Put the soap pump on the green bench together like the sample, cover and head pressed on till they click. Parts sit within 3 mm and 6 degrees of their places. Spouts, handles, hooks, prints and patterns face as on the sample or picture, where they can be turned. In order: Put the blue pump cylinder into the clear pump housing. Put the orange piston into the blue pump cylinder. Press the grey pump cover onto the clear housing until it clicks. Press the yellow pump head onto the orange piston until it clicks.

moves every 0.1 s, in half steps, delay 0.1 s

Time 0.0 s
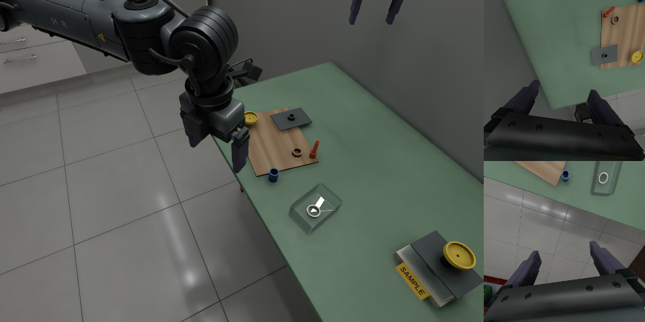C552 R491599332502600501582499442094e407543367 L593588447504600496400504501094e503546433

hold
B501497500
B504488500
B507476500
B511465500
B514455500
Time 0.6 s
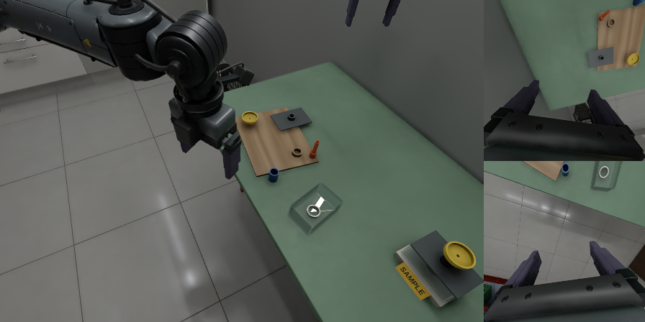C552 R486599327502600501582499442094e403543363 L587587442503600496400504501094e499546429

B516448501
B517442501
B518439500
B519439500
B518442500
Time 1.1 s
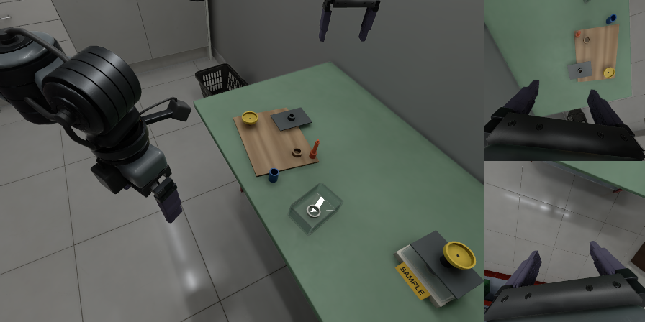C552 R460599302502600501582499442094e376543337 L562588418503600496400503501094e472546403

B516447501
B514454501
B512462500
B509472500
B505483500
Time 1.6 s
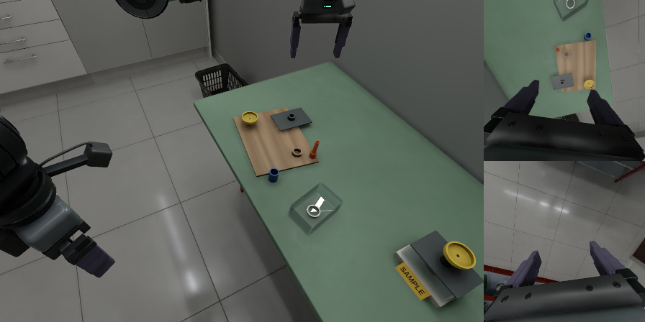C552 R442599284502600501582499442094e358543319 L544588400503600496400503501094e454546386

hold
hold
hold
hold
hold
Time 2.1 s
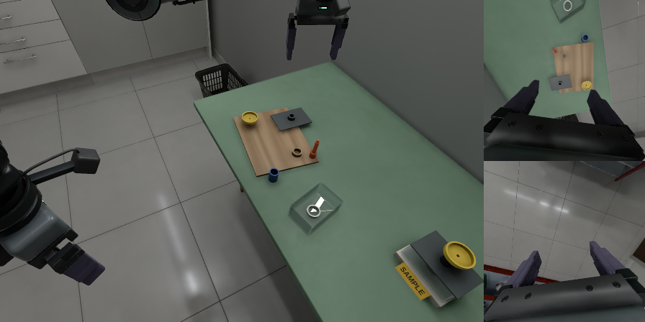C552 R442599284502600501582499442094e357543318 L543588400504600496400504501094e453546385

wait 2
R500506500 L500506500
R500518500e500518500 L500518500e500518500
R500532500e500536500 L500534500e500536500
R498546501e500544500 L498546501e500544500
R500550500e500542500 L500550500e499542498
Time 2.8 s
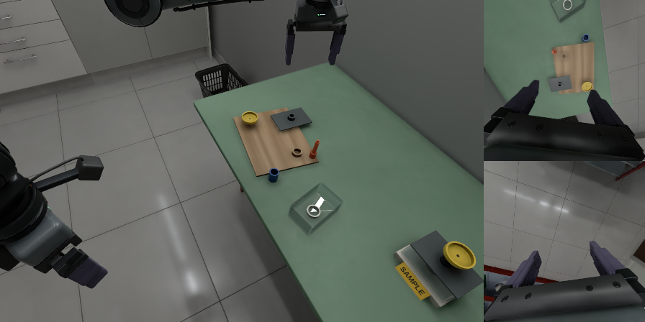C552 R442604284502600501582499442094e357549318 L543593399503600496400503501094e453552384

R500548500e500542500 L500548500e499542498
R500544500e500542500 L500544500e500542500
R500542500e500542500 L500540500e500542500
R500538500e500542500 L500538500e500542500
R500540500e500542500 L500540500e500542500
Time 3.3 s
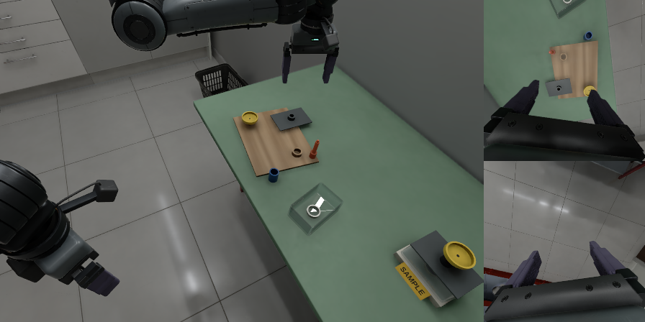C552 R442616284502600501582499442094e357559318 L543605399503600496400503501094e453561384

R500538500e500542500 L500538500e501542502
R500526500e501538502 L500526500e501538504
Re501520502 L500510500
hold
hold
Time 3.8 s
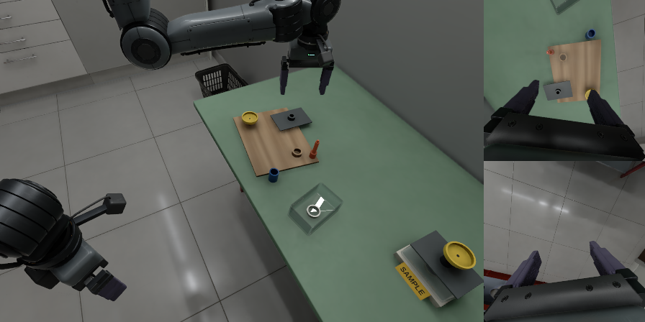C552 R442624284502600501582499442094e357568318 L543613399504600496400504501094e453571385

hold
hold
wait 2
Le503500515
Le504498524
Le506498523
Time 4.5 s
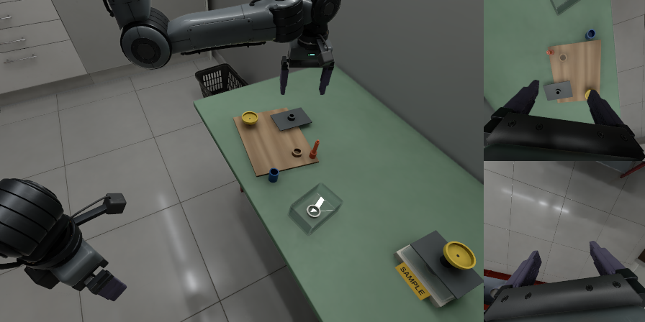C552 R442624283502600501582499442094e357568318 L543613399503600496400504501094e453571386

L497506495498494501460
L493516483496484501460
L488526472493476500460
L484532462490470500500
L483534461489466498464
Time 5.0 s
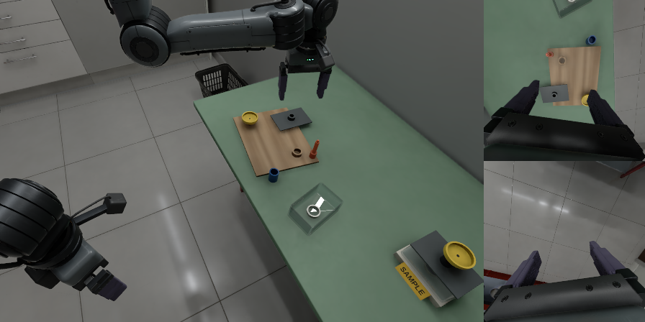C552 R442624284502600501582499442094e357568318 L541616396504600493401503490086e453571386

L483536461489464498500
L483536461489464498500
L484536460488466496500
L486536461489466495500
L486534461489464495500
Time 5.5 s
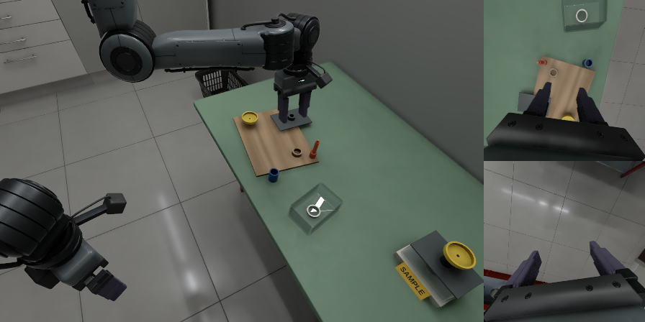C552 R442624284502600501582499442094e357568318 L537625385510598484410502457050e448570370

L485534464491464494500
L488534465491466494500e511462393
L487536463491466494500e526448385
L488536465493466493500e526440393
L486538466494466492500e523438406
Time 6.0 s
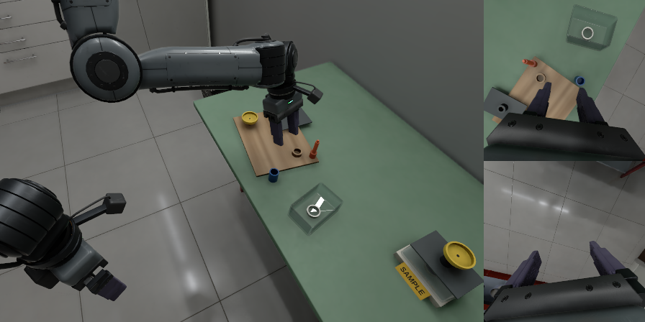C552 R442624284502600501582499442094e357568318 L533635375521596480429501430050e449561343

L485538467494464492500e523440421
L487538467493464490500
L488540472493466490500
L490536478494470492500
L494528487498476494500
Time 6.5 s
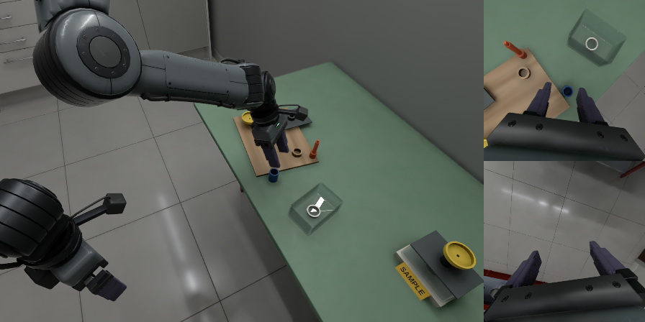C552 R442624283502600501582499442094e357568318 L529646366536592483456500410050e457546323

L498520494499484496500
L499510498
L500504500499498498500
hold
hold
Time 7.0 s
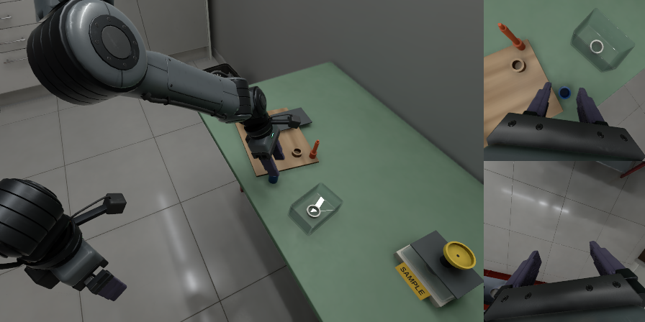C552 R442624284502600501582499442094e357568318 L529651364541590486468500405050e459543321

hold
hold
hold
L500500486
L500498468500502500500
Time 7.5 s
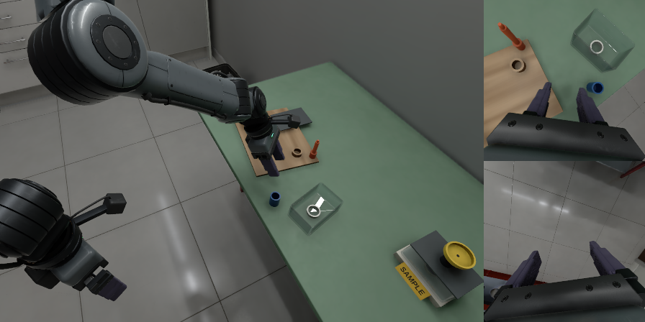C552 R442624284502600501582499442094e357568318 L529651364541590486468500405050e459543321

L502496453500504500500
L501498448
L499500460500502500500
L499500477500502500500
L499502491
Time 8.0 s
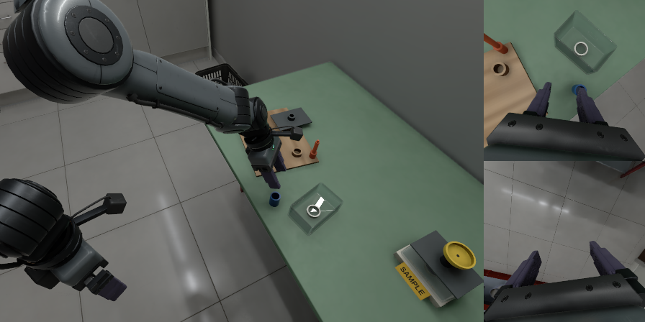C552 R442624283502600501582499442094e357568318 L529650352541590485466500406050e456539317

L501504497
hold
hold
hold
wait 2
L499498481500506500500
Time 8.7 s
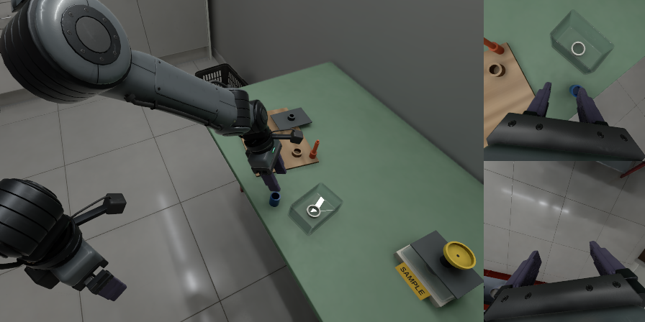C552 R442624284502600501582499442094e357568318 L529651352541590485465500406050e456539317

L500496464500510500500
L497498461500510500500
L500500471500508500500
L500502483500506500500
hold
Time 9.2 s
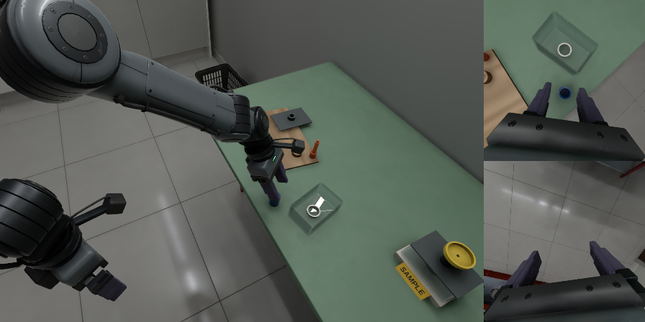C552 R442624284502600501582499442094e357568318 L528650344540590482458500409050e454538316

L499502498
hold
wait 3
L498516501500502500490
L498530501
L498536501
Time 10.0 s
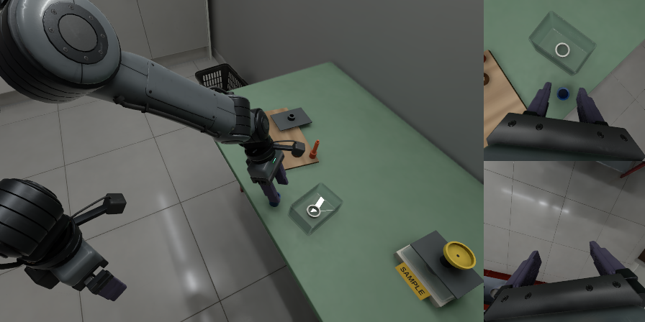C552 R442624283502600501582499442094e357568318 L528653344539590481457500410050e455540317

L502536499
L502528499
L500516500
hold
hold
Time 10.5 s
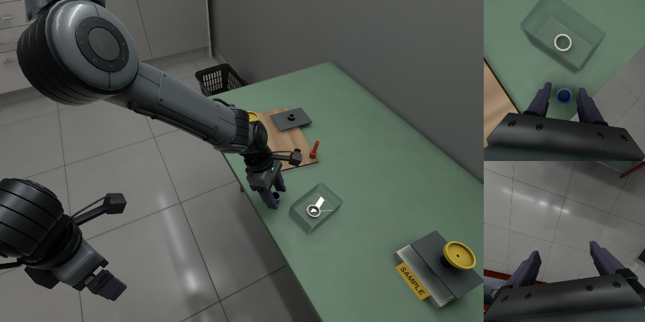C552 R442624284502600501582499442094e357568318 L528660344539590481457500410050e457543320

L500500500500500500477
hold
hold
hold
L500498500500500500494
L500484500
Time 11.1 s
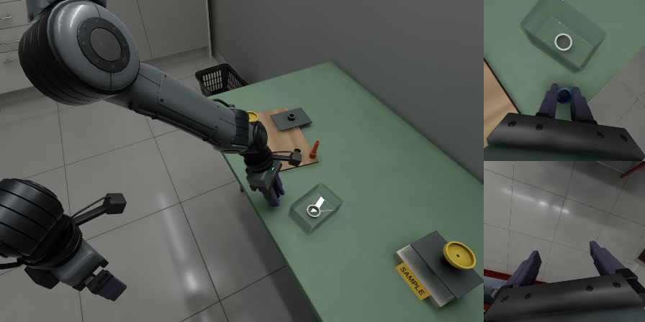C552 R442624284502600501582499442094e357568318 L528660344539590481457500410028e457543320

L502464499
L509440496500502500500
L524424493500504500500
L554436487500504500500
L580460482500506500500
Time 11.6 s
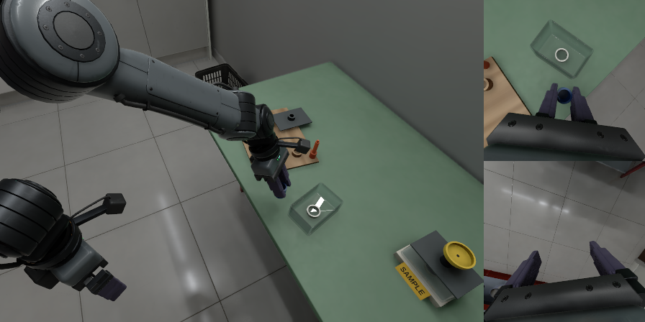C552 R441624283502600501582499442094e357568318 L534645342539590480455500411028e455537315

L584486484501506502500
L572502485500504500500
L545510488500504500500
L523514494
L508510497
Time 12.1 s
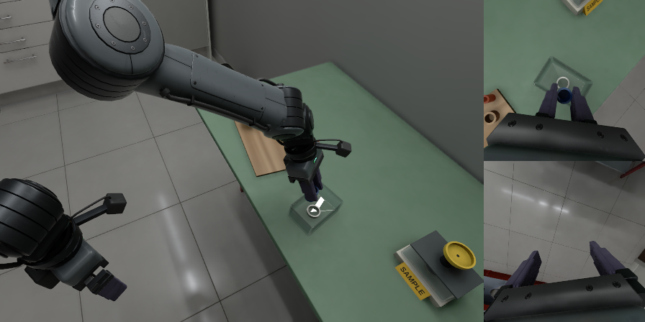C552 R442624284502600501582499442094e357568318 L550644339538590479451500413028e465539319

L500506500
hold
hold
hold
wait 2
L509510496
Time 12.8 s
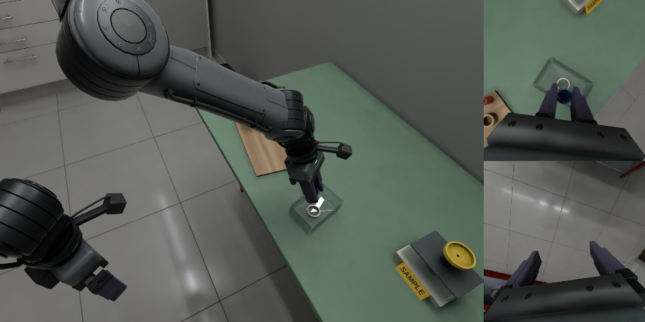C552 R442624284502600501582499442094e357568318 L550646338538590479451500413028e467540320

L518520490
L519526489
L516530491
L511532495
L506530498499500498500
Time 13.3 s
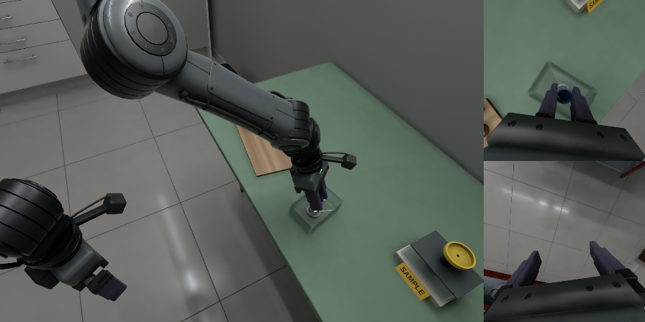C552 R442624284502600501582499442094e357568318 L555653336538590479451500413028e472543325

L500524500
L498520501
L501516497
L500514500
L500514500
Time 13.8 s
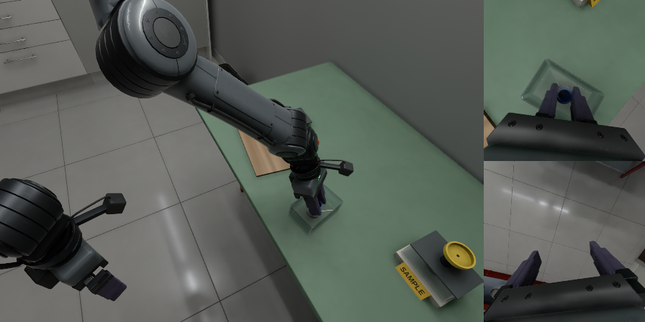C552 R442624284502600501582499442094e357568318 L555658336538590479451500413028e473545328

L501508502
hold
hold
L500502500500500500510
L500502500500500500506
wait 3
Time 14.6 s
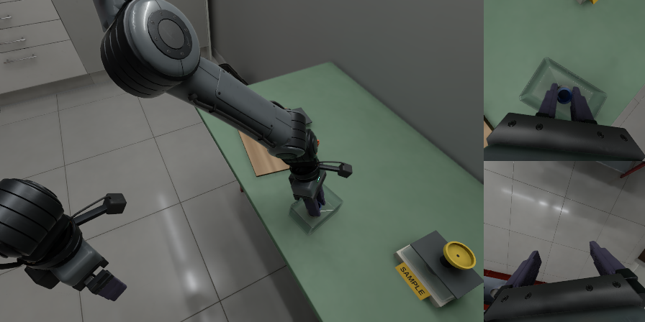C552 R442624284502600501582499442094e357568318 L555659336538590479451500413029e474546329

hold
L502490499
L500474500
L501456512500498500500
L505442535500494500500
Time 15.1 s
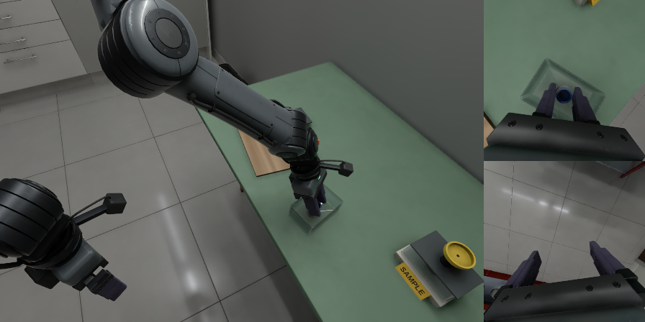C552 R442624284502600501582499442094e357568318 L555657336538590479451500413034e473544327

L509440562500488500500
L512450584500484500500
L512462596500482500500
L514468602500482500500
L514472605499482498500
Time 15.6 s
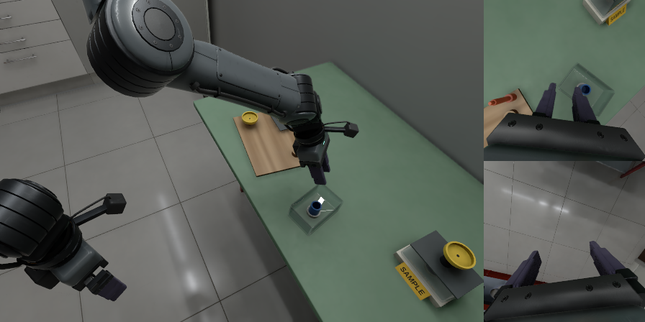C552 R442624284502600501582499442094e357568318 L557642357541590484464500407034e475542326

L512476603499480498500
L511482597500482500500
L513488586500486500500
L508498565500488500500
L504510534500492500500
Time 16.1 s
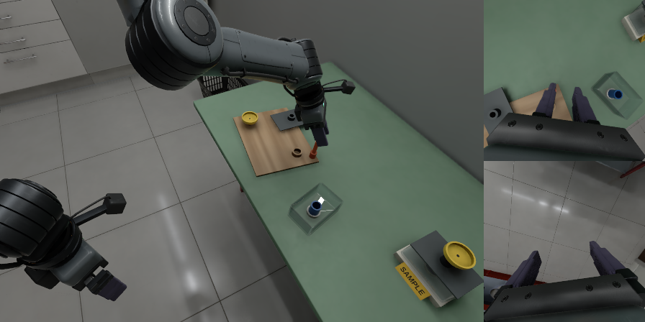C552 R442624284502600501582499442094e357568318 L561637381544589490478500403034e482544332

L501514512
L501508502
L500504500
hold
hold
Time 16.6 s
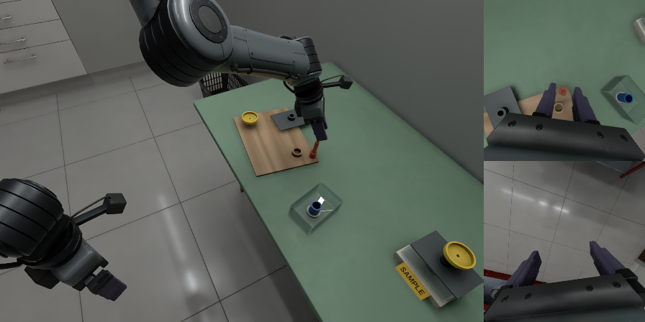C552 R442624284502600501582499442094e357568318 L561639386544589491481500402034e484545335

hold
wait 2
L499514498500498500491
L499528498
L499534498
L500536500
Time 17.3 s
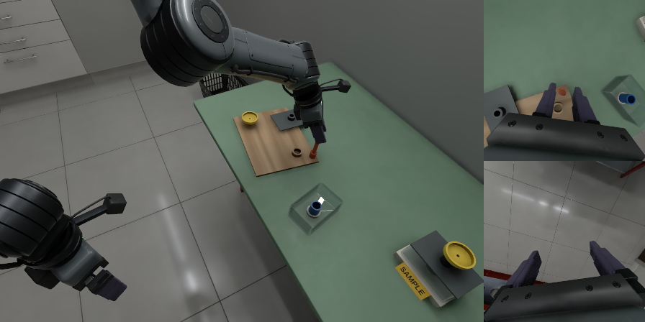C552 R442624284502600501582499442094e357568318 L561643385544589492482500402034e485546336

L500538500
L498536501
L498526501
L500514500
hold
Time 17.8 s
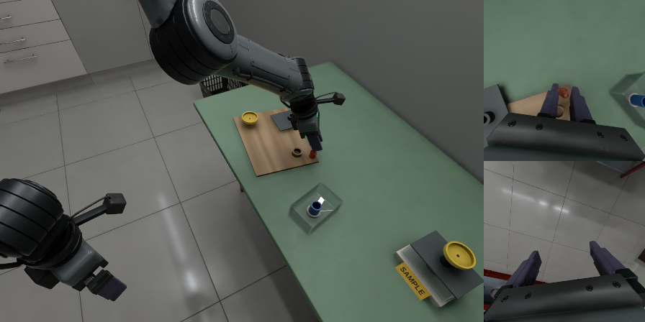C552 R442624284502600501582499442094e357568318 L561651385544589492482500402025e486548340

hold
L500500500502500499483
hold
hold
hold
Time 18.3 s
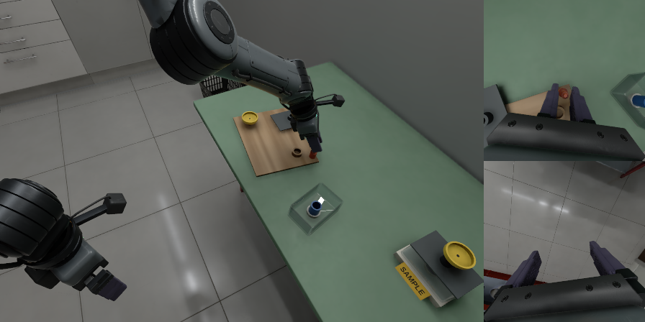C552 R442624284502600501582499442094e357568318 L561652385544589492482500402025e486548340

hold
hold
L500498500
L500484500500500500496
L499468496
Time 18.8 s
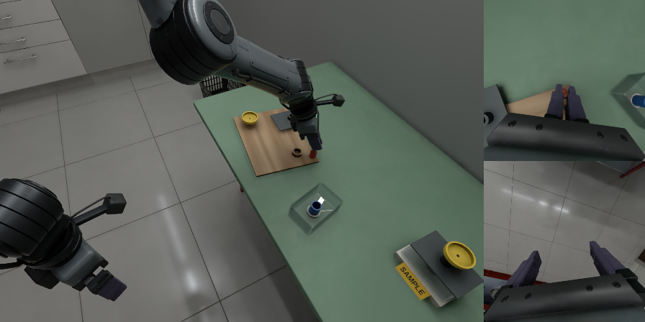C552 R442624284502600501582499442094e357568318 L561651385544589492482501402011e485547339

L496460469
L488458440498502501500
L484464416498506501500
L482470406501506502500
L481476402501506502500
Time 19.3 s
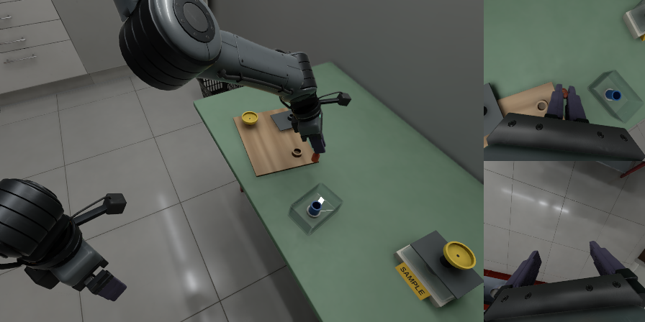C552 R442624284502600501582499442094e357568318 L558641371544589491479500402011e481542329

L481480399500508500500
L481484402500508500500
L480488404500506500500
L485498418500504500500
L489508435500504500500
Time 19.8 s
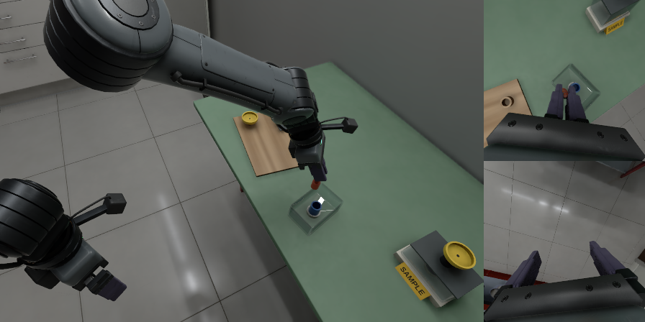C552 R442624283502600501582499442094e357568318 L553637344543590488473500404011e470533316

L492514464500504500500
L495516486
L499512498
L501506502
hold
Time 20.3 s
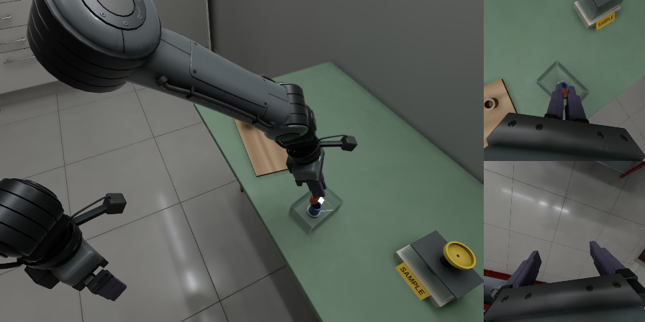C552 R442624284502600501582499442094e357568318 L552640337543590487471500404011e467532315

L500502500
hold
hold
hold
L509506499
L518512495
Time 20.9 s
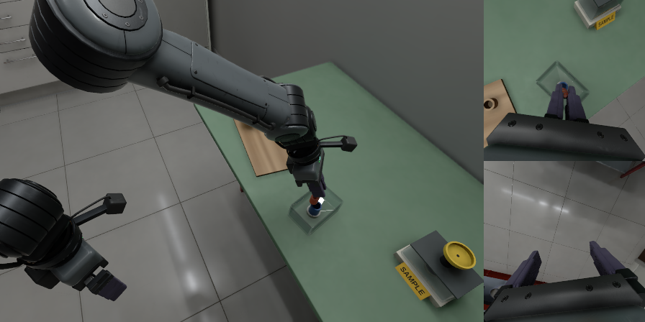C552 R442624284502600501582499442094e357568318 L552640337543590487471500404011e467532315

L517516496499500498500
L508518497
L499524498
L500526500
L500526500
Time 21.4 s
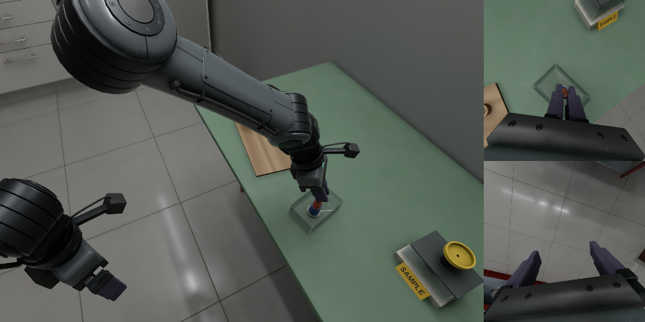C552 R442624284502600501582499442094e357568318 L554645336543589487471500404011e470535318

L500524500
L500520500
L500516500
L500512500
L500508500
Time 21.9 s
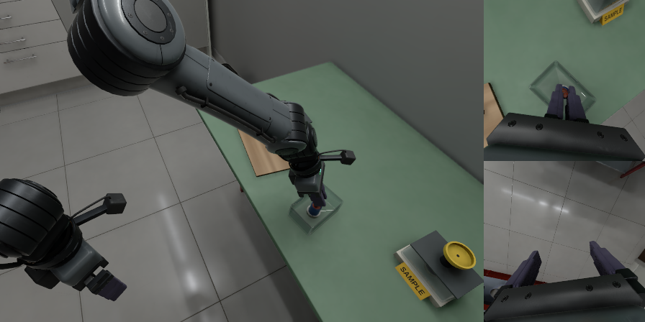C552 R442624284502600501582499442094e357568318 L554651337543589487471500404011e472538321

hold
hold
L500502500
hold
L500502500500500500510
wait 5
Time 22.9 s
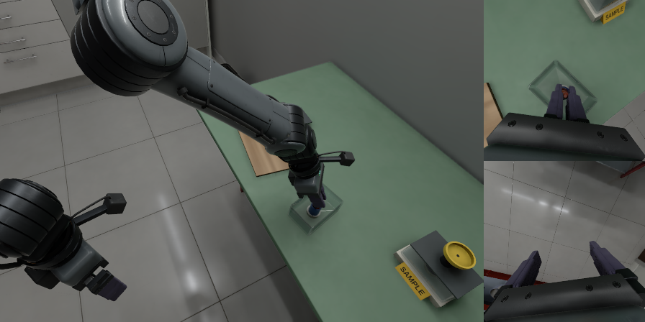C552 R442624284502600501582499442094e357568318 L554652337543589487471500404021e472538321

L500496500
L499482498
L500464500
L500440507500502500500
L499426523501502502527
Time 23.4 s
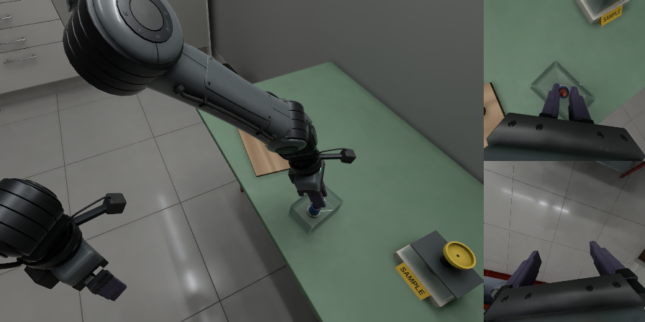C552 R442624284502600501582499442094e357568318 L554646337543589487471500404021e470535317

L497442553500504500500
L494472584500504500500
L492500605501504502500
L493512607500504500500
L494516604500504500500
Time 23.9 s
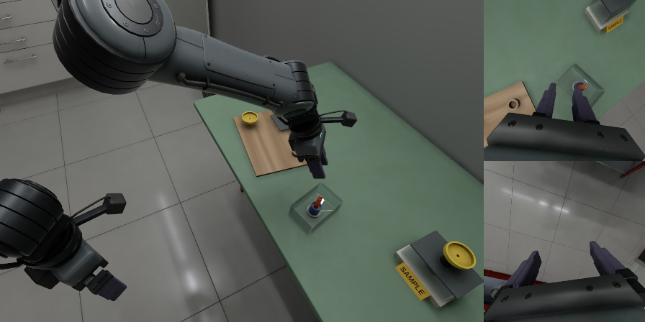C552 R442624284502600501582499442094e357568318 L553636353542590486468500405041e470536319

L492518605498504501500
L494516604498504501500
L494516604500504500500
L492516602500504500500
L492516605500504500500
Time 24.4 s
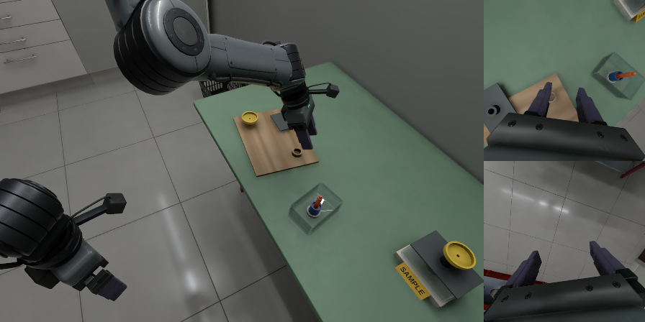C552 R442624284502600501582499442094e357568318 L551641385541590483464499407048e479549336

L492516605500504500500
L494516604500506500500
L492516602
L494518601500504500500
L494522587500504500500
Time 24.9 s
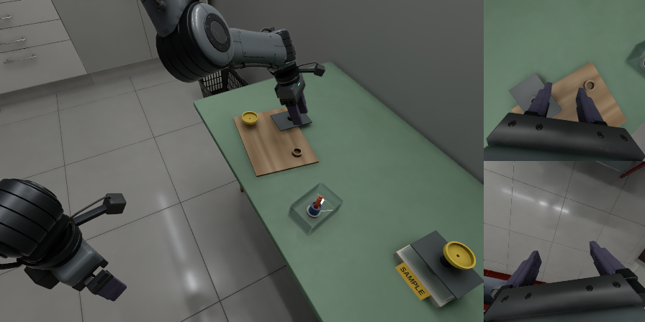C552 R442624284502600501582499442094e357568318 L549645411541590482461499408048e484556353

L494526569
L496526539500502500500
L499522516
L501514502
L499506498
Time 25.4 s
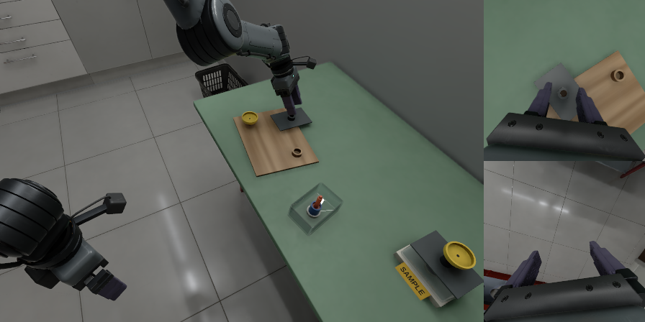C552 R442624284502600501582499442094e357568318 L548652427540589480458499409048e488558369

L500502500
L500502500
hold
hold
hold
L499512498501500502490
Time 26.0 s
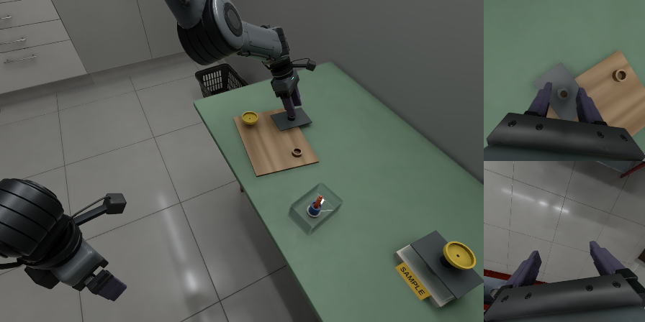C552 R442624284502600501582499442094e357568318 L548653426540590481458499409048e488558369

L499524498503500501500
L499530498
L498530501
L498522501
L500512500
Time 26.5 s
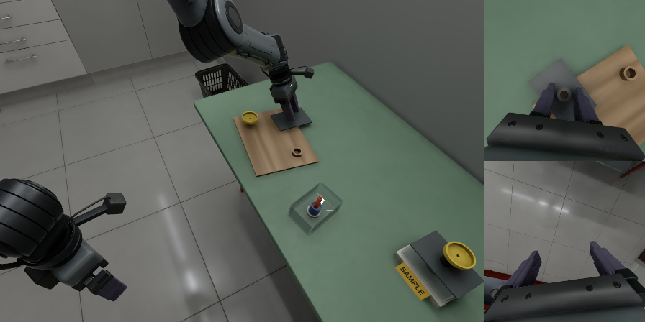C552 R442624284502600501582499442094e357568318 L548659426540590482458500409038e488559372

hold
hold
L500500500500500500476
hold
hold
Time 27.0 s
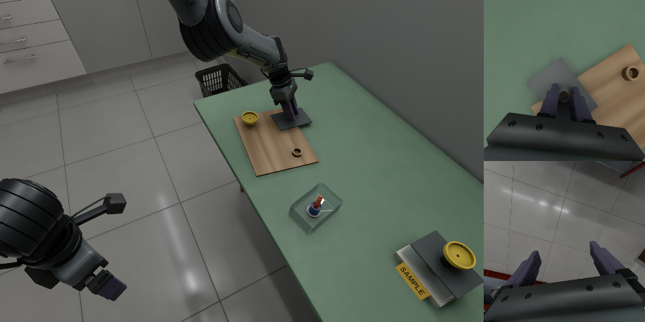C552 R442624284502600501582499442094e357568318 L548660426540590482458500409025e488559373

hold
L500496500
L500482500
L499464496
L504446473500496500500
L507436447500494500500
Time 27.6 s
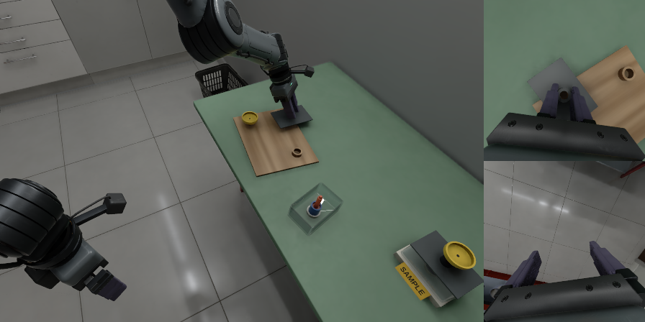C552 R442624284502600501582499442094e357568318 L548655425540590482459500409025e488558366

L509446418500492500500e478484411
L509460404500490500500
L508474395500490500500
L511480393500490500500
L510484391500490500500
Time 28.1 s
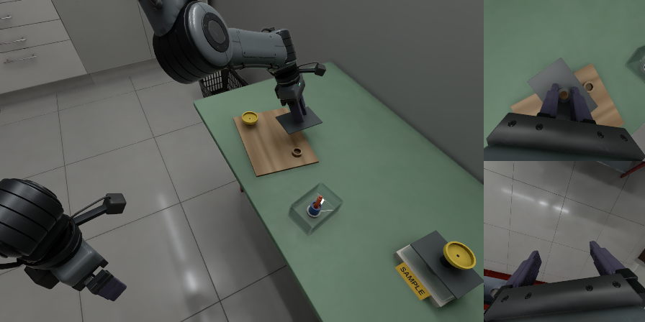C552 R442624284502600501582499442094e357568318 L550643401541590486467500406025e482551342

L509486392500490500500
L509488392500492500500
L511488393500492500500
L511488393500490500500
L509486392500490500500
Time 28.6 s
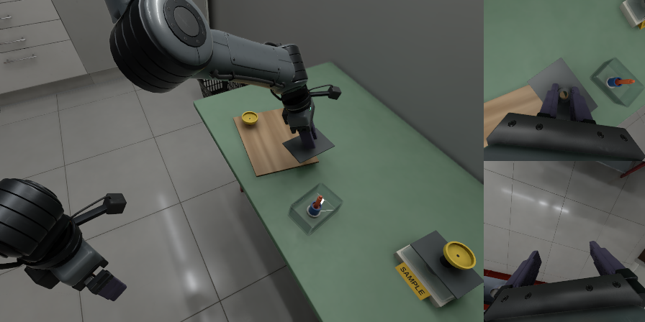C552 R442624284502600501582499442094e357568318 L553639372543590489475500403025e477538324

L509488392500490500500
L510490394500490500500
L508492402500492500500
L507496415500492500500
L505502441
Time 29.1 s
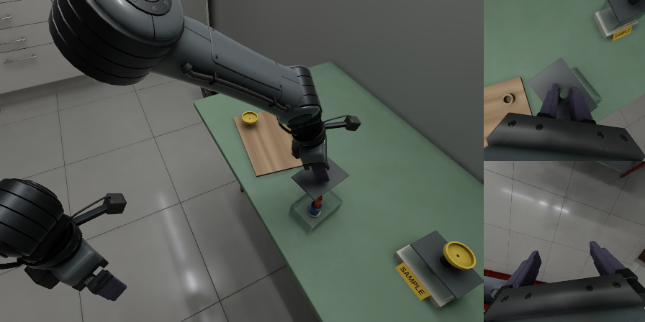C552 R442624283502600501582499442094e357568318 L555636346543590493483501401025e472529315

L503506466499496498500
L500506486
L499506496500500500500
hold
hold
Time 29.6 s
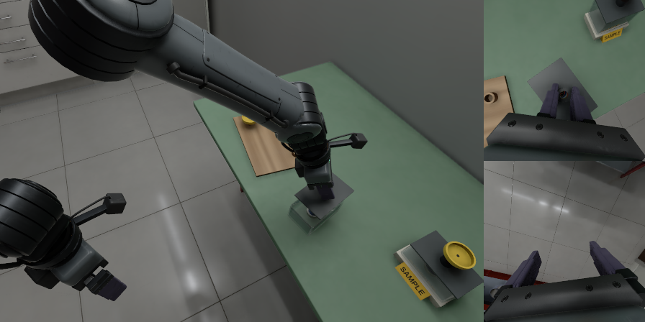C552 R442624284502600501582499442094e357568318 L556638336544590494487500401025e471527313

hold
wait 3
L496506501
L493514500
L493518500
L497520499
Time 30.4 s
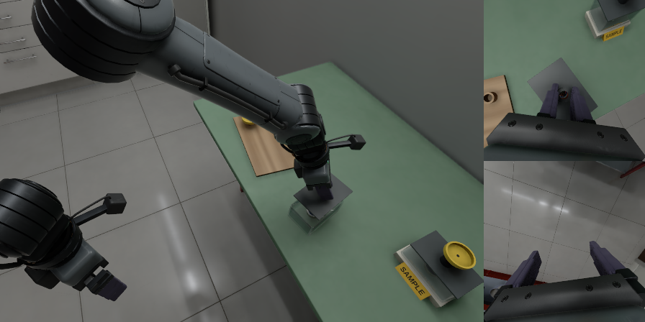C552 R442624284502600501582499442094e357568318 L555640337544590494487500401025e471529314

L500524500
L500528500
L500530500
L500530500
L500524500
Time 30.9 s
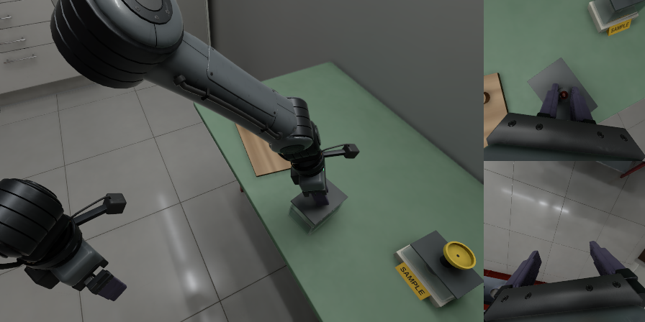C552 R442624284502600501582499442094e357568318 L555646337544590494487500401025e472532317

L500518500
L500510500
L500508500
hold
hold
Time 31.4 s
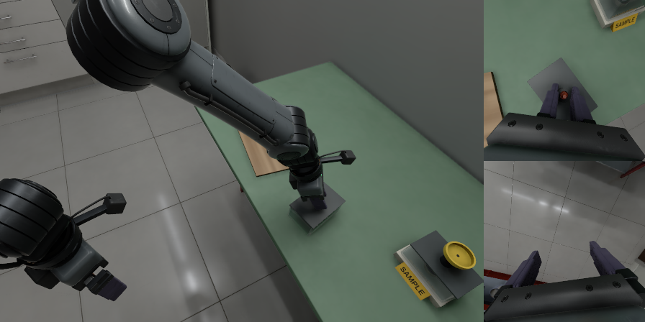C552 R442624284502600501582499442094e357568318 L555650337544590494487500401025e473535319

hold
L496510501500500500500
L492516503
L491524504501500502500
L487530506
L486534507501500504500
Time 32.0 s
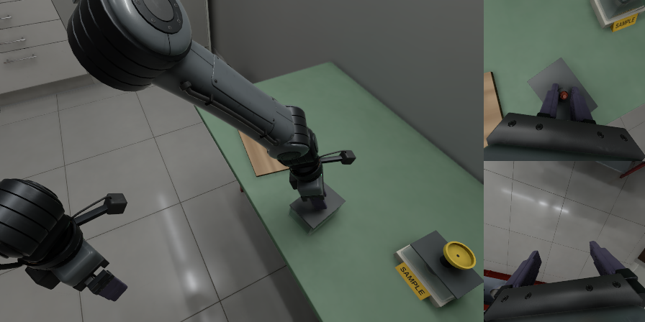C552 R442624283502600501582499442094e357568318 L555651337544590494487500401025e473535319

L484536509
hold
hold
hold
L489524505502500503500
L492514503501500502500
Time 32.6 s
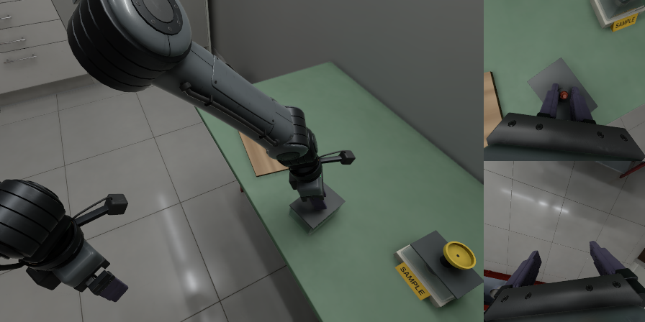C552 R442624283502600501582499442094e357568318 L555651337544590494487500401025e473535319

L497504502
L498498501500500500500
L500494500
L502492499
hold
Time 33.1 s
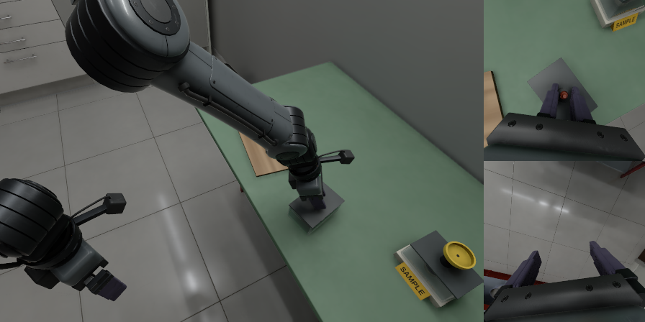C552 R441624284502600501582499442094e357568318 L554650337544590494487500401025e473535319

hold
hold
hold
L500498500
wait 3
L500504500
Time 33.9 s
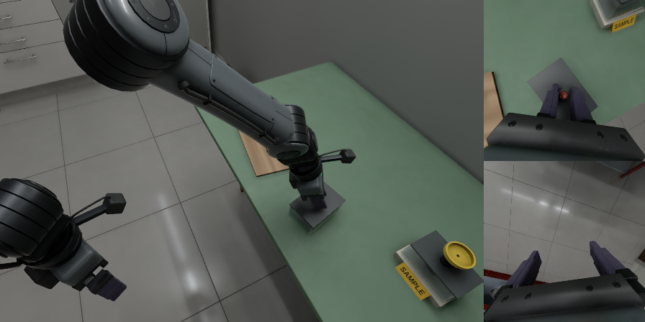C552 R442624284502600501582499442094e357568318 L555650337544590494487500401025e473534319

L500506500500500500510
hold
L500502500
hold
hold
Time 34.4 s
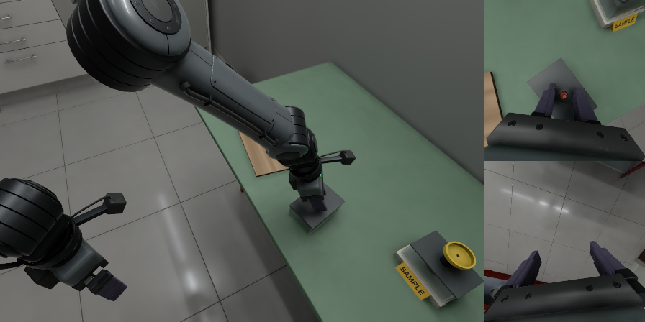C552 R442624284502600501582499442094e357568318 L555651336544590494487500401035e473535319

hold
L500498500
L500482500
L499462503500498500540
L496438508500496500540
L490424521500492500540
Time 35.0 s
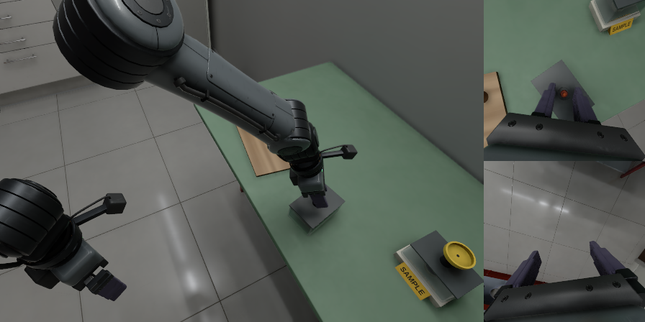C552 R442624284502600501582499442094e357568318 L554645337544590494488500401035e472533317

L475442551500490500540
L459474579501488502540
L449498596501486502528
L450510597500486500500
L450516597500486500500
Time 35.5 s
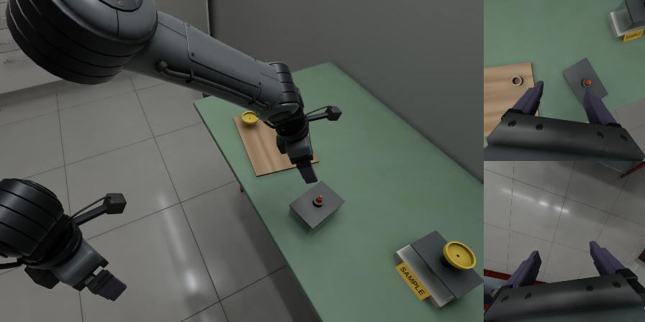C552 R442624284502600501582499442094e357568318 L544635358544590500500500400078e467529313

L450516597501486502500
L450514597501486502500
L450514597500486500500
L449514598500486500500
L449514596498486501500
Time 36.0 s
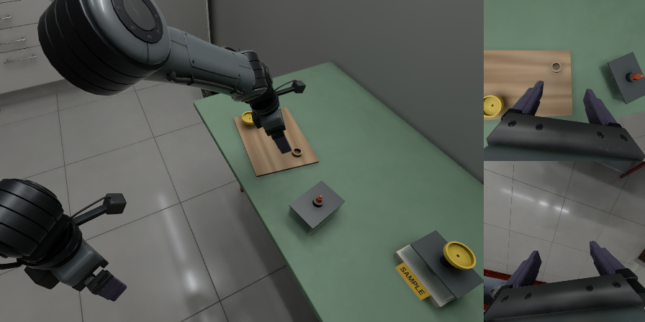C552 R442624284502600501582499442094e357568318 L531639382543590505512500401078e468535317

L450514597500486500500e496546537
L450514597500486500500e476556543
L446516595501486502500e474556547
L450516593501488502500e476552550
L458518584500488500500e482546551
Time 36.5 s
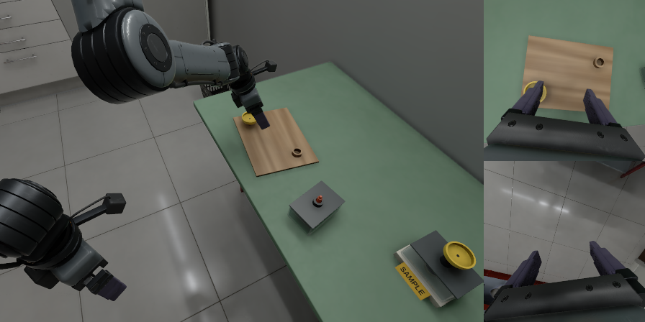C552 R442624284502600501582499442094e357568318 L516644411541590511526500403078e464551331

L465524570500490500500e482540548
L479526541500492500500e480528535
L490524517e483518521
L497516502500498500500e485510510
L500508500e485506506
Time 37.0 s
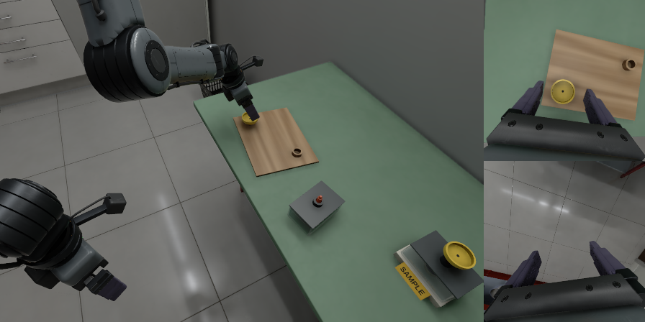C552 R442624284502600501582499442094e357568318 L511649422540591513532500405078e461557339

L500502500e489504502
hold
hold
hold
hold
L500516500500500500490
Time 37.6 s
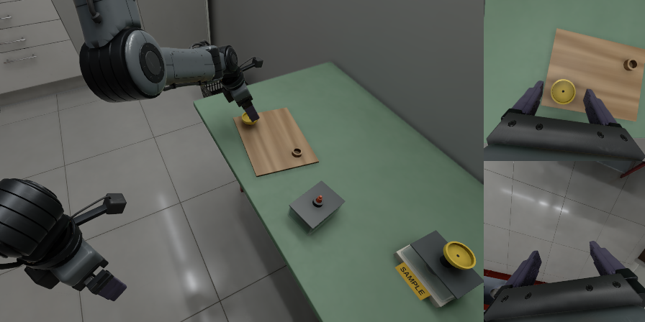C552 R442624284502600501582499442094e357568318 L511650422540591514532500405078e459558340

L502530499e490510517
L500536500e477516523
L498538501e483514521
L500528500e496510515
L503514501
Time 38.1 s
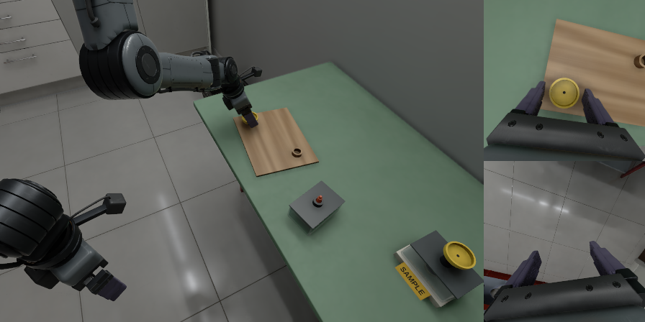C552 R442624284502600501582499442094e357568318 L511659422540591514532500405068e456561344

L502506499
hold
hold
L498500501499500498476
hold
L500500500500500500500
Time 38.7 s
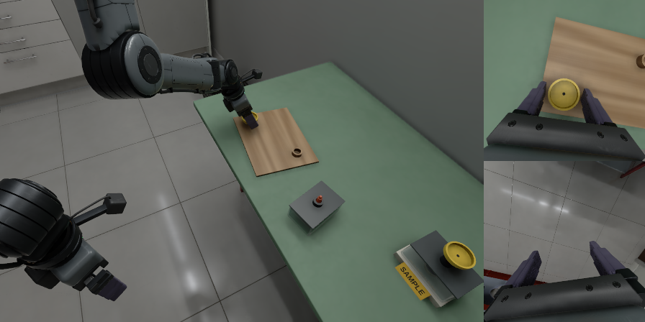C552 R442624284502600501582499442094e357568318 L511659422541590513532500405068e456562345

L502500499
hold
hold
L500498500
L500484500
L501468494
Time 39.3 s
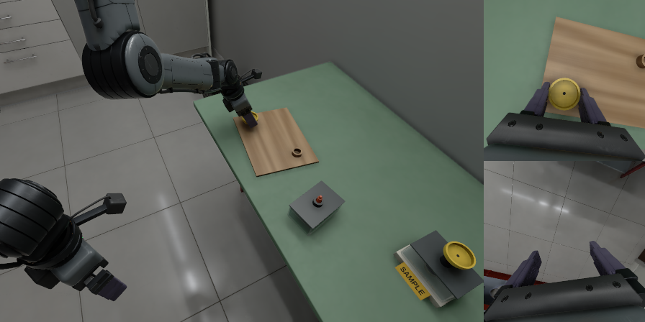C552 R442624284502600501582499442094e357568318 L511659422541590513532500405055e456561344

L512460468500504500500
L526460439500510500500
L536466417500516500500
L539472408500520500500
L541476404500522500500
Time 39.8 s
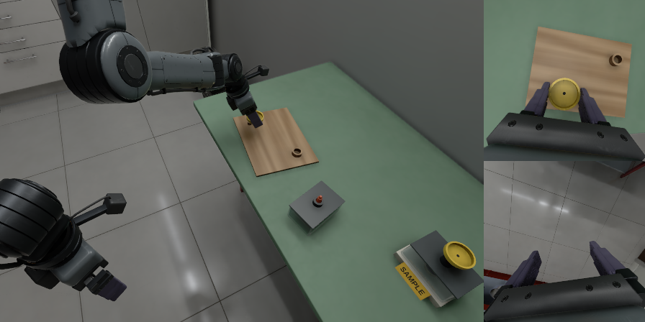C552 R442624283502600501582499442094e357568318 L515650410541590511525500403055e453556335

L541480401500522500500e487472463
L541480404500522500500e498468462
L540480402500522500500e500468464
L540482402500522500500e510464464
L540484402500522500500e522458461
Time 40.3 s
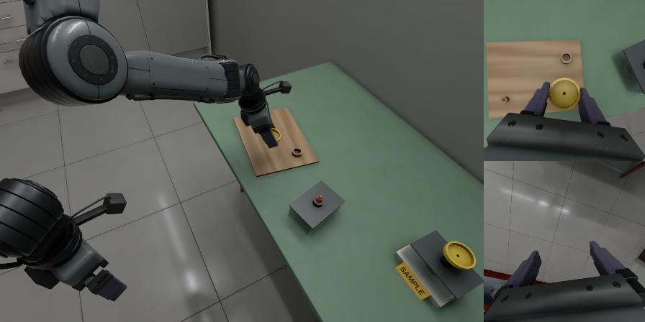C552 R442624284502600501582499442094e357568318 L528643380543590501502500400055e450546323

L543482403500520500500e522460465
L540480402500520500500e522460468
L537482402498522501500e522462473
L538484406500522500500e516472481
L536490417500520500500
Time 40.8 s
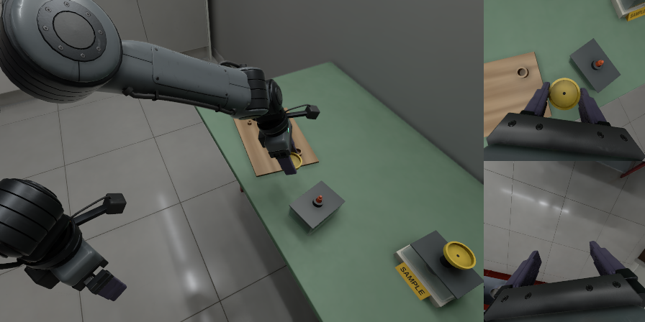C552 R442624283502600501582499442094e357568318 L538638353542590492482500402055e456536315

L527494430500516500500
L518500456500510500500
L510506476500506500500
L504508492
hold
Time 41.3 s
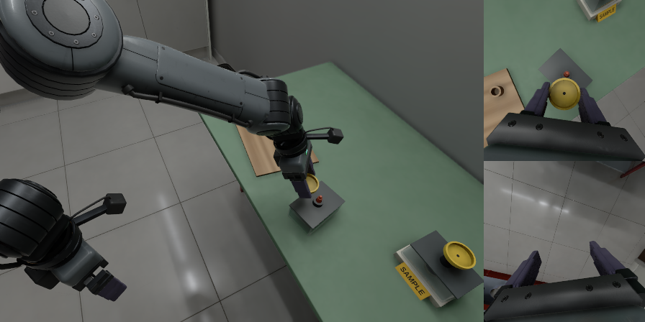C552 R442624284502600501582499442094e357568318 L544638340541590488471500404055e457535314

hold
hold
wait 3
L514502495
L529504490
L541504486
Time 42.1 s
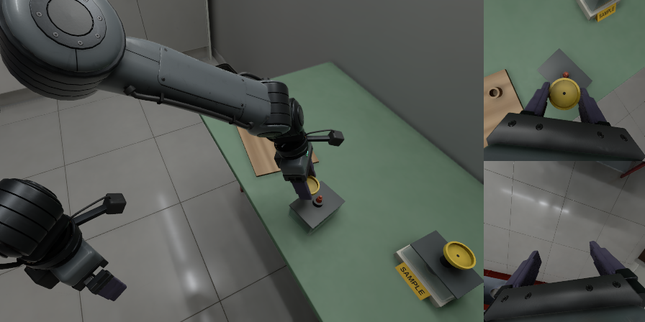C552 R441624284502600501582499442094e357568318 L546639339541590488471500404055e460536315

L544506487
L530510491
L512516497
L502518499
L500516500
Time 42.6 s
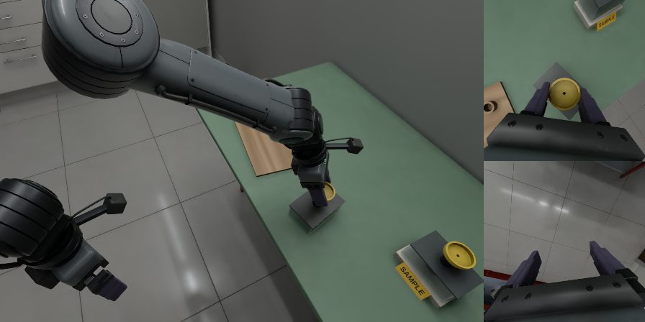C552 R442624284502600501582499442094e357568318 L554641337541590488471500404055e465537318

L500512500
L500508500
hold
L498504501
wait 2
L496510501
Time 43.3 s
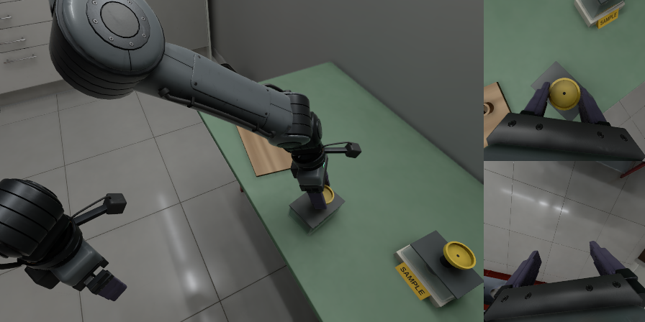C552 R442624284502600501582499442094e357568318 L554643336541590488471500404055e466538319

L492516503501500502500
L491522504
L488528503
L485530503501500504500
L482532505
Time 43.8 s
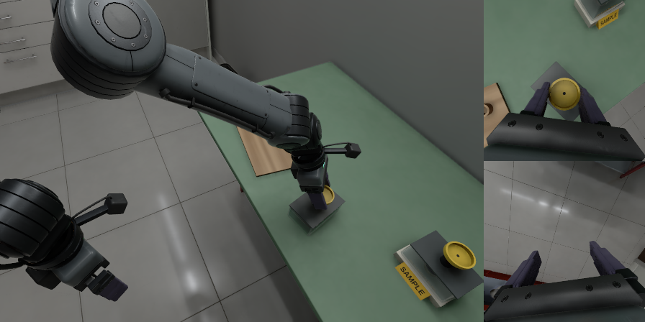C552 R442624283502600501582499442094e357568318 L554644337542590487471500404055e466538319

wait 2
L481532504
hold
L482530502
L485520503
L488506503
L493492500501500504500
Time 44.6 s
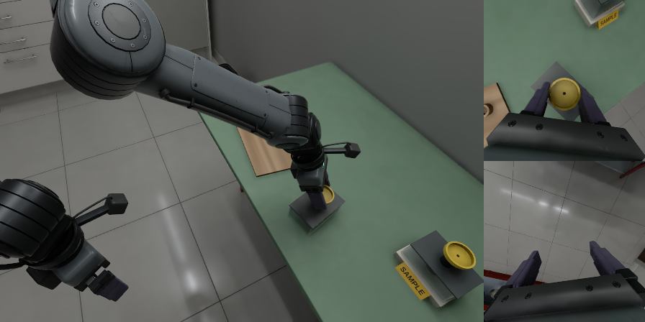C552 R442624283502600501582499442094e357568318 L554644337542590487471500404055e466538319

L501478497
L506472498
L506478498
L502486499499502498500
hold
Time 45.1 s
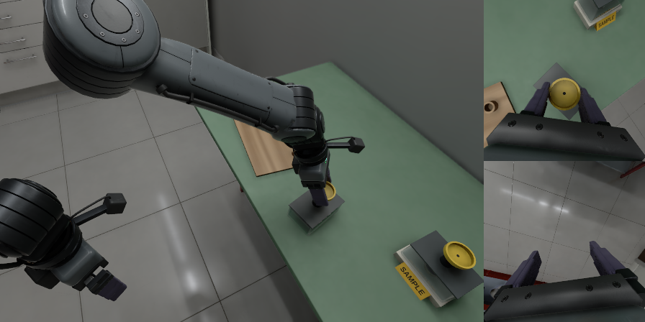C552 R442624284502600501582499442094e357568318 L554639337540591487471500404055e465536317

hold
L503498501
hold
hold
hold
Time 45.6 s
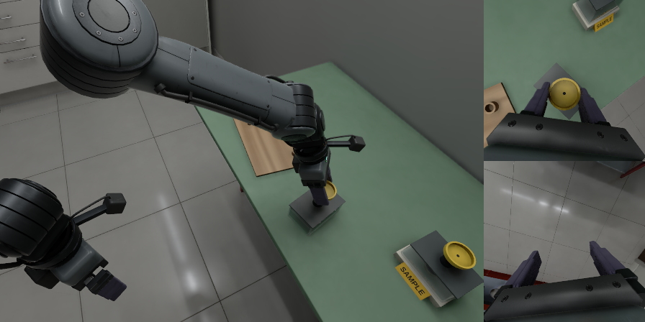C552 R442624284502600501582499442094e357568318 L554639337541590487470500405055e465536317

L501508502
L501516502
L500520500
L500522500
L498518501
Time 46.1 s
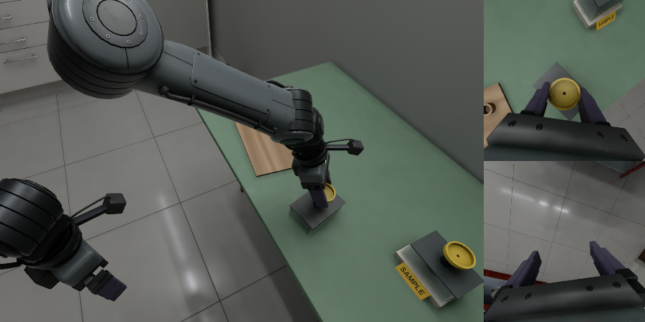C552 R442624284502600501582499442094e357568318 L554643336541590487470500405055e466538319

L498510501500500500510
hold
hold
hold
hold
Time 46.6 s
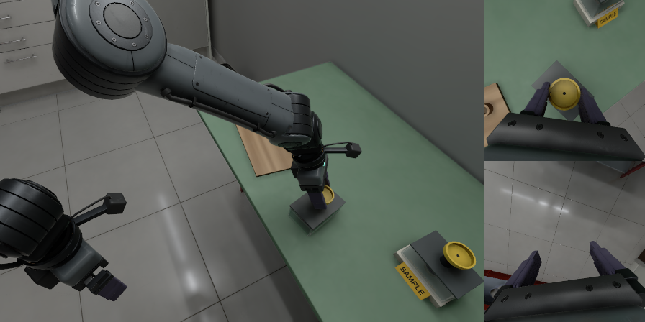C552 R442624284502600501582499442094e357568318 L554644337541590487470500405056e466538319

hold
L500498500
L500484500
L500466500500500500529
L491444501
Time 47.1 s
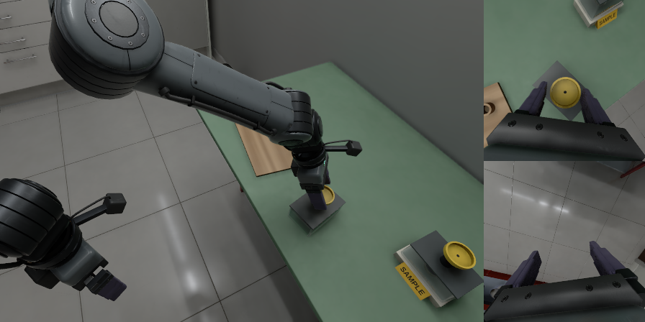C552 R442624284502600501582499442094e357568318 L554640337541590487470500405079e466537318

L477430506
L465432509
L460444513e469468473
L469462512e484468477
L482478505e497474485
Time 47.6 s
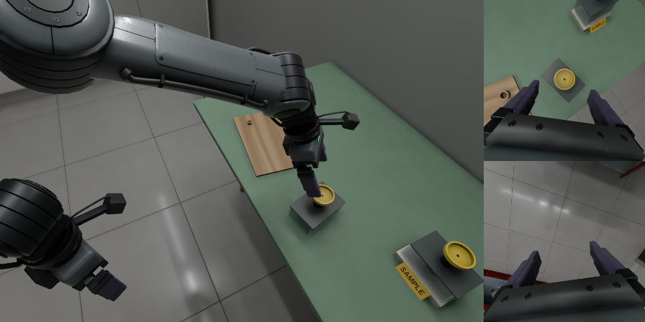C552 R442624284502600501582499442094e357568318 L546624339541590487470500405094e458528310

L491490501e505480489
L496496501e508486494
Le507492495
hold
hold
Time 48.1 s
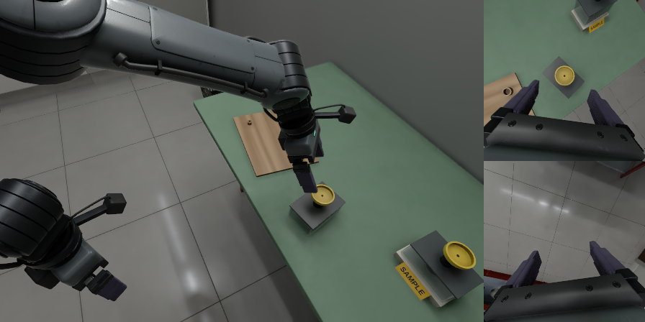C552 R442624284502600501582499442094e357568318 L544623339541590487470500405094e459525308

hold
hold
hold
hold
hold
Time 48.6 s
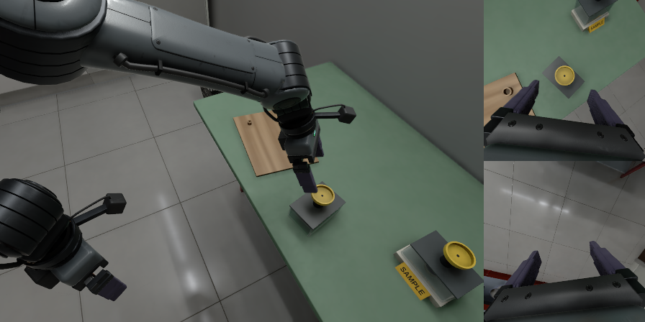C552 R442624284502600501582499442094e357568318 L544623340541590487470500405094e459525308

hold
hold
hold
hold
hold
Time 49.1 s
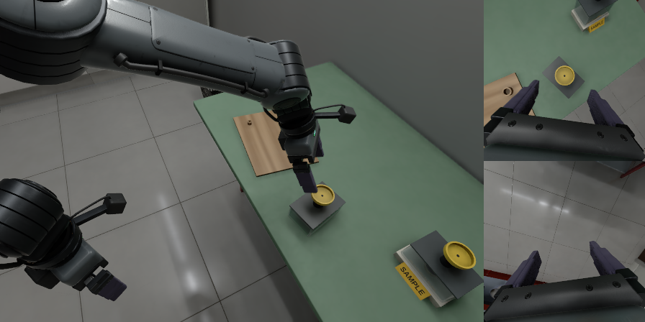C552 R442624284502600501582499442094e357568318 L544623340541590487470500405094e459525308

done
